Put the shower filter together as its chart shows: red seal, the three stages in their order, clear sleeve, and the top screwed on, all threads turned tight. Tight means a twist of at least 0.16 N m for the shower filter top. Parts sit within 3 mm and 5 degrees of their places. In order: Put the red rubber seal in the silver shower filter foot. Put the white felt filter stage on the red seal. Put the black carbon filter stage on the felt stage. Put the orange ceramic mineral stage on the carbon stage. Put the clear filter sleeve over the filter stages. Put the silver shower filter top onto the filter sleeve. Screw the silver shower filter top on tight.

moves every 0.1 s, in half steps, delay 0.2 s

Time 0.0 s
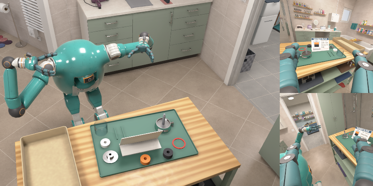C541 R380719554599506512510520403126t500425646i512574647m488574647e321788527 L505734599492507401401493507126t500575645i512426647m488426647e516781711

hold
R500496500 L500496500
R499484501e487486507 L499484501e510502484
R499470504e480472511 L499468501499500499500e513496476
R499458504499500499500e482462513 L499458501e513482476
R499450501e483452511 L499450501e514470477
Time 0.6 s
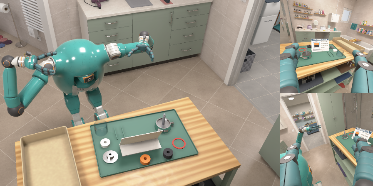C541 R380717554599506512510520403126t500425646i512574647m488574647e320786528 L505731599492506400401493507126t500575645i512426647m488426647e517781709

R499446501e484448510 L499446501500500500500e513464479
R499454501e490454510 L499452501e507464487
R499458501e493460510 L500456503e503466492
R499458501499500499500e494460511 L500456503499500499500e501466493
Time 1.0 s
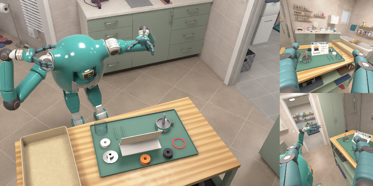C541 R380705555599506512511519402126t500425646i512574647m488574647e316776530 L505720599492506400400493507126t500575645i512426647m488426647e520775704

R500458503e494460511 L499458501e500466494
R500460503e494462514 L499460501e500464497
R499460501e496462516 L499460501e499464499
R500460500e496462518 L499460501e497464497
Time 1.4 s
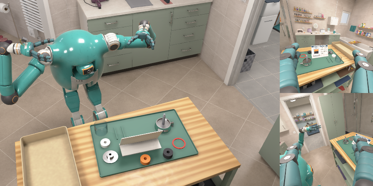C541 R380696556599505512511519402126t500425646i512574647m488574647e315766533 L505710600492505400400494508126t500575645i512426647m488426647e520767702

R500458500e493460521 L500458500e497460497
R501462499e490462524 L501460499e496460499
R503472494e490472527 L503472497e494468500
R504486493501500501500e492484531 L504486493501500501500e490478501
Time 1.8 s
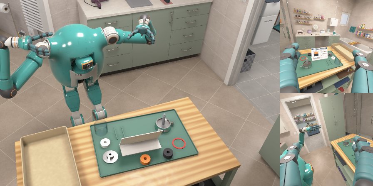C541 R379686556599505512511519402126t500425646i512574647m488574647e313758537 L504700600492505400400494508126t500575645i512426647m488426647e520759701

R506498492503500503500e490496524 L504502490504500501500e494492497
R504504493 Le500500494
L501504499501498501500
hold
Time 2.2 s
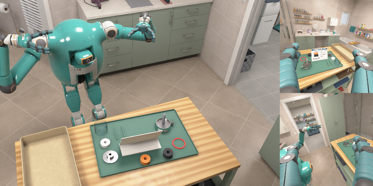C541 R380684554599506512511520403126t500425646i512574647m488574647e311754543 L505699598492507401401493508126t500575645i512426647m488426647e519754701

hold
hold
B505503501
B515508501
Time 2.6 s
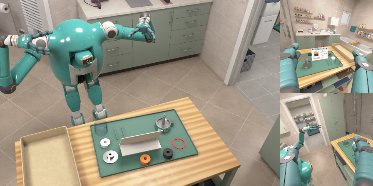C541 R380684554599506512510520403126t500425646i512574647m488574647e311754543 L505699599493507401401493507126t500575645i512426647m488426647e519754701

B526513502
B536519504
B544524505
B550527505
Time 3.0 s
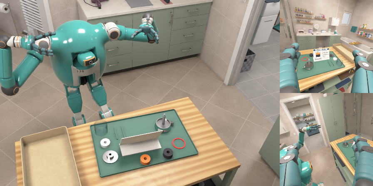C541 R388684549599506512511520403126t500425646i512574647m488574647e317754538 L512698594493507400400493506126t500575645i512426647m488426647e524754697

B554529505
R501500499 L501500499 B555529506
B554529506
B551527505
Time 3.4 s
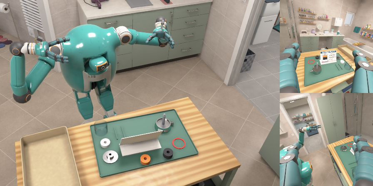C541 R411684535599506514512520403126t500425646i512574647m488574647e339754524 L535698582495507400400493505126t500575645i512426647m488426647e544754686

B546524504
B539521504
B530516503
B519510502
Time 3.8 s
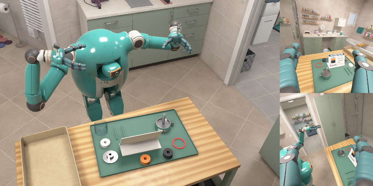C541 R434684521599506516514520403126t500425646i512574647m488574647e362754509 L557699570496507400400493503126t500575645i512426647m488426647e564754674

B509505501
hold
hold
hold
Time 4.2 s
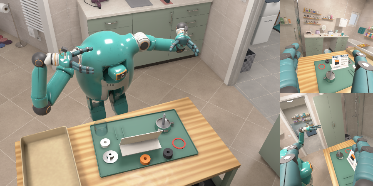C541 R441684516598506516515520403126t500425646i512574647m488574647e373754502 L564699566497507400400493503126t500575645i512426647m488426647e573754669

hold
hold
hold
hold
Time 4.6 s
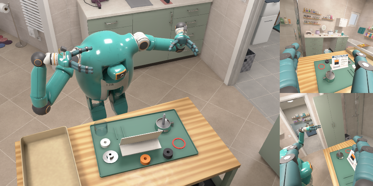C541 R441684517599506516515520403126t500425646i512574647m488574647e372754503 L564698567497507400400493503126t500575645i512426647m488426647e573754669

L500500500
L506502497500500503500
L513504493501500507500e503504492
R500500500 L520506489501498513500e504508484
L531512483504498518500e506512477
L540518477506498523500e507514470
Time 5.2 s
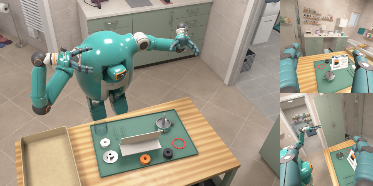C541 R441684517599506516515520403126t500425646i512574647m488574647e372754502 L565699566497507400401490503126t500575645i512426647m488426647e573755668

L545524469507498530500e508516463
L548532458508500534500e510516453
L548538449511500537500e511516446
L544548439517500540500e510514439
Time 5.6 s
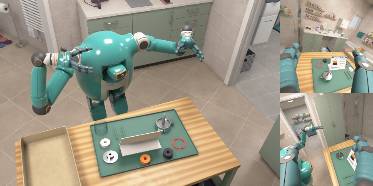C541 R441684517599506516514520403126t500425646i512574647m488574647e372754502 L573703561496511401404472501126t500575645i512426647m488426647e575758662

L540558429520502542500e510512431
L530566419523504542500e508510424
L517576409528506542500e508506418
L501576402533506541500e507496411
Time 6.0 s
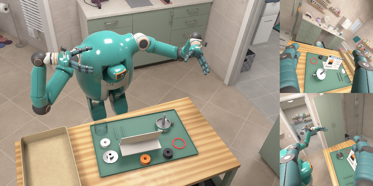C541 R441684517599506516514520403126t500425646i512574647m488574647e372754502 L583714547490520403417445497126t500575645i512426647m488426647e577761648

L489582398535506538500e501492408
L475582398540506534500e499486405
L460584401545506531500e494476401
L449584407549506524500
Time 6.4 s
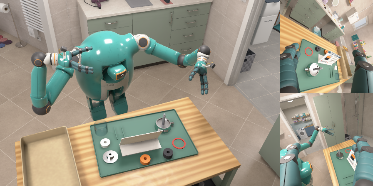C541 R441684517599506516514520403126t500425646i512574647m488574647e372754502 L583732526476538411437424485126t500575645i512426647m488426647e578761629

L443574418551504517500
L443570429551502511500
L446562441549500504500e479450411
L452554452551496497500e477442418
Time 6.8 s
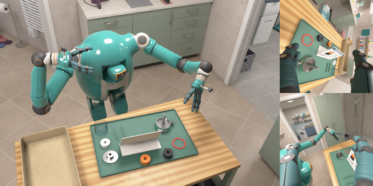C541 R441684517599506516514520403126t500425646i512574647m488574647e372754503 L572751506462561431451423459126t500575645i512426647m488426647e575754606

L463542466549492493500e472440424
L473532476547490487500e466440429
L484518484542488483500e466440438
L494510492537486480500e466444446
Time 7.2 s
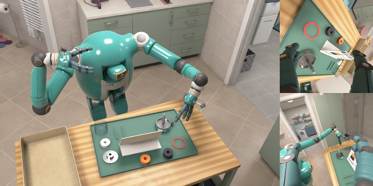C541 R441684517599506516515520403126t500425646i512574647m488574647e372754502 L561764496463583459453445432126t500575645i512426647m488426647e569743588

L501498496533484479500e466446455
L507486501527482479500
L510486504524482479500e467452467
L513480504520484480500e467454473
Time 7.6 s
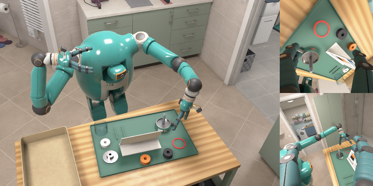C541 R441684517599506516515520403126t500425646i512574647m488574647e372754502 L559766494478596482455474415126t500575645i512426647m488426647e562730576

L513476504516486484500e473462479
L511482506513488487500e480474483
L510484504508490489500e484480490
L507486501504494493500
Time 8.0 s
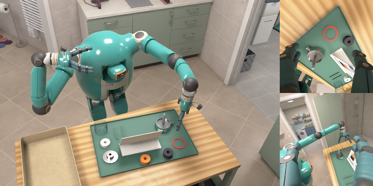C541 R441684517599506516515520403126t500425646i512574647m488574647e372754502 L562762495494600496463494407126t500575645i512426647m488426647e555720570

L504494501501498496500
hold
L500500500
hold
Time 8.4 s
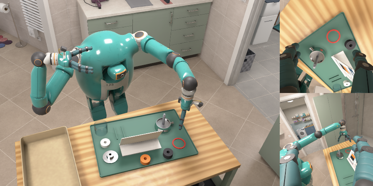C541 R441684517599506516515520403126t500425646i512574647m488574647e372754502 L564760496500600500468500405126t500575645i512426647m488426647e552717568

hold
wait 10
L500504500t500497500i500504500m500504500
L500508500t500488500i500512500m500512500
L501510499t500488500i500512500m500512500
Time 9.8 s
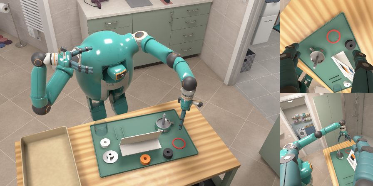C541 R441684517599506516515520403126t500425646i512574647m488574647e372754502 L564760496500600500468500405126t500574646i512427647m488427647e553717568

L501512499t500490500i500511500m500511500
L500516500t500493500i500511500m500511500
L500518500t500494500i500511500m500511500
L500518500t500495500i500511500m500511500
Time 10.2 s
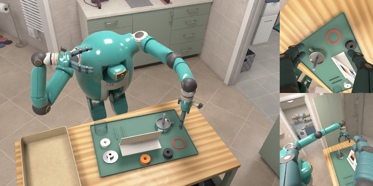C541 R441684517599506516515520403126t500425646i512574647m488574647e372754502 L564763496500600500468500405104t500562646i512440647m488440647e553718568

L499520499t500494499i500511498m500511498
L500522497t500493500i500511494m500511494
L500524497t500492499i500512488m500512488
L501526499t500491499i500512486m500512486
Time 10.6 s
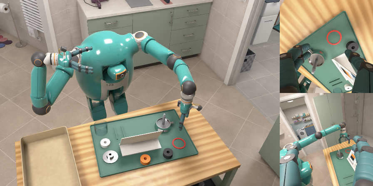C541 R441684517599506516515520403126t500425646i512574647m488574647e372754502 L564767496500600500468500405082t500554646i512455646m488455646e553721569

L500526500t500491495i500511490m500511490
L499528499t500491492i500511495m500511495
L500528497t500490488i500510498m500510498
L501528499t500488488i500506499m500506499
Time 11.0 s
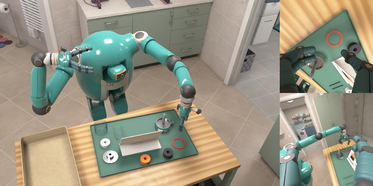C541 R441684517599506516515520403126t500425646i512574647m488574647e372754502 L564773495500600500468500405056t500543643i512470632m488470632e554724569

L501528499t500490492i500505500m500505500
L501528499t500493496i500505500m500505500
L501526499t500495499
L501526499t500495500
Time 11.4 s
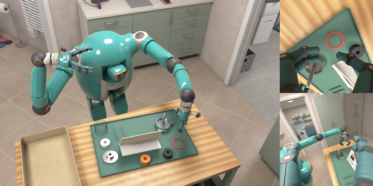C541 R441684517599506516515520403126t500425646i512574647m488574647e372754502 L564780495500600500468500405032t500529629i512479631m488479631e554728569

L500526500t500493500
L500528500
L500526497t500495500
L500524497t500499499i500502499m500502499
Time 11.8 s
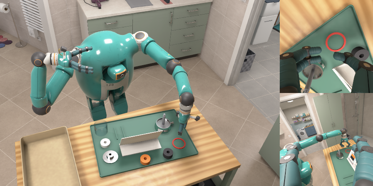C541 R441684517599506516515520403126t500425646i512574647m488574647e372754502 L564785495500600500468500405024t500523629i512482631m488482631e553730569

L499522499t500498500i500501500m500501500
L500520500t500498499i500502499m500502499
L500518500t500499501i500499501m500499501
L501516499
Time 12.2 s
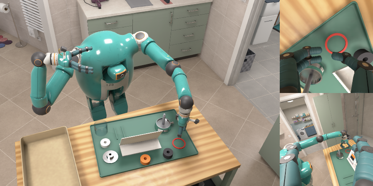C541 R441684517599506516515520403126t500425646i512574647m488574647e372754502 L564790494500600500468500405019t500520629i512483630m488483630e553732568

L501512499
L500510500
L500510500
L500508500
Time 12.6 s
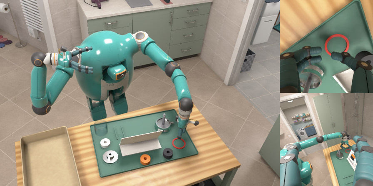C541 R441684517599506516515520403126t500425646i512574647m488574647e372754502 L564793494500600500468500405020t500519630i512482631m488482631e552734568

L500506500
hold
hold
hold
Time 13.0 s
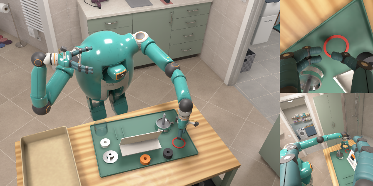C541 R441684517599506516515520403126t500425646i512574647m488574647e372754502 L564795494500600500468500405020t500519630i512482631m488482631e552735568

hold
L500518511
L499536521500500503500
L501542521
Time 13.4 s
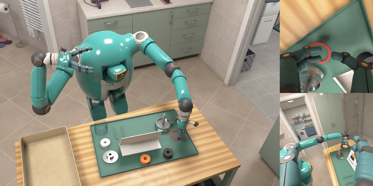C541 R441684517599506516515520403126t500425646i512574647m488574647e372754502 L564795494500600500468500405020t500519630i512482631m488482631e552735568

L501536513
L500528506
L499516501
hold
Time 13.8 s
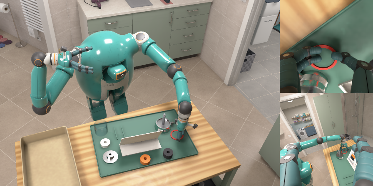C541 R441684517599506516515520403126t500425646i512574647m488574647e372754502 L564804498499600500468500405020t500519630i512482631m488482631e556740572

L499510501
hold
hold
L499496510t500501501
L497482520
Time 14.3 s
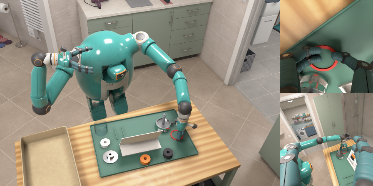C541 R441684517599506516515520403126t500425646i512574647m488574647e372754502 L564804498499600500468499405020t500519629i512482630m488482631e556741572

L497470537
L496464549500502500500
L497474545
L497484531
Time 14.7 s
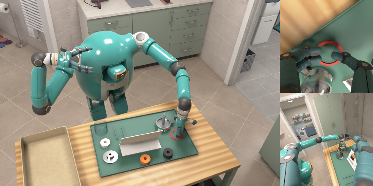C541 R441684517599506516515520403126t500425646i512574647m488574647e372754502 L564799504500600500468500405020t500519630i512482631m488482631e562740577

L499492516503500500500
hold
hold
hold
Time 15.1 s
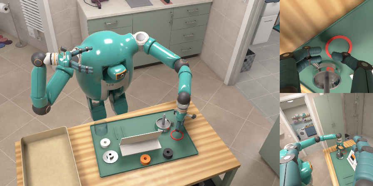C541 R441684517599506516515520403126t500425646i512574647m488574647e372754502 L564796510500600500467500405020t500519630i512482631m488482631e568739584

L499518499
L499536499499498501500
L500538500
L500530500499500499500
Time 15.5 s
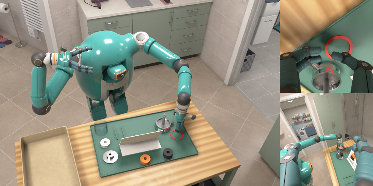C541 R441684517599506516515520403126t500425646i512574647m488574647e372754502 L563798510500600501467501405020t500519630i512482631m488482631e567740584

L500522500
L500514500
L500506500
hold
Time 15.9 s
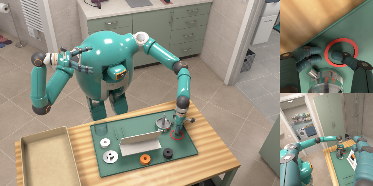C541 R441684517599506516515520403126t500425646i512574647m488574647e372754502 L563804510500600500468500405020t500519630i512482631m488482631e567743584

hold
Lt500495500i500506500m500505500
hold
Lt500495500m500505500
L500502500t500496500i500505500m500505500
Li500505500m500505500
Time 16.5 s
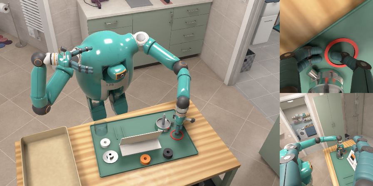C541 R441684517599506516515520403126t500425646i512574647m488574647e372754502 L563804510500600500468500405014t500516630i512485631m488485631e567743584

Lt500497500i500505500m500505500
Lt500496500i500505500m500505500
Lt500496500i500505500m500505500
Lt500496500i500504500m500505500
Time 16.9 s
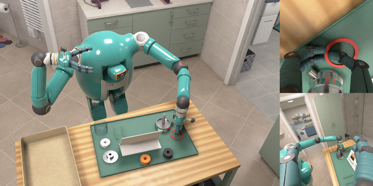C541 R441684517599506516515520403126t500425646i512574647m488574647e372754502 L563804510500600500468500405005t500513630i512490631m488490631e567743584

Lt500500499i500501499m500500499
Lt500498498i500502498m500501499
Lt500498497i500503497m500501498
Lt500497498i500503498m500502499
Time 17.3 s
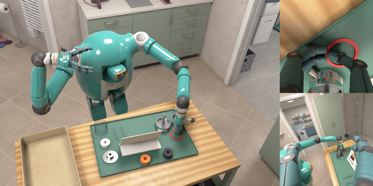C541 R441684517599506516515520403126t500425646i512574647m488574647e372754502 L563804510500600500468500405000t500511630i512493631m488493631e567743584

L500500500
Li500503499
hold
hold
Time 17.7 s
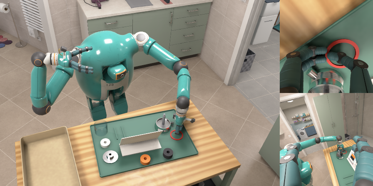C541 R441684517599506516515520403126t500425646i512574647m488574647e372754502 L563804510500600500468500405000t500511629i512493630m488493630e567743584

L500492500
L500484500
L500472500
L500466500
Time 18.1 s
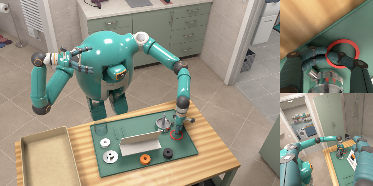C541 R441684517599506516515520403126t500425646i512574647m488574647e372754502 L563804510500600500468500405000t500511629i512493631m488493630e567743584

L500476500
hold
hold
hold
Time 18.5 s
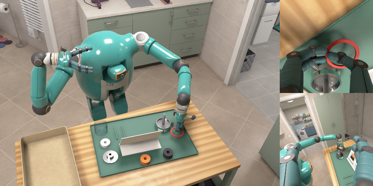C541 R441684517599506516515520403126t500425646i512574647m488574647e372754502 L563798510500600500468500405000t500511629i512493631m488493630e568740585

L500478500
L499454501
L494432503500502500500
L489418511501504501500
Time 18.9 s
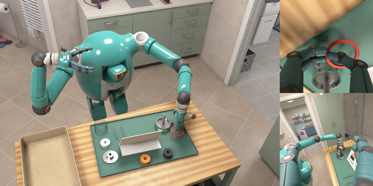C541 R441684517599506516515520403126t500425646i512574647m488574647e372754502 L563793510500600500468500405000t500511629i512493631m488493630e568738585

L477416523501506501500
L462428535500506500500
L451452550500504500500e521474530
L446476554503504500500e521478533
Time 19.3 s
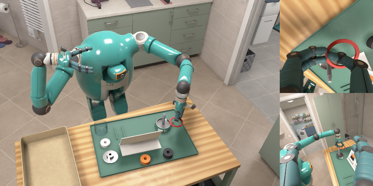C541 R441684517599506516515520403126t500425646i512574647m488574647e372754502 L559777514500600500464500407000t500511629i512493631m488493630e570731586

L456496544e516488524
L473508527501502501500
L489506511
hold
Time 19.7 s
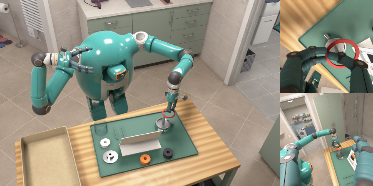C541 R441684517598506516515520403126t500425646i512574647m488574647e372754502 L549773524500600500462500407000t500511629i512493631m488493630e574727592

hold
L501502493
L503502486
L501508490
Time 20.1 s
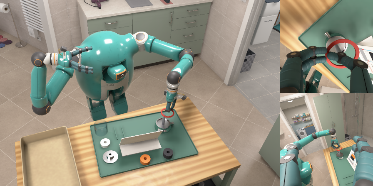C541 R441684517599506516515520403126t500425646i512574647m488574647e372754502 L549773524500600500462500408000t500511629i512493631m488493630e575727593

L501516496
L500528500
L500538500
L500548500
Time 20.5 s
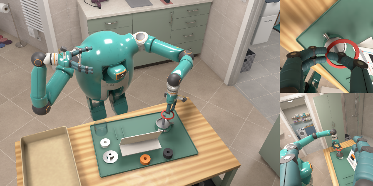C541 R441684517599506516515520403126t500425646i512574647m488574647e372754502 L549776522500600500462500408000t500511629i512493631m488493630e574728592

L501552499
L500552500500502500500
L500546500
L500534500
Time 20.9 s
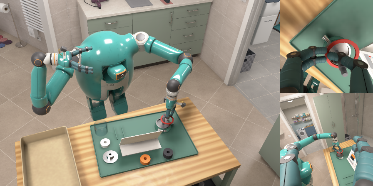C541 R441684517599506516515520403126t500425646i512574647m488574647e372754502 L549787522500600501462500408000t500511629i512493631m488493630e574733592

L500524500
L500518500
L500512500
hold
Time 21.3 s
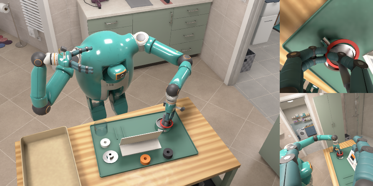C541 R441684517599506516515520403126t500425646i512574647m488574647e372754502 L549794522500600501461500408000t500511629i512493631m488493630e574737593

Lt500497499i500504497
hold
L500500500
Lt500498499i500503498
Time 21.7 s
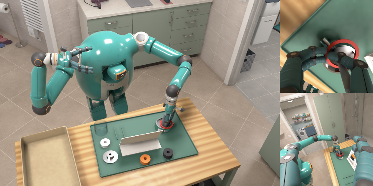C541 R441684517599506516515520403126t500425646i512574647m488574647e372754502 L549795522500600500461500408000t500511629i512493631m488493630e574738593

L500502500t500499500i500501500m500501500
Lt500501500i500499500m500499500
Lt500502500i500498500m500497500
L500500500t500504500i500496500m500496500
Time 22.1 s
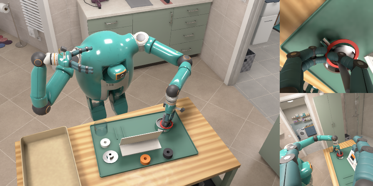C541 R441684517599506516515520403126t500425646i512574647m488574647e372754502 L549795522500600500461500408000t500511630i512493631m488493630e574738593

L500498500t500505500i500495500m500495500
L500496500t500506501i500493500m500494500
L500490500t500502500
L499484499
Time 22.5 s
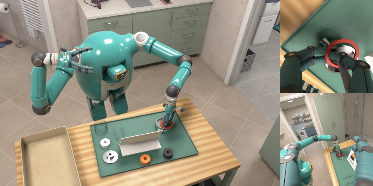C541 R441684517599506516515520403126t500425646i512574647m488574647e372754502 L549795522500600500461500408009t500515630i512489631m488489630e574738593

L499478490
L497472480
L494474472
L494480469
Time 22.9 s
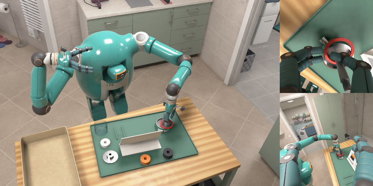C541 R441684517599506516515520403126t500425646i512574647m488574647e372754502 L549791521500600500461500408014t500516629i512485631m488485630e573736592

L496492482
L500498494
hold
hold
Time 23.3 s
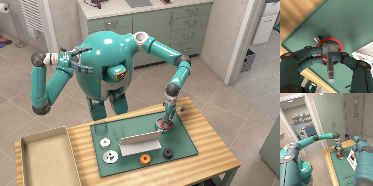C541 R441684517599506516515520403126t500425646i512574647m488574647e372754502 L548787516500600501461500408014t500516629i512485631m488485630e570734587

hold
Lt500507507i500493506m500493507
Lt500524516i500476516m500475516
Lt500543517i500460517m500460517
Lt500548509i500454509m500454509
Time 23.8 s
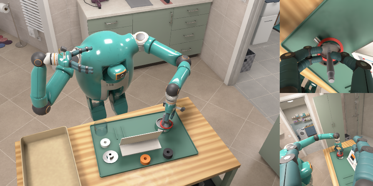C541 R441684517599506516515520403126t500425646i512574647m488574647e372754502 L548787516500600500461500408022t500520634i512481635m488481635e570734587

Lt500534501
Lt500519497i500482498m500483498
Li500490498m500490498
Lt500504499
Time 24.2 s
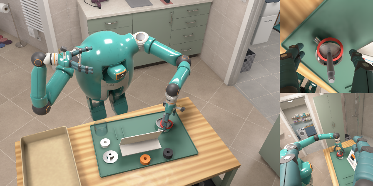C541 R441684517599506516515520403126t500425646i512574647m488574647e372754502 L548787516500600500461500408119t500570647i512433648m488434648e570734587

L500500500499502501500t500496499i500503499m500503499
L497500500500518500500t500488500i500511500m500512500
L496500499500536500500t500488500i500511500
L493500499500550500500t500491500
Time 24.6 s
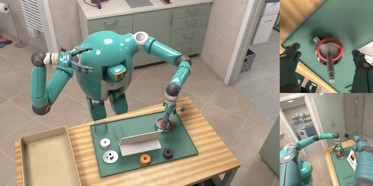C541 R441684517599506516515520403126t500425646i512574647m488574647e372754502 L548787516499600500459500409124t500572646i512430647m488431647e571734587

L493502499500560500500t500499500i500501500m500501500
L493502499500566500500t500503500i500502500m500502500
L493502499500566500500t500500499i500503500m500503500
L493502499500568500500t500497500
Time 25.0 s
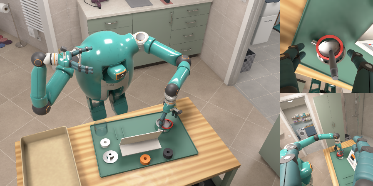C541 R441684517599506516515520403126t500425646i512574647m488574647e372754502 L546788516500600500422500437107t500563646i512439647m488439647e570734587

L493500499500568500500t500498500i500500499m500501500
L493500499501566499500t500495500i500503500m500504500
L493502499501566499500t500499500i500501500m500501500
L493502499500566500500t500496500i500503500m500504500
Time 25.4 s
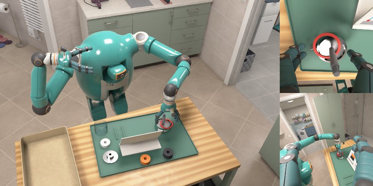C541 R441684517599506516515520403126t500425646i512574647m488574647e372754502 L545788516500600500403500477103t500561646i512441647m488442647e570733586

L493502499500564500500t500500499i500499500m500499500
L494502500500554500500i500499500
L494502500500542500500t500501500i500499500m500498500
L497510500500522500500
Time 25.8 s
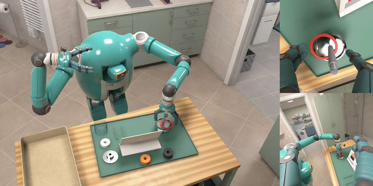C541 R441684517599506516515520403126t500425646i512574647m488574647e372754502 L543788515500600500403500526098t500558645i512443647m488444647e570733585

L499518501500508500500
L494516503499502499500
L489506506499498496500
L486502506497498494500
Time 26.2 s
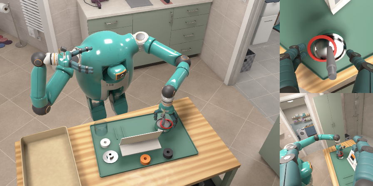C541 R441684517599506516515520403126t500425646i512574647m488574647e372754502 L543791516500600499408500540099t500559646i512442647m488443647e570733585

L486502506496500493500
L492502503497500494500
hold
hold
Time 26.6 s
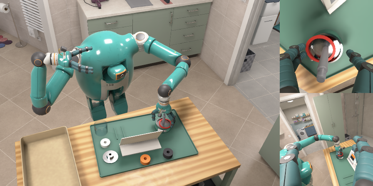C541 R441684517599506516515520403126t500425646i512574647m488574647e372754502 L540791517505600497408506540099t500559646i512442647m488442647e570734586

hold
L499498501501500499500t500491500i500508500m500508500
L500498503t500487500i500511500m500511500
Li500511500m500511500
Lt500499500i500501500m500501500
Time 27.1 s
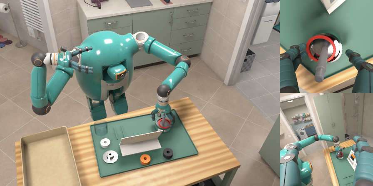C541 R441684517599506516515520403126t500425646i512574647m488574647e372754502 L540791517506600497408506540086t500552646i512448647m488448647e569733585

L500502500t500506500i500502500m500502500
Lt500502500i500500499m500502500
Lt500497500i500500499
Lt500498500i500501500m500501500
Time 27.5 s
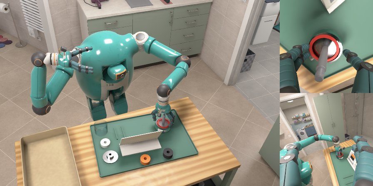C541 R441684517599506516515520403126t500425646i512574647m488574647e372754502 L540791517506600497408506540083t500552646i512451647m488452647e569734585

Lt500496500i500504501m500503500
Lt500495500i500505501m500504500
L500494500
L500486500501500501500t500495500i500505500m500505500
L506482497503500506500i500505500
L510482496504500510500t500501500i500499500m500498500
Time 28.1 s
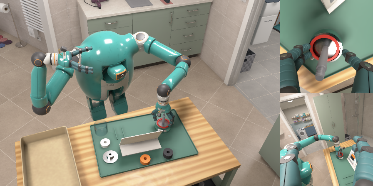C541 R441684517599506516515520403126t500425646i512574647m488574647e372754502 L540791517506600498408506540074t500546646i512455647m488456647e569733585

L507488496503500508500m500497500
hold
hold
hold
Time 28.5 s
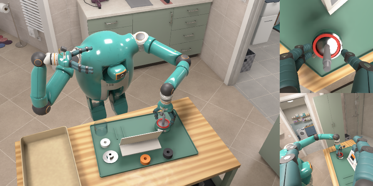C541 R441684517599506516515520403126t500425646i512574647m488574647e372754502 L541787516500600500408500540073t500546646i512455647m488456647e570732585

L499502501500514497500t500505500i500496500m500496500
L497504503500530497500t500507500i500493500m500493500
L496506504499542496500
L494506506497548494500
L494506503496542496500
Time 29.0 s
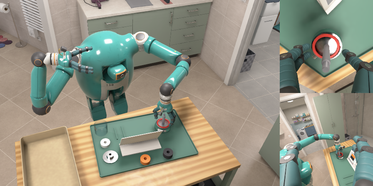C541 R441684517599506516515520403126t500425646i512574647m488574647e372754502 L540788517501600500413501550081t500550646i512452647m488452647e569732585

L496506501497530497500
L499512501500516500500
L500518500500504500500
L500514500
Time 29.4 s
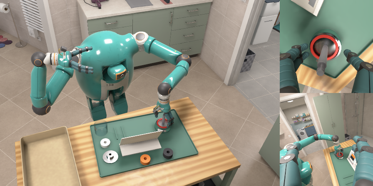C541 R441684517599506516515520403126t500425646i512574647m488574647e372754502 L539789517504600496432506573087t500553646i512448647m488449647e570732586

hold
L500500500
hold
Lt500494500i500503500m500504500
Li500504500m500505500
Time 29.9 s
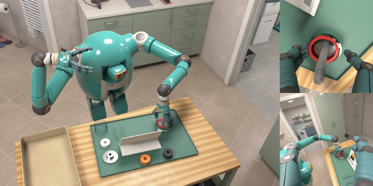C541 R441684517599506516515520403126t500425646i512574647m488574647e372754502 L539792517504600496434506575087t500553646i512448647m488449647e570733587

Li500504500
Li500504500m500504500
Li500504500
Lt500501500i500501500m500502500
Lt500497500i500503500m500504500
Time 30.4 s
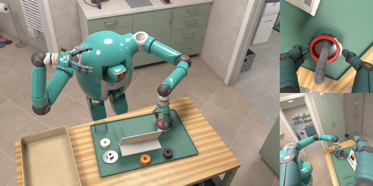C541 R441684517599506516515520403126t500425646i512574647m488574647e372754502 L540792517504600496434506575078t500548646i512452647m488452647e570733587

Lt500493500i500506500m500506500
hold
Lt500491500i500507500m500508500
hold
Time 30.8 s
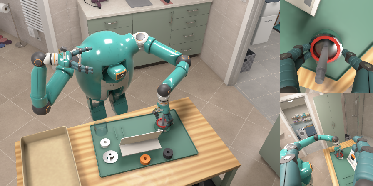C541 R441684517599506516515520403126t500425646i512574647m488574647e372754502 L539792517504600496434506575075t500547646i512454647m488455647e570733587

hold
Lt500493500i500504500m500506500
Lt500496500i500503500m500504500
L500504500t500497500i500502500m500503500
L500506500i500501500
Lt500498500m500502500
hold
hold
L500500500500500500500
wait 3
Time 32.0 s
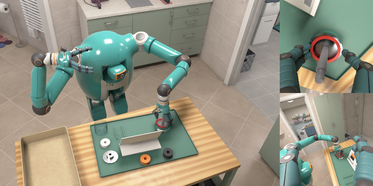C541 R441684517599506516515520403126t500425646i512574647m488574647e372754502 L539792517504600495434506575075t500547646i512455647m488455647e570733587

L501502499t500498500i500501500m500501500
L500504500t500499500i500501500m500501500
L500502500t500501500i500499500m500499500
L501496501t500502500i500498500m500498500
L501490499504500501500
L504482493508500506500i500499500m500499500
L504482493508500508500t500499500i500499500m500499500
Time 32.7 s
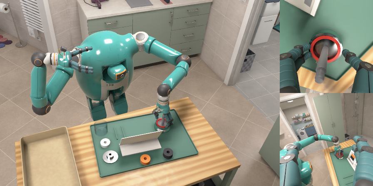C541 R441684517599506516515520403126t500425646i512574647m488574647e372754502 L539791517504600496434506575077t500549646i512454647m488455647e570733587

L501492496
hold
hold
L499500501t500498500i500502500m500502500
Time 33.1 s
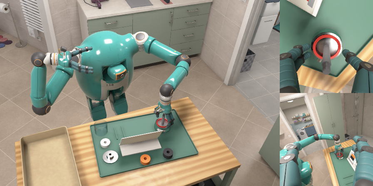C541 R441684517599506516515520403126t500425646i512574647m488574647e372754502 L540788516500600501434500575078t500549646i512453647m488453647e569732585

L497500503t500489500i500511500m500511500
Lt500489500i500512500m500512500
L500502500t500491500i500512500m500512500
Lt500499500i500501500m500501500
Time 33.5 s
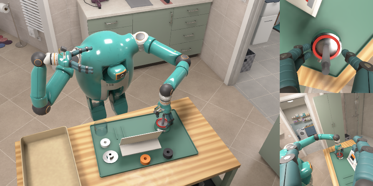C541 R441684517599506516515520403126t500425646i512574647m488574647e372754502 L540788517500600500434500575072t500545646i512456647m488456647e569732585

Lt500495499i500504499m500504499
Li500504500m500504500
L500502500t500495500
Lt500498500i500502500m500502500
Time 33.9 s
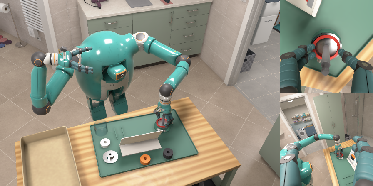C541 R441684517599506516515520403126t500425646i512574647m488574647e372754502 L540789517500600500434500575055t500537646i512465647m488465647e569732585

L500502500t500494499i500504499m500504499
L500510500t500499500i500501500m500501500
L499518501
L499518501m500499501
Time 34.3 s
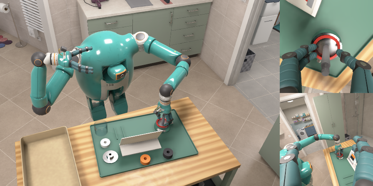C541 R441684517599506516515520403126t500425646i512574647m488574647e372754502 L540789517500600500434500575045t500532645i512469646m488470646e569732585

L500516500m500499500
hold
hold
hold
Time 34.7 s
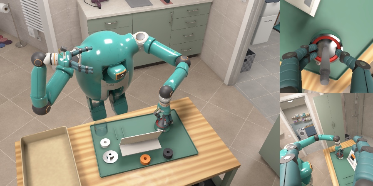C541 R441684517599506516515520403126t500425646i512574647m488574647e372754502 L540792517500600500434500575044t500531645i512470646m488470647e569734585

R504520493500506506500t500508500i500492500m500492500 L500490500t500511500i500490500m500492500
R507542484501512513500t500512500i500488500m500488500 L503472503t500520500i500481500m500486500
R508562480503518517500t500511500i500489500m500489500 L511462511t500522500i500485500m500487500
R511576477503522523500t500509499i500490499m500490499 L523462523t500511500i500493500
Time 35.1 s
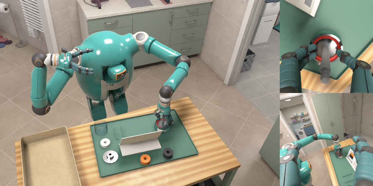C541 R442689515599511512509521403117t500432646i512566647m488566647e370756504 L540789517500600500434500575060t500540645i512461647m488463647e569732585

R514584475503526525500t500507500i500489500m500489500 L528456525499500501500t500499500
R516584473503526525500t500506500i500489500m500489500 L527448521497500503500i500501500
R514586472503526525500t500506500i500489500m500489500 L521436499490498507500
R513586470503526525500t500507500i500496500m500496500 L514428472484496510500
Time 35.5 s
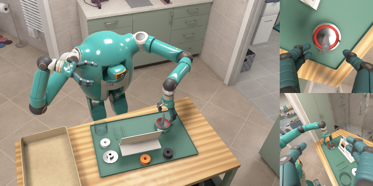C541 R444705510597526496490523403096t500442646i512555647m488555647e365760508 L545781521500600499434500575077t500549645i512454647m488456646e573729589

R514584472503524525500t500507500i500496500m500496500e480508517 L513426448484496510500
R516586473504524527500i500500499m500500499e484504513 L511426432487498510500
R517586472504526527500i500494500m500494500 L514428426489498508500
R514584472503526525500t500500499i500498500m500498500 L516430425487498507500
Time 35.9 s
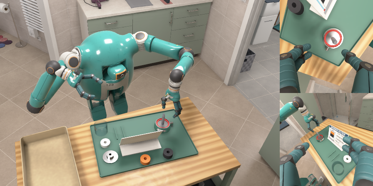C541 R447724503587544480468522408081t500449646i512547647m488547647e359763513 L548765513492599489432503573074t500547645i512455647m488455646e573723591

R513580473503524523500t500503499 L513434428486498508500
R514576475503522523500t500509500i500493500m500493500e466454500 L511438432486496508500
R514576475503524523500t500503500i500501500m500501500e443398497 L514440432486496508500
R514580475503524523500e472410486 L516438425483496508500
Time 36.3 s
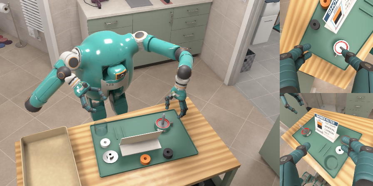C541 R450743497573560466448517417075t500452645i512544647m488544647e356762515 L550750497485597480430505572074t500547645i512455647m488455646e566716581

R514582475503524523500e524468473 L516464425479496513500
R516584470503524525500e552510465 L517504426473494516500
R518586470503524525500 L516548442473494516500
R520586472503526525500 L508586469477496514500
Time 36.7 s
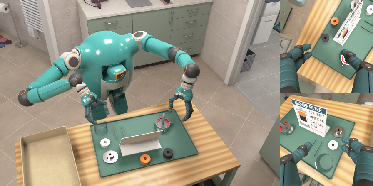C541 R453761491553572456431508428073t500455645i512545647m488545647e352747512 L553740481477591466428507569074t500547645i512455647m488455646e554710571

R518584473503524525500 L503602492482496513500
R517582475503522523500 L501606501483496511500
R511572480501516516500 L500604503483498511500
R506552489500508508500 L499602501484498510500
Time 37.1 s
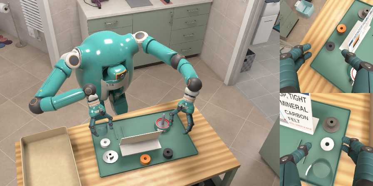C541 R456781484530582451418495442074t500454645i512545647m488545647e367754505 L554759474470582452424510565074t500547645i512455647m488455646e560723574

R501530496 L499586501489498508500
R500512500 L499562501490498507500
L499536501
L500516500499500501500
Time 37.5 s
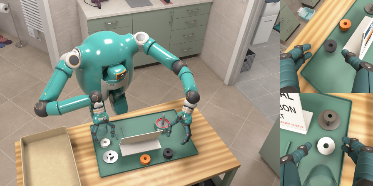C541 R457791482522584450416490447074t500454645i512545647m488545647e373760504 L554778474466574443422512562074t500547645i512455647m488455646e565740581

hold
L500502500
Rt500501500i500499500m500499500
R501510499t500509500i500491500m500491500
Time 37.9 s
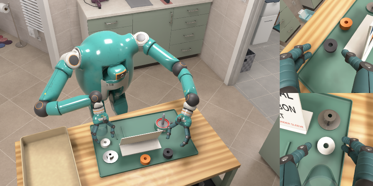C541 R457791482522584450416491447074t500454645i512545647m488545647e373760505 L554782474465573441422512561074t500547645i512455647m488455646e565743582

R501524496t500512500i500488500m500488500
R503530494t500512500i500488500m500488500
R503530494t500511500i500488500m500488500
R501522499t500502500i500498500m500498500
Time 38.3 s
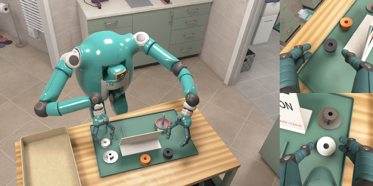C541 R457794481522584450416490447056t500463645i512537647m488537647e372761505 L554782474465573441422512561074t500547645i512455647m488455646e565743582

R500510500t500505499i500496499m500496499
Rt500507499i500496499m500494499
hold
Rt500508499i500496500m500492499
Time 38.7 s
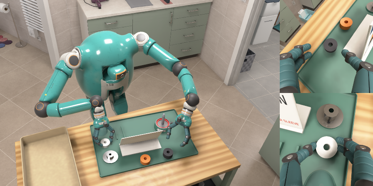C541 R458798480522584450416490447045t500469645i512530646m488532647e372763506 L554782474465573441422512561074t500547645i512455647m488455646e565743582

Ri500497500m500491499
Ri500497499
R504488501500496500500m500490498
R510470504500488500500
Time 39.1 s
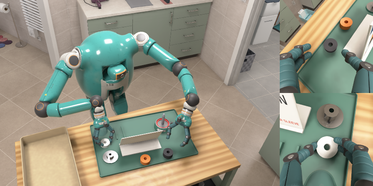C541 R458798480522584450416490447041t500470645i512525646m488532647e372763506 L554782474465573441422512561074t500547645i512455647m488455646e565743582

R531454514500480500500
R559448525500478500500
R579450537500478500500
R589456541500480500500
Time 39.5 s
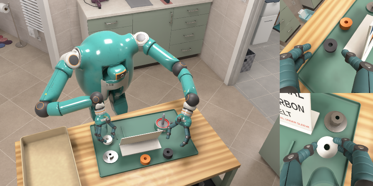C541 R463790483527584452422491438040t500471645i512524645m488532647e374760504 L554782474465573441422512561074t500547645i512455647m488455646e565743582

R592462541500480500500
R591466542500478500500
R591468542500478500500e592492496
R592468544500478500500e593488500
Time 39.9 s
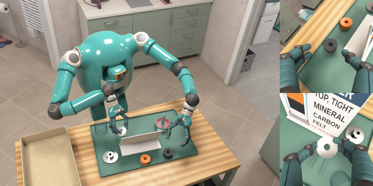C541 R483781491535584458433491427040t500471645i512524645m488532647e393758499 L554782474465573441422512561074t500547645i512455647m488455646e565743582

R591468542500478500500e588482503
R592466541500478500500e585478508
R592466541501478499500e583474513
R591466542501478499500e581470516
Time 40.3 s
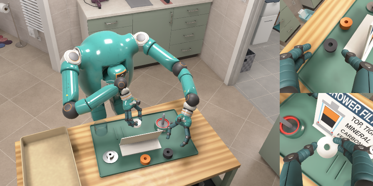C541 R504774501541584464446491416040t500471645i512524645m488532647e413755498 L554782474465573441422512561074t500547645i512455647m488455646e565743582

R592468544499480499500e582470520
R593468542499482499500e582468525
R588474540500480500500e571470528
R578480535500476500500e558476527
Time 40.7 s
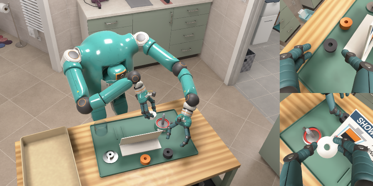C541 R525767510546584471460491409040t500471645i512524645m488532647e432748501 L554782474465573441422512561074t500547645i512455647m488455646e565743582

R552498524499480499500
R521522510500488497500
R504524501501494499500
hold
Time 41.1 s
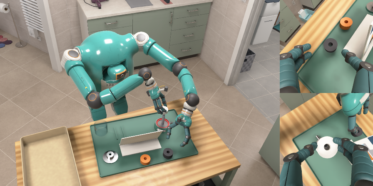C541 R539766517550584479475491404040t500471645i512524645m488532647e445744507 L554782474465573441422512561074t500547645i512455647m488455646e565743582

hold
hold
hold
R503504497
R507510496
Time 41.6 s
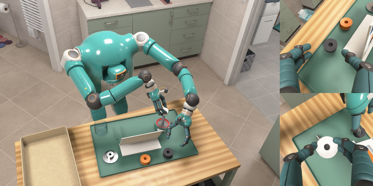C541 R539767517550584480475491403040t500471645i512524645m488532647e444745507 L554782474465573441422512561074t500547645i512455647m488455646e565743582

R506516497
R501518499
R500522500
R500526500
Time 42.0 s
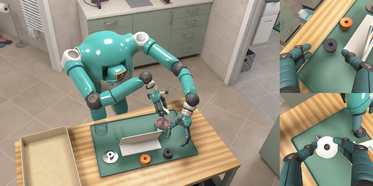C541 R540769516550584480475491403040t500471645i512524645m488532647e445746507 L554782474465573441422512561074t500547645i512455647m488455646e565743582

R500534500
R500542500
R500544500
R500544500
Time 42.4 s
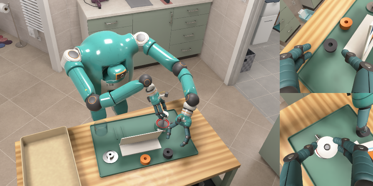C541 R540775516550584480475491403040t500471645i512524645m488532647e443749507 L554782474465573441422512561074t500547645i512455647m488455646e565743582

R500542500
R500542500
R500532500
R500522500
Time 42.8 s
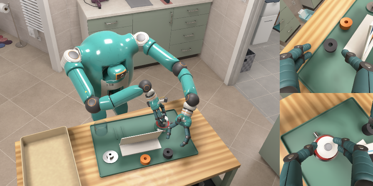C541 R540785516550584480475491404040t500470646i512524645m488532647e442754508 L554782474465573441422512561074t500547645i512455647m488455646e565743582

R500512500e497512506
hold
hold
hold
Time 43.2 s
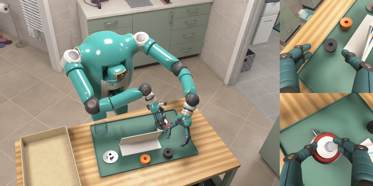C541 R540790516550584480475491404040t500470646i512524645m488532647e441757509 L554782474465573441422512561074t500547645i512455647m488455646e565743582

Rt500505499m500493499 L486506494
Rt500502500m500498500 L472512486
Rt500499500i500501500m500501500 L463522480
R499496499t500498500i500502500m500502500 L462528479
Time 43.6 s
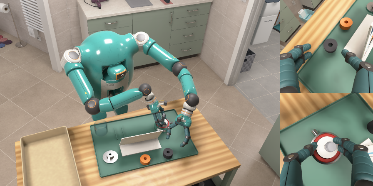C541 R540790516550584480475491404041t500470646i512524645m488532647e441757509 L553782474465573441422512561074t500547645i512455647m488455646e565744582

R493478501t500497500i500504500m500503500 L473528484
R489458506t500496500i500505500m500504500 L487524493
R489444506499498499500t500488500i500515501m500511500 L497514497
R490438504499496499500t500487500i500517502m500511500
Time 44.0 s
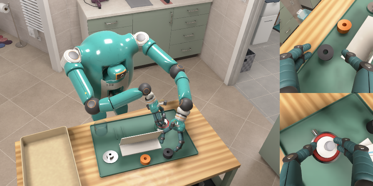C541 R539787516550584479475491404046t500468646i512526645m488535647e441755508 L546788470465573442422512561074t500547645i512455647m488455646e560747578

R489434500500486497500i500514501m500507499
R490434490500474494500
R483442466500468492500e460484472
R473450439500466492500i500502500e446490472
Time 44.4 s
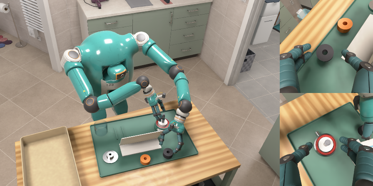C541 R537775517553583481480491402070t500456646i512541647m488545647e440750506 L545789470465573441422512561074t500547645i512455647m488455646e560747578

R467460419501468493500e441490472 L500500500
R463464409500472492500
R462474405499474493500
R463472404499472493500
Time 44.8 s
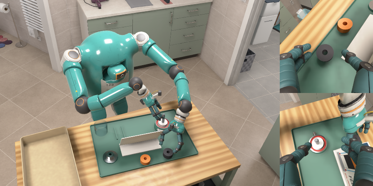C541 R531762503562579497506491401074t500454646i512545647m488545646e426746498 L545789469465573441422512561074t500547645i512455647m488455646e560747578

R463474407500470492500
R466476412500472492500
R472482429499476493500
R480486452499484496500
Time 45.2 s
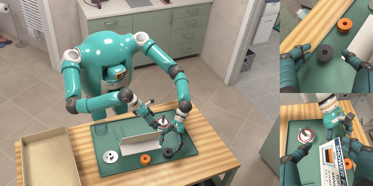C541 R523757485565575508524490403074t500454646i512545647m488545646e419743496 L545789470465573441422512561074t500547645i512455647m488455646e560747578

R492494477499492499500
R497498494
hold
hold
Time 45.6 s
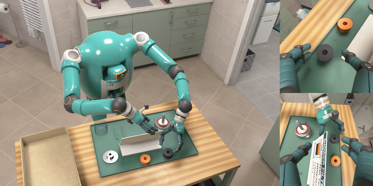C541 R519754474567572517536488407074t500454646i512545647m488545646e418740495 L545789470465573441422512561074t500547645i512455647m488455646e560747578

L500508492
L500518486
L500524486
L500524492
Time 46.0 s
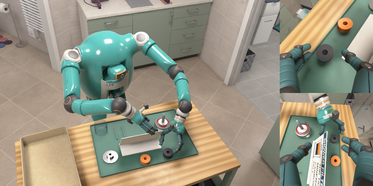C541 R518754474567573516536488407074t500454646i512545647m488545646e418740495 L545791468465573442422512561074t500547645i512455647m488455646e558747576

L499524496
L499520496
L500512497
hold
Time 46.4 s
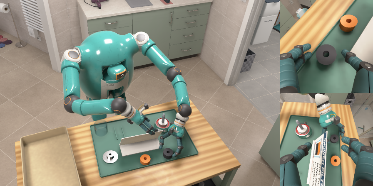C541 R518754474567573516536488407074t500454646i512545647m488545646e418740495 L545795467465573442422511561074t500547645i512455647m488455646e556749575

hold
hold
L500500500t500493500i500508500m500509500
Lt500489500i500512500m500512500
Lt500488500i500512500m500512500
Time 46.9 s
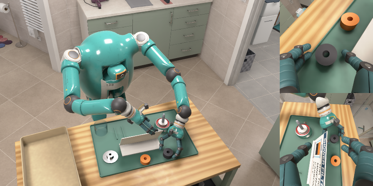C541 R518754474567573516536488407074t500454646i512545647m488545646e418740495 L545797466465573441422512561071t500545645i512456647m488457646e555749574

Lt500488500i500512500m500512500
Lt500499500i500501500m500501500
Lt500496499i500503499m500503499
Lt500494499i500504499m500505499
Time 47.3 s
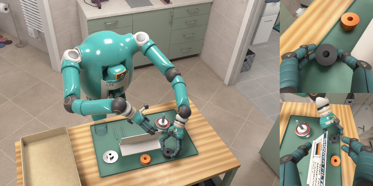C541 R518754474567573516536488407074t500454646i512545647m488545646e418740495 L545797466465573441422512561047t500533646i512469647m488469647e555749574

Lt500491498i500507499m500507499
Lt500493499m500507499
Li500504500m500509499
Lt500494499
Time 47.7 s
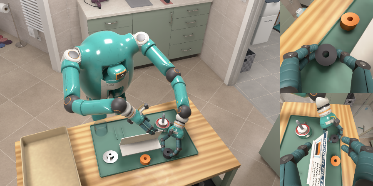C541 R518754474567573516536488407074t500454646i512545647m488545646e418740495 L545797466465573441422512561042t500531645i512474646m488469646e555749574

Lt500493499i500502500m500510499
hold
L508494506500498500500
L525480514500492500500
L542464528500486500500
L552448544500480500500
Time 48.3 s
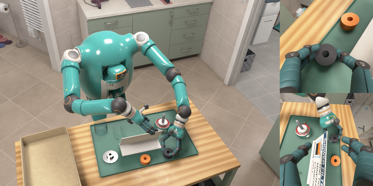C541 R518754474567573516536488407074t500454646i512545647m488545646e418740495 L547796467466573441421512560040t500530645i512477646m488469647e558749577

L538442558500476500500
L504444569501476501500
L477446576500478503500
L465444581499478501500
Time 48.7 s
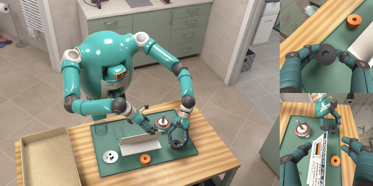C541 R519754474567573516536488407074t500454646i512545647m488545646e418740495 L556784478476573436412512547040t500530645i512477646m488469647e571744591

L459444583500478500500e534474565
L458442582501478501500
L459444583501478501500
L459446583501480501500
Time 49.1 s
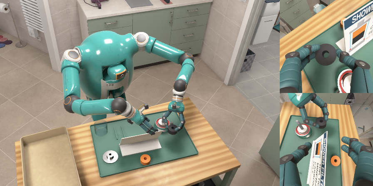C541 R518754474567573516536488407074t500454646i512545647m488545646e418740495 L550773493486573433406513533040t500530645i512477646m488469647e579739603

L460456579501480501500
L467478564501476501500
L476502544501476501500
L489524520500484500500
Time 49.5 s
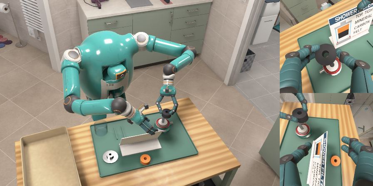C541 R518754474567573516536488407074t500454646i512545647m488545646e418740495 L542762511497573432402512517040t500530645i512477646m488469647e582732613

L496532504500492500500
hold
L500504500
hold
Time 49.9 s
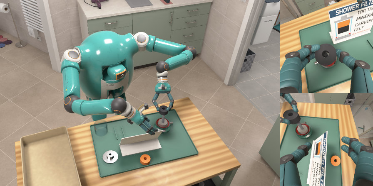C541 R518754474567573516536488407074t500454646i512545647m488545646e418740495 L539766517506573432401512504040t500530645i512477646m488469647e582735614

hold
L504500499
L506500497
Lm500511498
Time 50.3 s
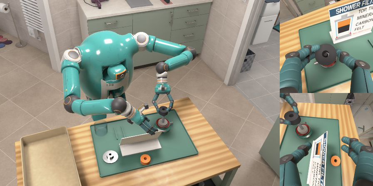C541 R518754474567573516536488407074t500454646i512545647m488545646e418740495 L539766517506573432401512504040t500530645i512477646m488469647e582735614

hold
hold
L501502496501500499500
L501508493501500496500
L500514494
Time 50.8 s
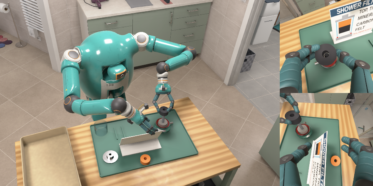C541 R518754474567573516536488407074t500454646i512545647m488545646e418740495 L540766517506573432401512504040t500530645i512477646m488469647e582735614

L501518499
L501522501
L500526500
L497536500
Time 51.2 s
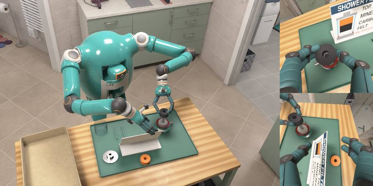C541 R518754474567573516536488407074t500454646i512545647m488545646e418740495 L540770516508574433401514504040t500530645i512477646m488469647e582736613

L500546500
L500550500
L500546500
L500534500
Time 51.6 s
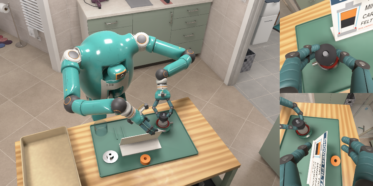C541 R518754474567573516536488407074t500454646i512545647m488545646e418740495 L540778516508574433401514504040t500530645i512477646m488469647e582741614

L499524501
hold
L500502500
hold
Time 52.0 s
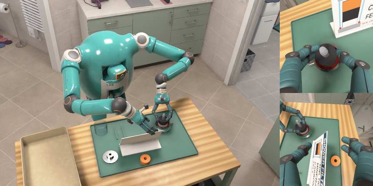C541 R518754474567573516536488407074t500454646i512545647m488545646e418740495 L540785516508574433401514504040t500530645i512477646m488469647e581745615

hold
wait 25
R506504477500504506500m500499500 L500502500t500495499m500509498
R510510453497508511500t500501500i500499500 Lt500498500m500504499
R514514432496512516500 Lt500501500i500499500m500499500
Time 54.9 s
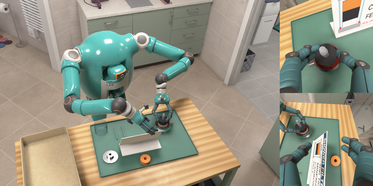C541 R518754474566573516535488407074t500454646i512545647m488545646e418740495 L540785516508574433401514504040t500530645i512477646m488469647e581745615

R516520417496516518500 L500498500t500502500i500498500m500498500
R510536417497516514500 L500482506t500503500i500496500m500497500
R501556425497516508500 L499464513t500504500i500495500m500496500
R490576445497516500500 L497450517t500511500i500485501m500490500
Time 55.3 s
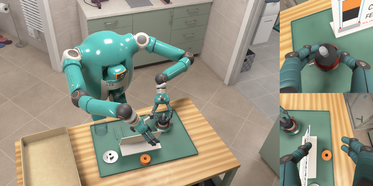C541 R521759458559581509528491404073t500455646i512544647m488545646e429732497 L540785516508574433401514504044t500532645i512475646m488467647e581745615

R483586466499512493500 L497442517501498501500t500518500i500478501m500483500
R480578489500500494500 L501438510500488503500t500523500i500473501m500478500e504460493
R482560507500486497500 L507438504499476504500i500480500m500484500
R484548518499478499500 L528458497499470507500m500492499
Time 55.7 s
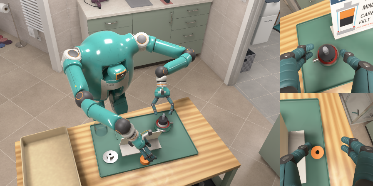C541 R518777448559580504520490403073t500455646i512544647m488545646e432738498 L540771520509574433401513500081t500550646i512454647m488450648e582737615

R484546524500476500500 L552484490499468507500
R487538524500478500500 L575504484499470507500
R489530520500484500500 L586518482499472507500
R493518510501492501500 L592528482497474506500
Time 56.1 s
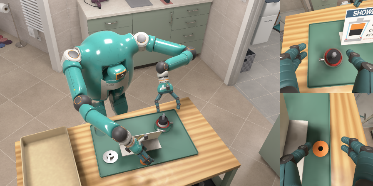C541 R515786452559580513535490407073t500455646i512544647m488545646e430742499 L548766518520574435402508480099t500559646i512443647m488443647e582735614

L592532482497474506500
L588532483499474504500
L581530484499474504500
L565524489499478504500
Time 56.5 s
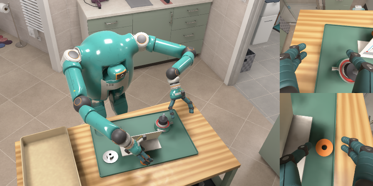C541 R514789454558580516540490409073t500455646i512544647m488545646e429744499 L569772514529574439408503460099t500559646i512443647m488442647e583737617

L547516490499484504500
L525508494499492501500
hold
R499500501
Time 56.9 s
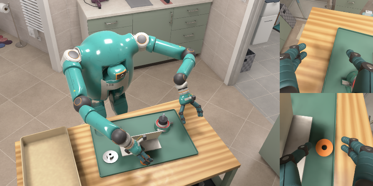C541 R514789454558580516540490409073t500455646i512544647m488545646e429744499 L582777512535575444415500447099t500559646i512443647m488442647e582740616

hold
hold
R500518503t500503500i500497500m500496500
R499534507499498499500t500511500i500488500m500488500
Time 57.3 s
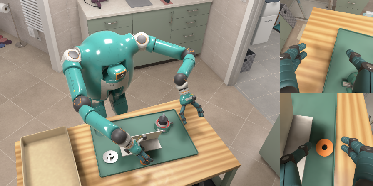C541 R514789454558580516540490409073t500455646i512544647m488545646e429744499 L582777512535575443415500447099t500559646i512443647m488442647e582740616

R500538506t500512500i500488500m500488500
R501530501t500512500i500488500m500488500
R501518501t500502499i500499500m500499500 L500500500
R501508501t500505499i500496500m500496500
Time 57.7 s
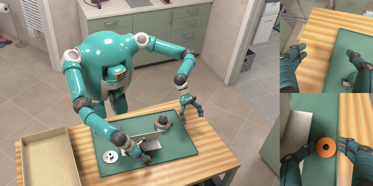C541 R514796455558580516540489409049t500467646i512533647m488533646e429748500 L582777512535575443415500447099t500559646i512443647m488442647e582740616

Rt500507498i500495499m500494499
Rt500508499i500494499
Rt500507499i500495499m500492499
Rt500507499i500496499
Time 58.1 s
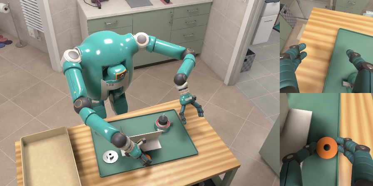C541 R514797456558580516540489409044t500470645i512529646m488532646e429748500 L582777512535575443415500447099t500559646i512443647m488442647e582740616

R500498497500502500500m500491499
R504480490500504500500i500498500
R510456482500508500500m500490498
R514426477500512500500
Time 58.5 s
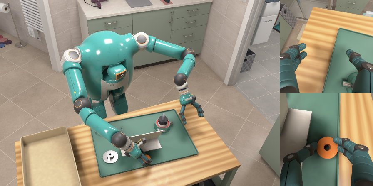C541 R514797455558580516539489409041t500471645i512524645m488533647e429748500 L582777512535575443415500447099t500559646i512443647m488442647e582740616

R514408477500516500500
R508396486500516500500e499458490
R504396499500516500500e486468489
R504398516500520500500e475474486
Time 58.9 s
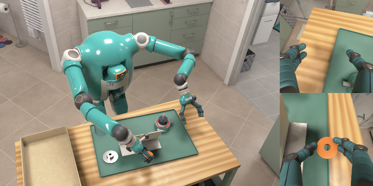C541 R517780450559580510530489405041t500470645i512524645m488532647e431740499 L582777512535575443415500447099t500559646i512443647m488442647e582740616

R511404534500522500500
R520430562500522500500
R527458586500522500500
R533482598501520499500
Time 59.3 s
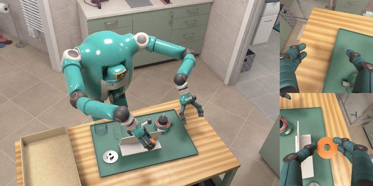C541 R519758455560580501516489402041t500470645i512524645m488532647e427733496 L582777512535575443415500447099t500559646i512443647m488442647e582740616

R534494602501516499500
R534504605500516500500
R534508605500516500500
R534508605503516500500e534514514
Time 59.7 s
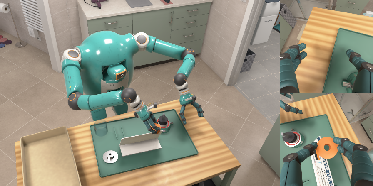C541 R526754476560580492502489401041t500470645i512524645m488532647e424735496 L582777512535575443415500447099t500559646i512443647m488442647e582740616

R534508602503514500500
R534510602501514499500
R534512599500514500500
R530524586500516500500
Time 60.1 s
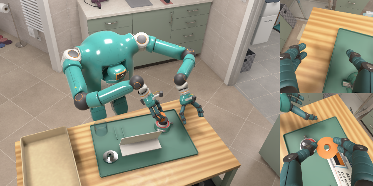C541 R535756502558580485488490401041t500470645i512524645m488532647e434738499 L582777512535575443415500447099t500559646i512443647m488442647e582740616

R524536572500520500500
R513542541501516499500
R504540513
R499526499
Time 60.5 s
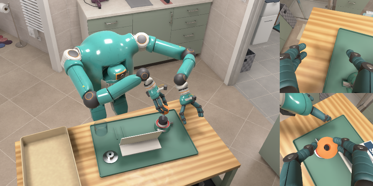C541 R540762516556580478477489403041t500470645i512524645m488532647e442739504 L582777512535575443415500447099t500559646i512443647m488442647e582740616

hold
hold
hold
R500504500499502501500
R501508499496502501500
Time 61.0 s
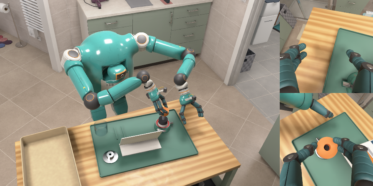C541 R540766516556580478476490404041t500470645i512524645m488532647e442743504 L582777512535575443415500447099t500559646i512443647m488442647e582740616

R503514500496500501500
R500518500
R500522500e499520504
R500526500
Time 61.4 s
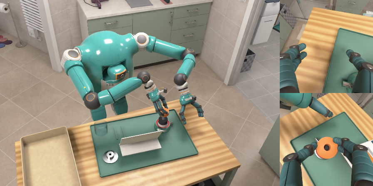C541 R541768516555580475475488404041t500470645i512524645m488532647e442743505 L582777512535575443415500447099t500559646i512443647m488442647e582740616

R500532500
R500536500
R500530500
R499520501
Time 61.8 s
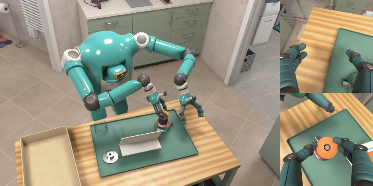C541 R541774516555580475475488404041t500470645i512524645m488532647e442747506 L582777512535575443415500447099t500559646i512443647m488442647e582740616

R499510501
hold
hold
R501502499t500505499m500493499
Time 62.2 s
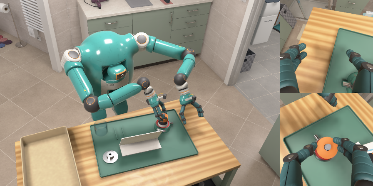C541 R540779516555580475475488404041t500470645i512524645m488532647e441750506 L582777512535575443415500447099t500559646i512443647m488442647e582740616

Rt500502500m500497500
Rt500499500i500501500m500501500
R499498501t500498500i500502500m500502500
R494480503t500496500i500504500m500503500
R487458504t500495500i500505500m500504500 L500496500
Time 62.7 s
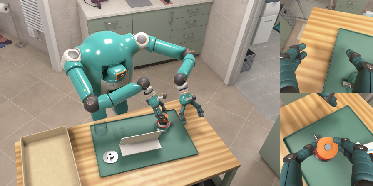C541 R540779516555580475475488404042t500469645i512524645m488534647e441750506 L582777512535575443415500447099t500559646i512443647m488442647e582740616

R486444506t500490500i500514501m500509500 L499476501500504500500
R484442504501504501500i500513501m500506500 L494456500500510500500
R482442493510522504500i500510501m500503500 L476436499500516500500
R473450476517538506500i500505500 L453430499503522500500
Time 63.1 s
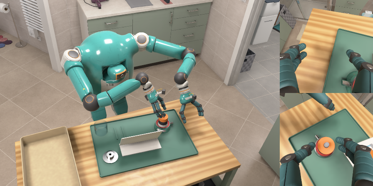C541 R537768517554580475474488404061t500460645i512536646m488541647e441744504 L581772512533575442413500450099t500559646i512443647m488442647e583737617

R456466453517540506500 L426450497503524500500
R439482434514536506500e467498482 L409476494500522500500
R432492424514532506500i500501500e455506477 L401496494500520500500
R431494422514530506500e451502476 L400506496501520501500
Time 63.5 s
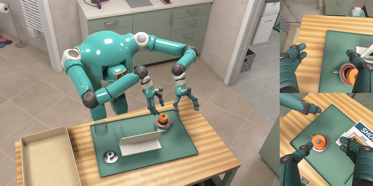C541 R530760510545585472451497413065t500458645i512540647m488541647e440739503 L569762512524575439407500464099t500559646i512443647m488442647e583733615

R431496422514534506500e446486475 L400512496501520501500
R432498424514536506500e445474476 L401514497500518500500
R431496425514536506500e443466477 L400512496500518500500
R431498425516536507500e446466480 L400514496501518501500
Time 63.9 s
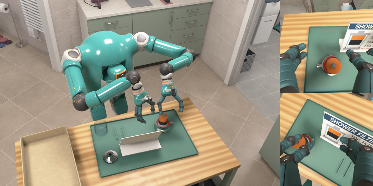C541 R514759493534590472431504428066t500458645i512541647m488541647e429739498 L546763511515576436402500478099t500559646i512443647m488442647e581735608

R432498424516538507500e453472484 L400514496501518501500
R432498424516538507500e453468487 L401514494500518500500
R431496422514538506500e456472490 L400514496500518500500
R431496422514538506500 L400512496503518500500
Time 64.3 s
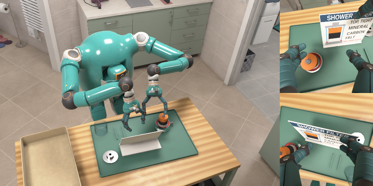C541 R498759477522594475414507450066t500458645i512541647m488541647e417732494 L524766510506576435400500492099t500559646i512443647m488442647e576738597

R432506426517538506500 L401512494503520500500
R434516428517540506500e477486497 L401514494500520500500
R441538432518544507500e486488500 L402514496500518500500
R450558442520548508500 L400514496501518501500
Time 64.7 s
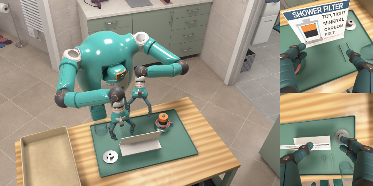C541 R480760459511598484402508483066t500458645i512541647m488541647e408727492 L498769509495576436400501508099t500559646i512443647m488442647e565742581

R466578460520548508500 L400514496501518501500
R482586479516542507500 L400514496500518500500
R493570490510530504500 L401512494500518500500
R499548499506518503500 L402514496500518500500
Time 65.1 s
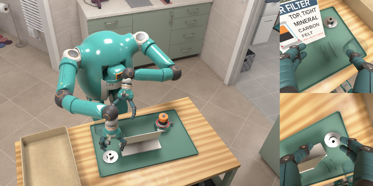C541 R472774450502600496401503515066t500458645i512541647m488541647e409729492 L479772508488577437402500519099t500559646i512443647m488442647e555743573

R500526500504510501500 L405518496500518500500
L414522493501516501500
L443528492501510501500
L473528493499506501500
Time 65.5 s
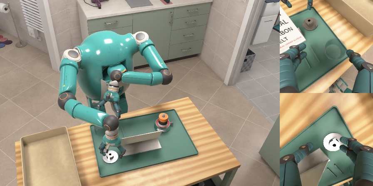C541 R471783450500600501404500527066t500458645i512541647m488541647e412734493 L455776507479577440406500534099t500559646i512443647m488442647e538745562

L492518497
hold
L500502500
R500500500
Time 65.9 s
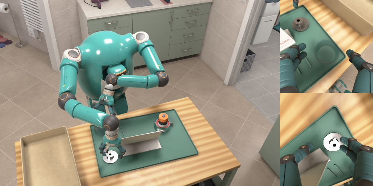C541 R472783450500600501404500527066t500458645i512541647m488541647e412734493 L451780506477577440407500536099t500559646i512443647m488442647e535747561

L500502500t500493500i500503500m500504500
L500512497t500485500i500511500m500512500
L499526496t500487500i500511500m500512500
L497532494i500511500m500512500
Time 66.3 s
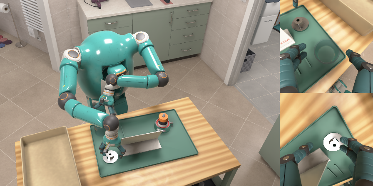C541 R472783450500600501404500527066t500458645i512541647m488541647e412734493 L451781506477577440407500536089t500553646i512446647m488447647e535748562

L497532494i500511500m500510500
L499532493t500510500i500505500m500505500
L497528494i500500499m500500501
L497516497500502500500t500501500i500501500m500502500
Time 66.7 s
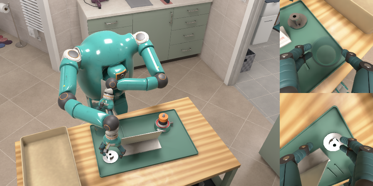C541 R472783450500600501404500527066t500458645i512541647m488541647e412734493 L451788505477577440407500536072t500547646i512457647m488458647e535751562

Lt500490500i500505500m500506500
Lt500486500i500508500m500509499
hold
Lt500490499i500508499m500509499
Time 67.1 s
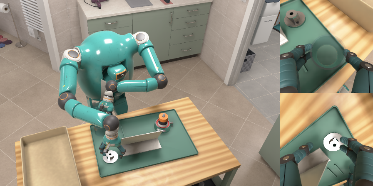C541 R472783450500600501404500527066t500458645i512541647m488541647e412734493 L450791504477577441407500537071t500548646i512460647m488460647e534753563

Lm500509499
L503498500
L510482501500498500500
L524466504500494500500
L551460508500488500500
L575460513500486500500
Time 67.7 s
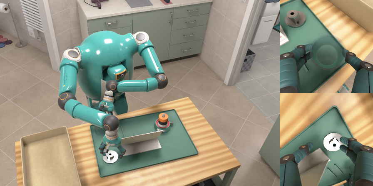C541 R472783450500600501404500527066t500458645i512541647m488541647e412734493 L451789504477577440407500536069t500547645i512461647m488461647e535752563

L588460514500484500500
L591462514500482500500
L591464514500480500500
L592464516500480500500
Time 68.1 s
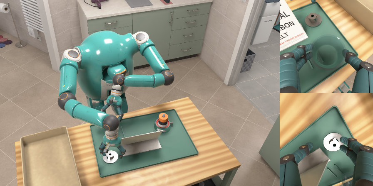C541 R472783450500600501404500527066t500458645i512541647m488541647e412734493 L466780506483577438404500526069t500547645i512461647m488461647e546747567

L591464514500482500500
L592464513501482499500
L593464514501480499500
L591462514500480500500
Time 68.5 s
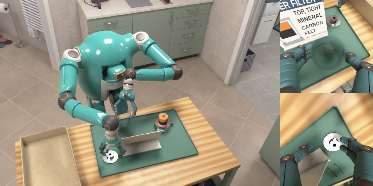C541 R472783450500600501404500527066t500458645i512541647m488541647e412734493 L487772510492577436401500512069t500547645i512461647m488461647e559743576

L591462514500482500500
L591464514500482500500
L592464513500482500500
L593464514501484499500
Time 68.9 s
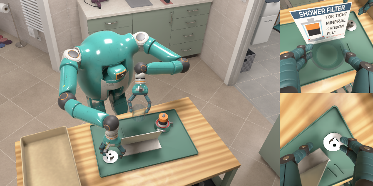C541 R472783450500600501404500527066t500458645i512541647m488541647e412734493 L508764513501577436400500498069t500547645i512461647m488461647e570737586

L593466514501484499500
L589474513500482500500
L576492511500480500500
L557510508500478500500
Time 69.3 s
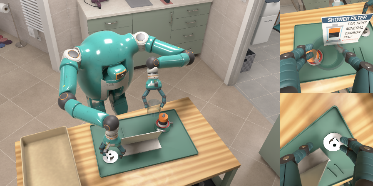C541 R472783450500600501404500527066t500458645i512541647m488541647e412734493 L528756516509577437401500485069t500547645i512461647m488461647e577731599

L530526504500484500500
L507532501500492500500
L499520499
hold
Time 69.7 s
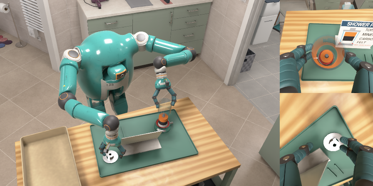C541 R472783450500600501404500527066t500458645i512541647m488541647e412734493 L541758517518577439404500471069t500547645i512461647m488461647e580731606

L500500500
hold
L499502501
L499510501
L499522501
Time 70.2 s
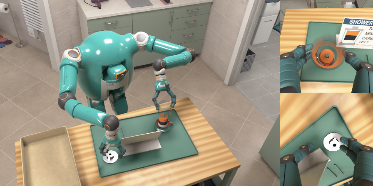C541 R472783450500600500404500527066t500458645i512541647m488541647e412734493 L541760517519577439405500470069t500547645i512461647m488461647e580732606

L499534501
L500544500
L500554500
L500558500
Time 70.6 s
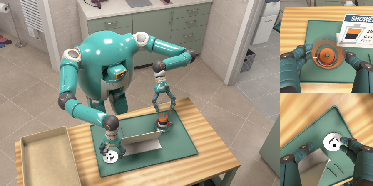C541 R472783450500600501404500527066t500458645i512541647m488541647e412734493 L541765518519577439405500470069t500547645i512461647m488461647e580735606

L500552500
L500544500
L499530501
L500520500
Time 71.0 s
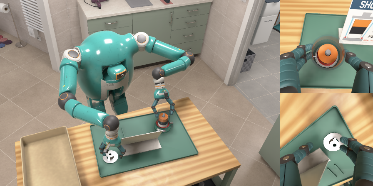C541 R472783450500600501404500527066t500458645i512541647m488541647e412734493 L541777518519577439405500470069t500547645i512461647m488461647e580742608

L500514500
L500512500
L500508500
hold
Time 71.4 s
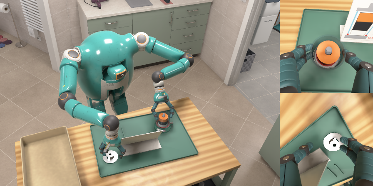C541 R472783450500600501404500527066t500458645i512541647m488541647e412734493 L541782518519577439405500470069t500547645i512461647m488461647e579745609

hold
R493506516500510500500 L500500500t500493500i500505499m500507499
R484512530500522500500 L499500501t500498500i500502500m500502500
R480518537499534499500 Lt500501500i500499500m500499500
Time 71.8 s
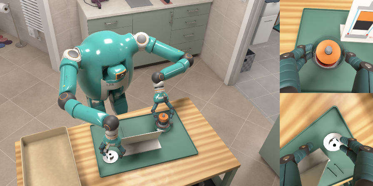C541 R472783450500600501404500527066t500458645i512541647m488541647e412734493 L541783518519577439405500470069t500548645i512461646m488461647e579745609

R480522537499538499500 L499496504t500502500i500498500m500498500
R487528524500524500500 L497480511t500503500i500497500m500497500
R494528511 L496462518t500504500i500496500m500496500
R499516504 L494454520497502500500t500511500i500485500m500485500
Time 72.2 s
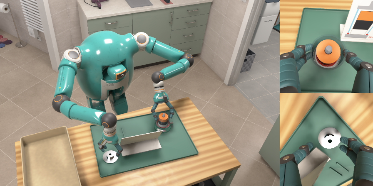C541 R468787457500600500412500548066t500458645i512541647m488541647e403738493 L541783518519577439405500470072t500549645i512460646m488459646e579745609

R499506501 L494456520496506501500t500518500i500479500m500479500
L500468514492514503500t500518501i500478500m500479500
L507482510486524503500t500511500i500485500m500485500
L520498514483530503500i500490500m500491500
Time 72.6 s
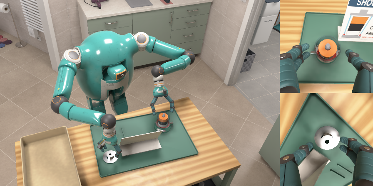C541 R467791459500600500414500551066t500458645i512541647m488541647e402740493 L540773522516575436404499474105t500564646i512443647m488442647e582739614

L528506520482530504500
L533510521482530504500m500498500
L530514521480530503500
L525518517479530504500
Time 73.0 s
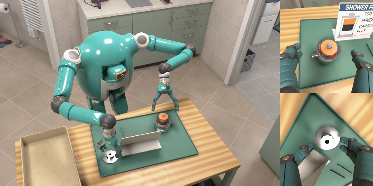C541 R467791459500600500414500551066t500458645i512541647m488541647e402740493 L543772525502568427400495492124t500571646i512430647m488430647e584737629

L520522514482530504500
L516526510482530504500
L510526507483528506500
L510524504486522503500
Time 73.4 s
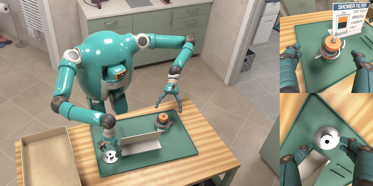C541 R467791459500600500414500551066t500458645i512541647m488541647e402740493 L549776529480555419402493519125t500572646i512429647m488429647e584731647

L507520501489516500500
L503520500492512500500e499530501
L500520497492512500500e497548506
L500520497490514501500
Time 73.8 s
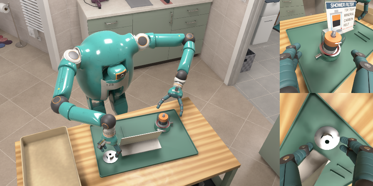C541 R467791459500600500414500551066t500458645i512541647m488541647e402740493 L551781530468547418406493533125t500572646i512429647m488429647e584729647

L500528497487520501500
L500540497483528503500
L497540494480530503500
L496530490482526501500e465598479
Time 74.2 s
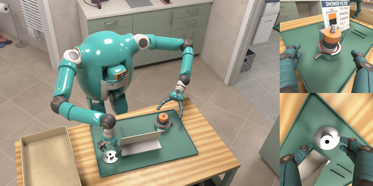C541 R467790459500600500414500551066t500458645i512541647m488541647e402740493 L551786529458541419410495544125t500572646i512429647m488429647e582745649

L490522484487518501500e469572475
L484520482e476550476
L489512486499502499500e489526486
hold
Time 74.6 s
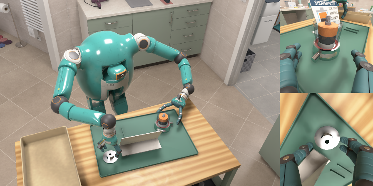C541 R467790459500600500414500551066t500458645i512541647m488541647e402740493 L550793528442529424420500560125t500572646i512429647m488429647e574767646

hold
L500498500
Rt500503500i500497500m500497500 L499502499t500496500i500503500m500503500
R499512501t500512500i500488500m500488500 L493504490t500488500i500511500m500511500
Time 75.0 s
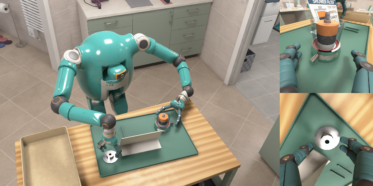C541 R467791459500600500414500551066t500458645i512541647m488541647e402741493 L548794526442529424421500561125t500572646i512429647m488429647e573770644

R499526501t500512500i500488500 L486506480t500488500i500511500m500511500
R500530500t500512500i500488500m500488500 L482510473t500491499i500510499m500510499
R500526500500502500500t500512500i500488500m500487500 L480510469t500495499i500510499m500510499
R500516500t500508500i500492500m500491500 L482508473t500496500i500511500m500511500
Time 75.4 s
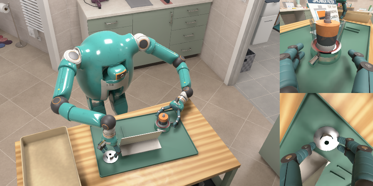C541 R467793459500600500414500551049t500467646i512532647m488533647e402742493 L547795524442529424421500561106t500562646i512439647m488439647e573771642

Rt500505499i500496499m500496499 L484506479t500495500i500512500m500512500
Rt500509497i500494498m500493498 L492504489501500501500t500493500i500505500m500501500
Rt500515494i500489496m500488496 Lt500492500i500505500
Rt500515494 Lt500498501i500503500m500506501
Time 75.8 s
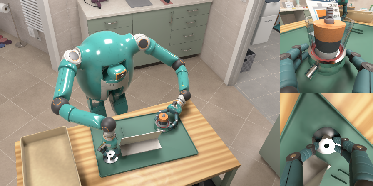C541 R467797459500600500415500552032t500475646i512524647m488525647e402743494 L543797518442529424421500561089t500555646i512451647m488448646e572773636

Rt500516495i500488497m500486496 L496502499t500492501i500509500m500513501
R500498500500498500500t500516495i500488497 Lt500486501i500514500m500519501
R500480500500492500500 Lt500485500m500517500
R500454500500482500500 Lt500482499i500515499m500519499
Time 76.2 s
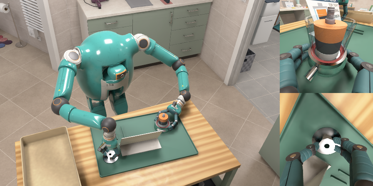C541 R467797459500600500414500552030t500477645i512523646m488524647e402744494 L543797518442529424421500561086t500554646i512453647m488448646e572773636

R499426499500472500500
R499408499500464500500 Lt500482500
R500398500500460500500
R499396501500460500500e504424496
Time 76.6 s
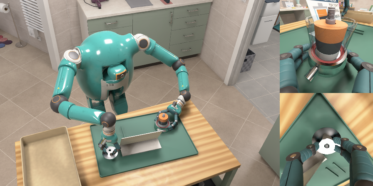C541 R467785459500600500407500537030t500477645i512523646m488524647e402739493 L543797517442529424421500561085t500554645i512454647m488449646e572773636

R499398501501460501500e501406499
R501396501501458501500e507408504
R511402511503454500500e516418507
R523402520501452499500e521418513
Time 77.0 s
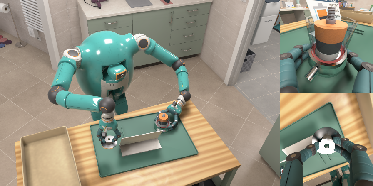C541 R467762459500600500400500506030t500477645i512523646m488524647e402722492 L543797517442529424421500561085t500554645i512454647m488449646e572773636

R538420535500450500500e533430516
R552434549500448500500e542442517
R564456561501450501500e549454518
R571472565500454500500e552466518
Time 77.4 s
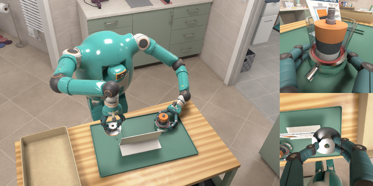C541 R474743465500600500405500468030t500477645i512523646m488524647e407705494 L543797517442529424421500561085t500554645i512454647m488449646e572773636

R572482566500458500500e557478517
R574488568500460500500
R575490569500460500500
R575486569500460500500
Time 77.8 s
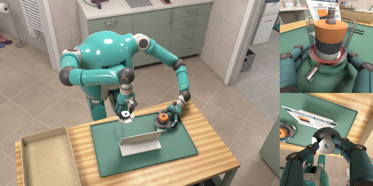C541 R492737482500600500424500435030t500477645i512523646m488524647e422697499 L543797517442529424421500561085t500554645i512454647m488449646e572773636

R575488569500458500500
R574488568500458500500
R574492568500460500500
R574502568500458500500
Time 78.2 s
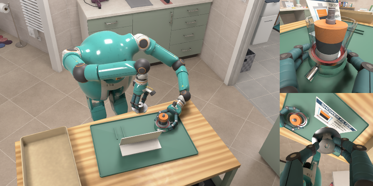C541 R507734495500600500445500416030t500477645i512523646m488524647e434696504 L543797517442529424421500561085t500554645i512454647m488449646e572773636

R569522564500452500500
R561546555501446499500
R541572535501446499500
R520590517500448500500
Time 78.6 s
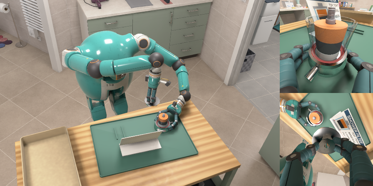C541 R525739511500600500483500401030t500477645i512523646m488524647e452698515 L543797517442529424421500561085t500554645i512454647m488449646e572773636

R504596504500456500500
R501592501500466500500
R499572499500476500500
R499546501500482500500
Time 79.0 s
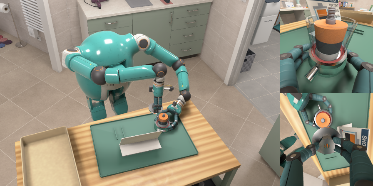C541 R527759513500600500516500401030t500477645i512523646m488524647e453709512 L543797517442529424421500561085t500554645i512454647m488449646e572773636

R497522500
R500508500
hold
hold
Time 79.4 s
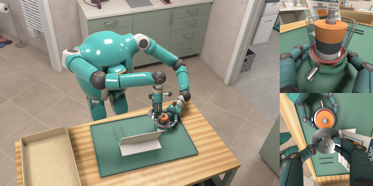C541 R527766513500600500524500403030t500477645i512523646m488524647e453712511 L543797517442529424421500561085t500554645i512454647m488449646e572773636

R516498504
R535500510
R547500516
R548500514
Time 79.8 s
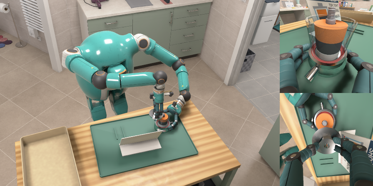C541 R530766514500600500524500403030t500477645i512523646m488524647e455713512 L543797517442529424421500561085t500554645i512454647m488449646e572773636

R537500511
R525500508
R513502504
R503506500
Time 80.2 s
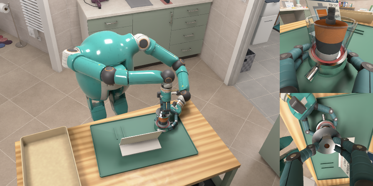C541 R539766517500600500524500403030t500477645i512523646m488524647e464713522 L543797517442529424421500561085t500554645i512454647m488449646e572773636

R499512499
R499514499
R500514500
R500512500
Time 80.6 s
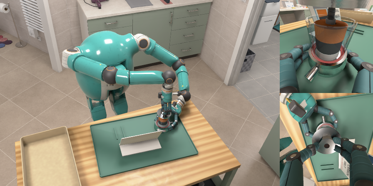C541 R540768517500600500524500403030t500477645i512523646m488524647e466714524 L543797517442529424421500561085t500554645i512454647m488449646e572773636

hold
hold
hold
R500500500500542497500
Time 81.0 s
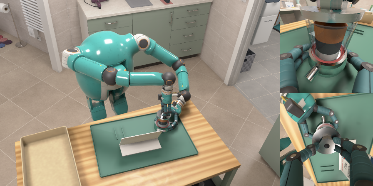C541 R540770517500600500524500403030t500477645i512523646m488524647e466715524 L543797517442529424421500561085t500554645i512454647m488449646e572773636

R500500500500586497500
R500500500500602497500
R503498500499604499500
R503498500499602499500
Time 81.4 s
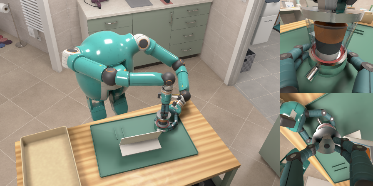C541 R540771517500600500482500402030t500477645i512523646m488524647e466715523 L543797517442529424421500561085t500554645i512454647m488449646e572773636

R500498500500604497500
R500498500500606497500
R501498499500604497500
R503498500499602499500
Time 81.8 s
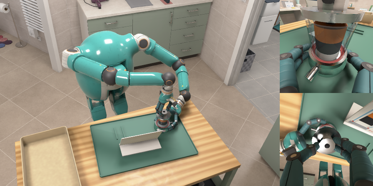C541 R540771517500600500418500443030t500477645i512523647m488525647e466715523 L543797517442529424421500561085t500554645i512455647m488449646e572773636

R501498501499604499500
R501498501500604497500
R500498500500604497500
R500498500500604497500
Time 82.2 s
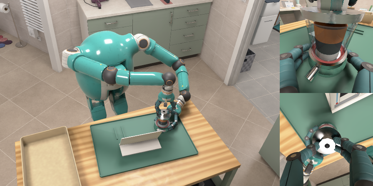C541 R540770517500600500402500518030t500477645i512523647m488525647e466714524 L543797517442529424421500561085t500554645i512455647m488449646e572773636

R501498501500604497500
R501498501500604497500
R501500501499604496500
R501500501497604497500
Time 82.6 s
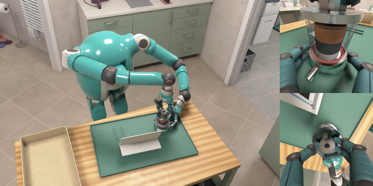C541 R540771517500600500444500583030t500477645i512523647m488525647e466714524 L543797517442529424421500561085t500554645i512455647m488449646e572773636

R501498499500604497500
R503498500500604497500
R501500501500604497500
R501500501499604499500
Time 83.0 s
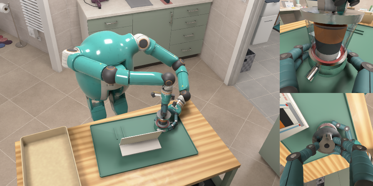C541 R540771517500600500519500598030t500477645i512523646m488524647e466713524 L543797517442529424421499561085t500554645i512455647m488449646e572773636

R501500499499604499500
R501500499499604499500
R500500500500598497500
R503498500500560497500
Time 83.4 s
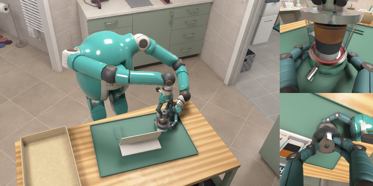C541 R540771517500600500583500556030t500476646i512523646m488524647e466712524 L543797517442529424421499561085t500554645i512455647m488449646e572773636

R501498499499522499500
hold
hold
Rt500513496i500492498m500490497
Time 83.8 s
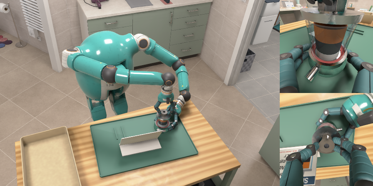C541 R540771517500600500598500522030t500476646i512522646m488524647e465712524 L543797517442529424421499561085t500554645i512455647m488449646e572773636

R501496499t500504499i500497499m500497499
Rt500499500i500501500m500501500
R501494499500492500500t500498500i500502500m500502500
R501496499500456500500t500498500i500504500m500504500
R500498500501416501500t500497499i500505500m500505500
R500500500500400503500t500494499i500507500m500506500
R501502499500398503500t500495499
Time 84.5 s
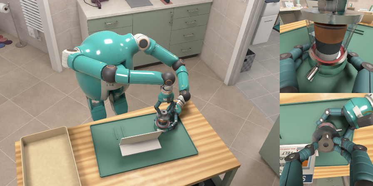C541 R540770517501600500594500535036t500472646i512524646m488526647e465711524 L543797517442529424421500561085t500554645i512455647m488449646e572773636

R500502500500396503500t500497500
R500500500500396503500
R500500500500398503500t500501500
R500500500501396501500
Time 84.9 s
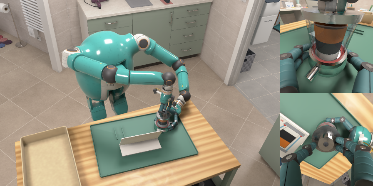C541 R540770517500600500542500591048t500466645i512531647m488531647e466712524 L543797517442529424421500561085t500554645i512455647m488449646e572773636

R500500500501396501500
R501500499500398503500
R501500501500398503500
R501500501501398501500
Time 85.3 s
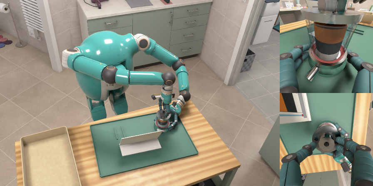C541 R540770517500600500457500590047t500467645i512531647m488531647e466713524 L543797517442529424421500561085t500554645i512455647m488449646e572773636

R500500500501398501500
R500500500499396501500
R499500501499396501500
R499500501501398501500
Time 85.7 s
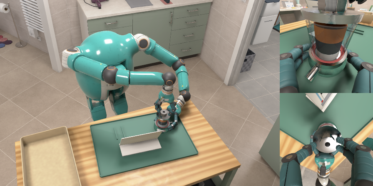C541 R540770517500600500406500534047t500467645i512531647m488531647e466714524 L543797517442529424421500561085t500554645i512455647m488449646e572773636

R500500500501398501500
R500500500500396503500
R500500500500396503500
R500500500500398503500
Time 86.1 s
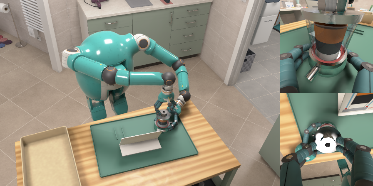C541 R540770517501600500406501467047t500467645i512531647m488531647e466714524 L543797517442529424421500561085t500554645i512455647m488449646e572773636

R499500501501398501500
R499500501501396501500
R499500499500398503500
R500500500500396503500
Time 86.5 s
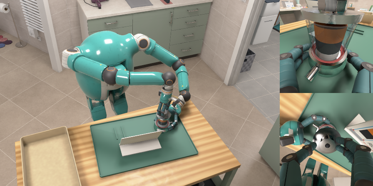C541 R540770517500600500465500406047t500467645i512531647m488531647e466715523 L543797517442529424421500561085t500554645i512455647m488449646e572773636

R500500500501396501500
R499500499501398501500
R499498499500398503500
R500498500500396503500
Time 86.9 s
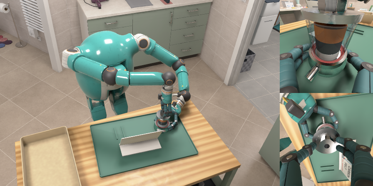C541 R540770517500600500533500406047t500467645i512531647m488531647e466715524 L543797517442529424421500561085t500554645i512455647m488449646e572773636

R500500500501398501500
R499500499501404501500
R499500499500440500500
hold
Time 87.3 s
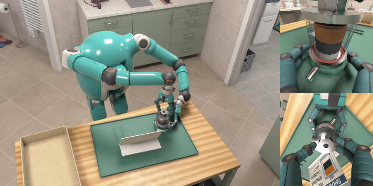C541 R540770517500600500590500456047t500467645i512531647m488531647e466715523 L543797517442529424421500561085t500554645i512455647m488449646e572773636

hold
hold
R499502501t500508500i500492500m500491500
R497504503t500512500i500488500m500488500
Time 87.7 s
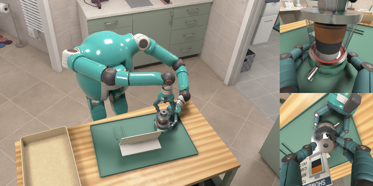C541 R540770517501600500598499482047t500467645i512531647m488531647e465715523 L543797517442529424421500561085t500554645i512455647m488449646e572773636

R497506503t500512500i500488500m500488500
Rt500501499i500501499m500500499
R500504500500506500500t500505497i500500498m500496497
R500504500500518500500t500512495i500495497m500491496
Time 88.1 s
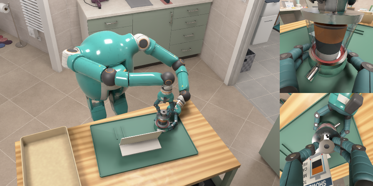C541 R539770517501600500598499481032t500474646i512522647m488524648e465716522 L543797517442529424421500561085t500554645i512455647m488449646e572773636

R500502500500552500500t500514496i500492498m500490497
R500502500500586497500t500515496i500491498m500488497
R500500500500598497500i500491498m500487497
R500500500501600499500i500490498m500486497
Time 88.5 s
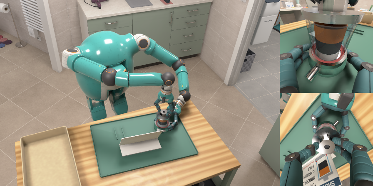C541 R540771517500600500589500454030t500476644i512522645m488524646e465716522 L543797517442529424421500561085t500554645i512455647m488449646e572773636

R500502500500602500500
R500502500499604499500m500485496
R499502499499602499500
R497502500500602497500
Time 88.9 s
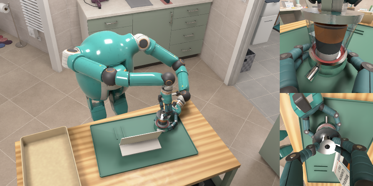C541 R540771517500600500532500405030t500477645i512522646m488525646e465715523 L542797517442529424421500561085t500554645i512455647m488449646e572773636

R499502501500602497500
R499502501501602499500
R499502501500602500500
R499502504499604499500
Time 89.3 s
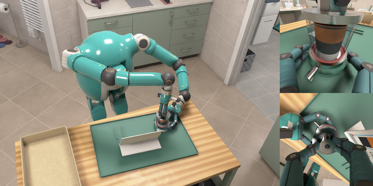C541 R540771517501600500449500414030t500477645i512522646m488524646e465715523 L542797517441529424421500561085t500554645i512455647m488449646e572773636

R499502504500602497500
R499502504500600497500 Lt500481500m500516500
R500502503501602499500
R501502504501602499500
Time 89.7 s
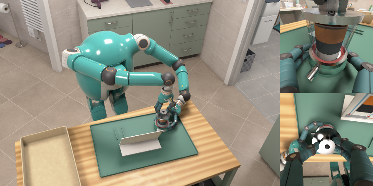C541 R540771517500600499403500475029t500476645i512522646m488524646e465714523 L542797517441529424421500561085t500555645i512455647m488450646e572773636

R501502504500602497500
R503502506500602497500
R503502506500602497500
R503502506500600497500
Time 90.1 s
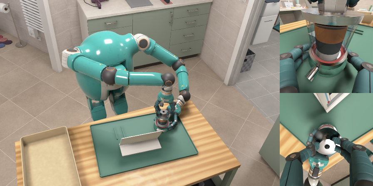C541 R539771516500600500409500542030t500476645i512522646m488524646e465714523 L542797518441529424421500561085t500554645i512455647m488450646e572773636

R503502503500602497500
R503502503500602497500
R504502504500602497500
R506502503500602497500i500490496m500487496
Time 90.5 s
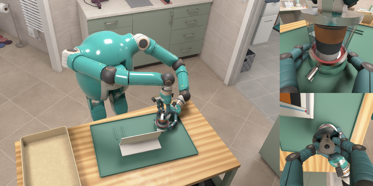C541 R539771517500600500464500593029t500476645i512521646m488524646e465713523 L542797518442529424421499561085t500554645i512455646m488450646e572773636

R504504501499602499500
R504504501499602499500
R504502501499602496500
R503502500499602496500
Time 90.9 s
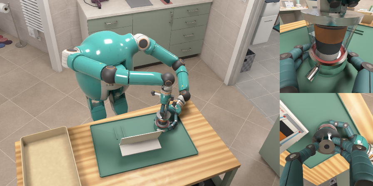C541 R539771517499600500540500592029t500476645i512521645m488523646e465712523 L542797518442529424421499561085t500554645i512455646m488450646e572773636

R503502500500602497500
R504502499500594497500
R503502497499560499500
hold
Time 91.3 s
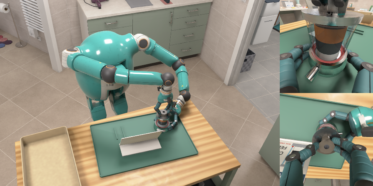C541 R539771517500600500592500539029t500475645i512520645m488523646e465711523 L542797517442529424421499561085t500554645i512455646m488450646e572773636

hold
Rm500489497
Rt500511496i500493498m500491498
R503500497t500504499i500498499m500497499
R503498497t500499500i500501500m500501500
Rt500498500i500502500m500502500
R501498499500492500500t500498500i500503500m500503500
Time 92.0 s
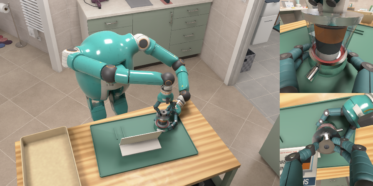C541 R539771517500600500598500522030t500475645i512521645m488523646e465711523 L542797517442529424421500561085t500554645i512455647m488449646e572773636

R501498499500456500500t500497500i500504500m500504500
R500498500501418501500t500495500i500507501m500506500
R500500500501400501500t500495500i500507501
R501500499500396503500t500497500
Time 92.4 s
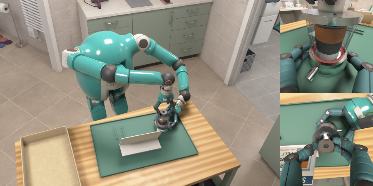C541 R540771517500600500594500535037t500471645i512524645m488526646e465711523 L542797517442529424421500561085t500554645i512455647m488449646e572773636

R501500499500396503500t500499500
R500502500501398501500
R500502500501396501500
R500500500500396503500
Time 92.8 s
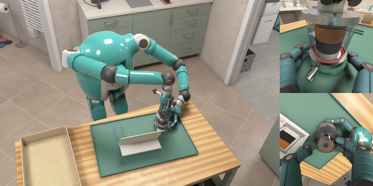C541 R540771517500600500543500590047t500467645i512530646m488531646e465712523 L542797517442529424421500561085t500554645i512455647m488449646e572773636

R500500500500398503500
R500500500500398503500
R500500500501398501500
R501500501501396501500
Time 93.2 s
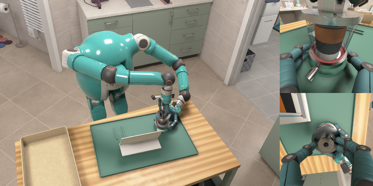C541 R540771517500600500466500594047t500467645i512530646m488531646e465713523 L542797517442529424421500561085t500554645i512455647m488449646e572773636

R501500501500396500500
R501500501499396501500i500501500
R500500500500398503500
R500500500500398503500
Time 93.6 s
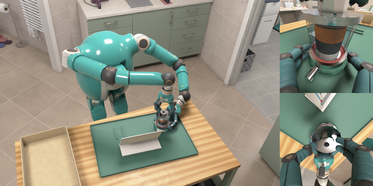C541 R540771517500600500410500543047t500467645i512530646m488531646e465713523 L542797517442529424421500561085t500554645i512455647m488449646e572773636

R500500500501398501500
R500500500501398501500
R500502500500398503500
R499502501500396503500
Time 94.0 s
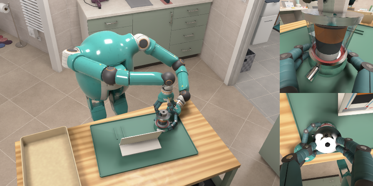C541 R540771517500600500406500466047t500467645i512531646m488531646e465714523 L542797517442529424421500561085t500554645i512455647m488449646e572773636

R499500501501396501500
R499498499501396501500
R499500499500398503500
R500500500500398503500
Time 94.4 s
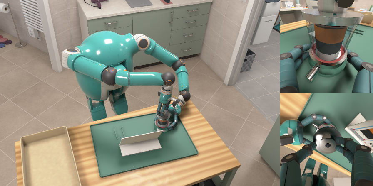C541 R540771518500600500457500410047t500467645i512531646m488531646e465715523 L542797517442529424421500561085t500554645i512455647m488449646e572773636

R500500500501398501500
R500500500501396501500
R499500499500396503500
R500500500500396503500
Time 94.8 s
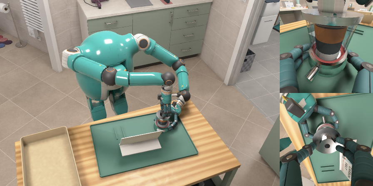C541 R540771517500600500534500406047t500467645i512531646m488531646e465715523 L542797517442529424421500561085t500554645i512455647m488449646e572773636

R500500500501398501500
R500500500501404501500
R499500499500440500500
R500500500500478500500
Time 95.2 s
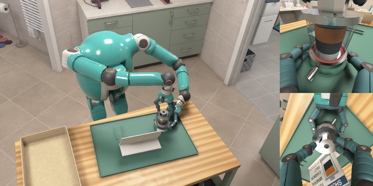C541 R540771517500600500590500457047t500467645i512531646m488531646e465715523 L542797517442529424421500561085t500554645i512455647m488449646e572773636

hold
hold
R500502500t500504500i500497500m500497500
R497504500t500512500i500489500m500489500
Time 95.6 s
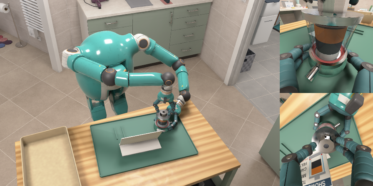C541 R540771517500600500599500483047t500467645i512531646m488531646e465716522 L542797517442529424421500561085t500554645i512455647m488449646e572773636

R497506500t500512500m500489500
R499504499500502500500t500505500i500497500m500497500
R500502500500506500500t500502499m500498499
R500502500500518500500t500509496i500496498m500493497
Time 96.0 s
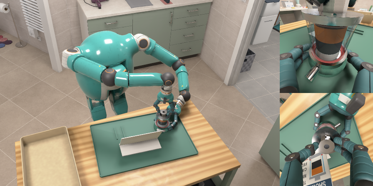C541 R539771517500600500598500482033t500475646i512524646m488525647e465716522 L542797517442529424421500561085t500554645i512455647m488449646e572773636

R500502500500552500500t500512495i500493497m500490497
R501502501499586499500t500511496i500493498
R501500501500598497500t500510497
R501500501500602497500i500493499
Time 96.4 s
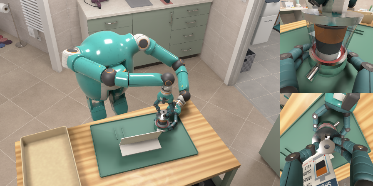C541 R539772517500600500593500463031t500476645i512524646m488525646e465716522 L542797517442529424421500561085t500554645i512455647m488449646e572773636

R500500500500602497500m500490498
R500500500499602499500
R500500500499602499500
R500500500499602499500t500511497i500490498m500489497
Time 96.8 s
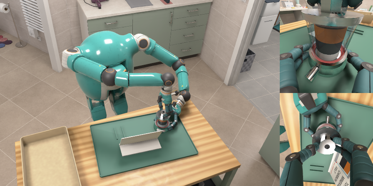C541 R539772517501600500542500409031t500476645i512524646m488525646e465715522 L542797517441529424421500561085t500554645i512455647m488450646e572773636

R500500500500602497500t500512496i500489497m500487497
R499500501500604497500t500514495i500488496m500486496
R499500501500602497500
R500500503500602497500t500514496
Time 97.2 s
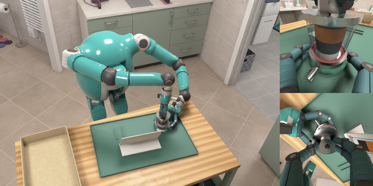C541 R540772517500600500458500409031t500477645i512524646m488525646e465715522 L542797517441529424421500561085t500554645i512455647m488450646e572773636

R500500503501602499500
R500500503501602499500
R500502503500602497500
R500502503500602497500
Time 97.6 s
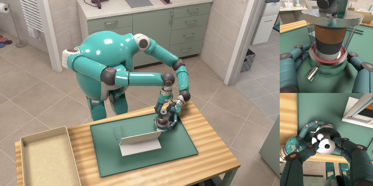C541 R540772517500600500406500465030t500477645i512524646m488524646e465714523 L542797517441529424421500561085t500554645i512455647m488450646e572773636

R500500503500602497500
R501500504499602499500
R503502503501600499500
R503502503500602497500
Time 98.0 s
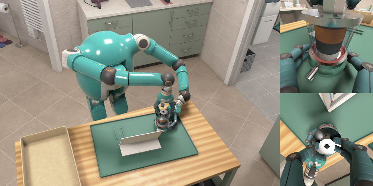C541 R539772517501600500405501532030t500476645i512523646m488524646e465714522 L542797518441529425421500561085t500554645i512455647m488450646e572773636

R503502503500604497500
R503500503500602497500
R503500503500602497500e500504500
R503502503500602497500
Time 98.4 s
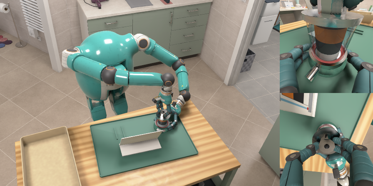C541 R539772517500600500455500589030t500476645i512523646m488524646e465713523 L542797518441529424421500561085t500554645i512455646m488450646e572773636

R501502501500602497500
R501502501500602497500
R503500500499602499500
R503500500499602499500
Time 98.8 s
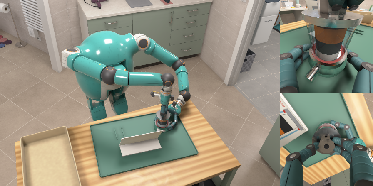C541 R539772517500600500530500595030t500476645i512523645m488523646e465713522 L542797518441529424421499561085t500554645i512455647m488450646e572773636

R503500500500602497500
R503500500500596497500
R503500500499560499500
hold
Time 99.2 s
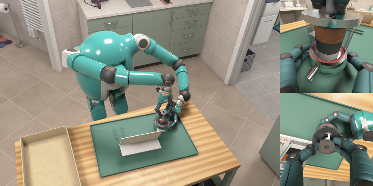C541 R539772517500600500588500548030t500476645i512523645m488523646e465712523 L542797518441529424421500561085t500554645i512455647m488450646e572773636

R501500499
R501500499501500499500
Rt500512496i500493498m500492498
Rt500504499i500497500m500497500
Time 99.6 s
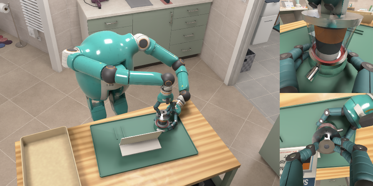C541 R539772517500600500597500523030t500476645i512523645m488523646e465712523 L542797518441529424421500561085t500554645i512455647m488450646e572773636

R501498499t500499500i500501500m500501500
Rt500498500i500502500m500502500
R500498500500492500500t500497500i500503500m500503500
R500498500500456500500t500497500i500504500m500504500
R500498500499416501500t500495500i500505500m500505500
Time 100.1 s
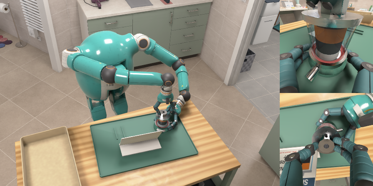C541 R539772517500600500597500523035t500473646i512525646m488525646e465712523 L542797518441529424421499561085t500554645i512455647m488450646e572773636

R501500499500398503500i500505500
R501502499500396503500m500503500
R500502500501396501500i500502501
R500500500501398501500
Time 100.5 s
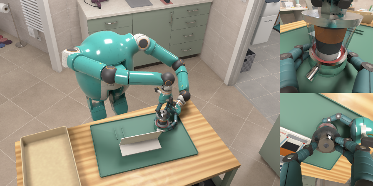C541 R539771517500600500565500576045t500468646i512530646m488530646e465712523 L542797518441529424421500561085t500554645i512455647m488450646e572773636

R501500499500396503500
R501500499500396503500
R500500500500394503500
R500500500500394503500
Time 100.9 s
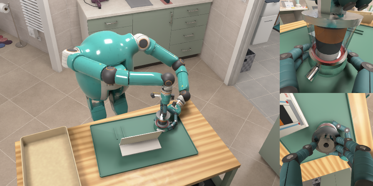C541 R540771517500600500492500600047t500468646i512531647m488531646e465713523 L542797518441529424421500561085t500554645i512455647m488450646e572773636

R500500500501396501500
R500500500501396501500
R500500500500396503500
R501500501500394503500
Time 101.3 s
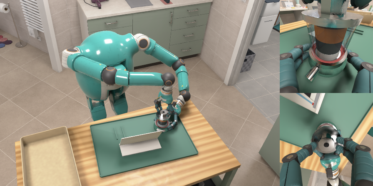C541 R539771517500600500417500556047t500468646i512531647m488531646e465714523 L542797518441529424421499561085t500554645i512455647m488450646e572773636

R501500501501396501500
R500502500501396501500
R500502500501394501500
R500500500500396503500
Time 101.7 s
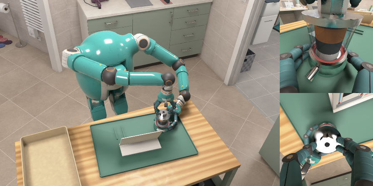C541 R540771517500600500400500490047t500468646i512531647m488531646e465714523 L542797518441529424421500561085t500554645i512455647m488450646e572773636

R500498500499396501500
R500498500500402500500
R500500500501438501500
hold
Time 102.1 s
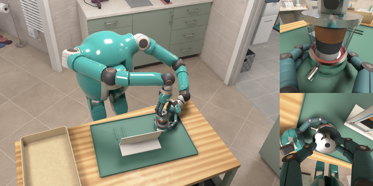C541 R540771518500600500437500422047t500468646i512531647m488531646e465715523 L542797518441529424421500561085t500554645i512455647m488450646e572773636

hold
R499500499500500500500
hold
Rt500504500i500495500m500496500
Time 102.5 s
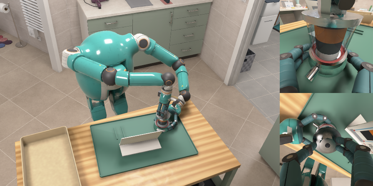C541 R540771518500600500452500412047t500468646i512531647m488531646e465715523 L542797518441529424421499561085t500554645i512455647m488450646e572773636

R501502499t500512500i500488500m500489500
R500504497t500512500i500488500m500489500
Rt500502499i500498499m500499500
R500504500t500504498i500497498m500498499
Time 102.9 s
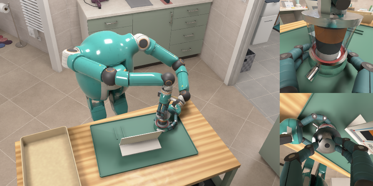C541 R540771517500600500452500412034t500474646i512525647m488526647e465715523 L542797518441529424421500561085t500554645i512455647m488450646e572773636

R500504500500506500500t500511495i500492496m500493497
R500502500500518500500t500514495i500489497m500489497
R501500499499548499500m500490497
R501500499500576497500t500514495i500488497m500489497
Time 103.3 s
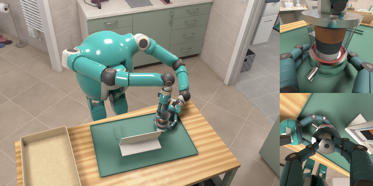C541 R540772517500600500449500414031t500476645i512524646m488524646e465715523 L542797518441529424421499561085t500554645i512455647m488450646e572773636

R500500500500586497500
R500500500500586497500
R501500499501578499500
R501500499501570499500
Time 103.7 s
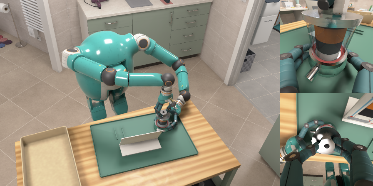C541 R540772517500600500411500454030t500476644i512524646m488524646e465715522 L542797518441529424421499561085t500554645i512455647m488450646e572773636

R500500500499566499500
R500500500499566499500
R501500499500566497500
R501500499500566497500
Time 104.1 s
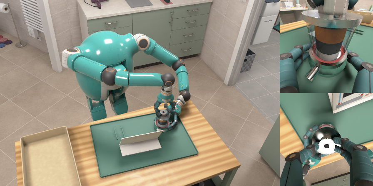C541 R539772517500600500400500507030t500476645i512524646m488524646e465715523 L542797518441529424421499561085t500554645i512455647m488450646e572773636

R500500500499566499500
R500500500500564500500
R501500499501554499500
R501500499500544497500
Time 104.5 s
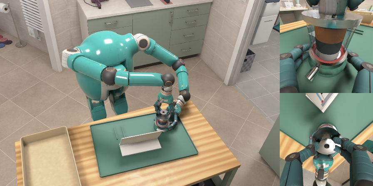C541 R539772517500600500416500554030t500476645i512523646m488523646e465714523 L542797518441529424421499561085t500554645i512455647m488450646e572773636

R500500500499538499500
R500500500499538499500
R501500499499538499500
R501500499499540499500
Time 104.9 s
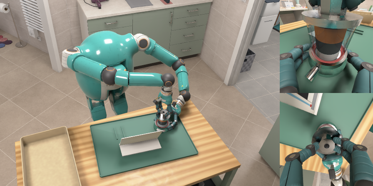C541 R539772517500600500438500579030t500476645i512523646m488523646e465714523 L542797518441529424421500561085t500554645i512455647m488450646e572773636

R501500499499540499500
R501500499499538499500
R501500499499538499500
R501500499500540497500
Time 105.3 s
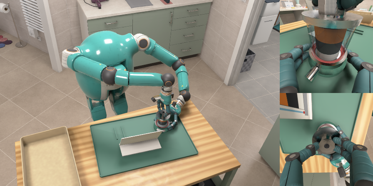C541 R539772517500600500464500593030t500476645i512524646m488523646e465714523 L542797518441529424421500561085t500554645i512455647m488450646e572773636

R501500499500540497500
R501500499500536500500
R500500500500528500500
R500500500499520499500t500512497i500490498m500494499
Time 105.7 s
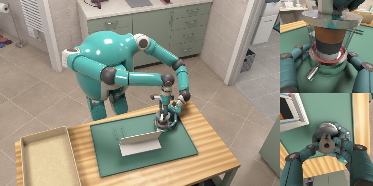C541 R540772517501600500493500600030t500476644i512524646m488522645e465714522 L542797517441529424421499561085t500554645i512455647m488450646e572773636

R499500499500514500500t500514496i500489497m500493498
R500500500500496500500t500515495i500488497m500492498 L500500500
hold
hold
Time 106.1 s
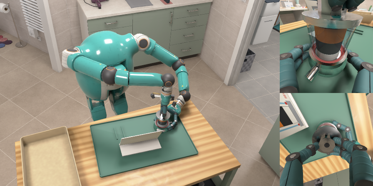C541 R540772517500600500504500600029t500477645i512524646m488522646e465713523 L542797517441529425421499561085t500554645i512455647m488450646e572773636

hold
hold
R499500501500504500500t500510497i500491498m500496499
R499500501500506500500t500509497
R500500500500508500500t500510497m500495499
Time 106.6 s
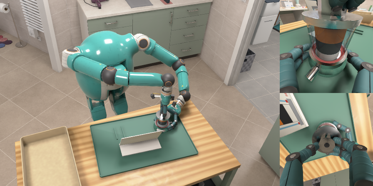C541 R540772517501600500503500600029t500476645i512524646m488522646e465713523 L542797518441529425421500561085t500554645i512455647m488450646e572773636

R500500500500508500500t500512496i500489497m500494498
Rt500514496i500488497m500492498
Rt500515495
hold
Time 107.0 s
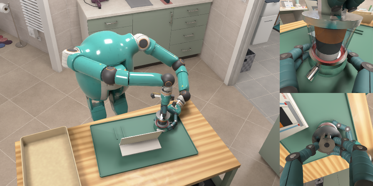C541 R540772517501600500507500600030t500476645i512524646m488522646e465713523 L542797518441529425421500561085t500554645i512455647m488450646e572773636

hold
R499500501500502500500
R499500501500504500500
R500500500500506500500
R500500500500506500500
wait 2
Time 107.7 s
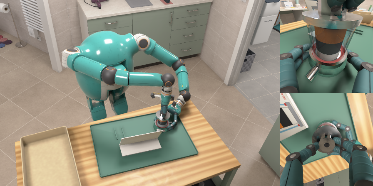C541 R540772517501600500509499600029t500476645i512524646m488522646e465713523 L542797517441529425421500562085t500554645i512455647m488450646e572773636

Rt500507498i500494499m500496499 Lt500490501i500506500m500508500
R499498501t500499500i500499500m500499500 L501500501t500499500i500500501m500500501
Rt500498500i500501500m500502500 Lt500501500i500498500m500498500
R500494500t500498500i500503500m500503500 L504498504t500502500i500497500m500497500
R499480499t500497500i500504500m500504500 L513494516t500503500i500496500m500497500
R499466501t500493500i500508500m500508500 L521490530t500506500i500489500m500493500
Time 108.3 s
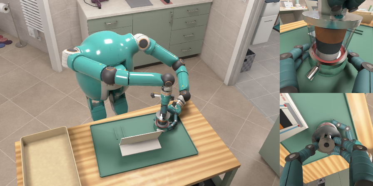C541 R540772517501600500510499599032t500474645i512524647m488522646e465713523 L542797518441529425421499561088t500556645i512454647m488448647e572773636

R493456504t500485500i500515500m500516501 L528484540t500513500i500482500m500486500
R483450508t500480500i500519500m500521501 L535478547t500511500i500483500m500487500
R470450513m500517500 L537470548t500506500i500489499
R460454514 L534468545
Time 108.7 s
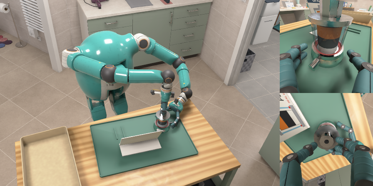C541 R539765517501600500511500599048t500467645i512533647m488531646e464710523 L547795523442529424421500561104t500563646i512443647m488440647e573771641

R466464511 L527472535e497496528
R476474510 L518478524
R489488506i500501500 L508490511
hold
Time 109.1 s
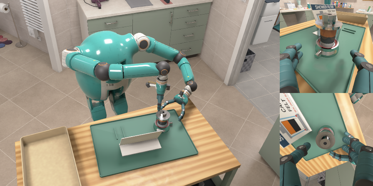C541 R531754520501600500511500599079t500451645i512547647m488548646e456702517 L554787534442529424421500561120t500569646i512432647m488432647e573767651

R500502500 L501502499
hold
L500500500
hold
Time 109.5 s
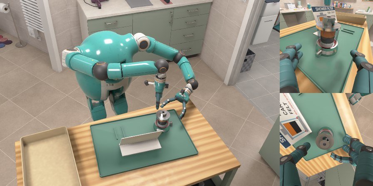C541 R530753521501600500511500599080t500451645i512547647m488548646e456701516 L555786534441529424421500561120t500569645i512432646m488432647e573767651

hold
hold
hold
hold
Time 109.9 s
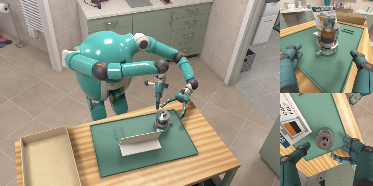C541 R530753521501600500511500599080t500451645i512547647m488548646e456702516 L555786534441529424421500561120t500569645i512432646m488432647e573767651

hold
hold
hold
hold
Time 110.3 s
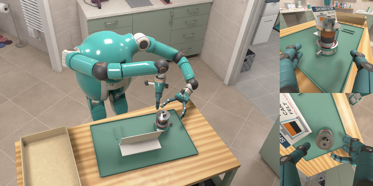C541 R530753521501600500511500599080t500451645i512547647m488548646e456702516 L555786534441529424421500561120t500569645i512432646m488432647e573767651

done
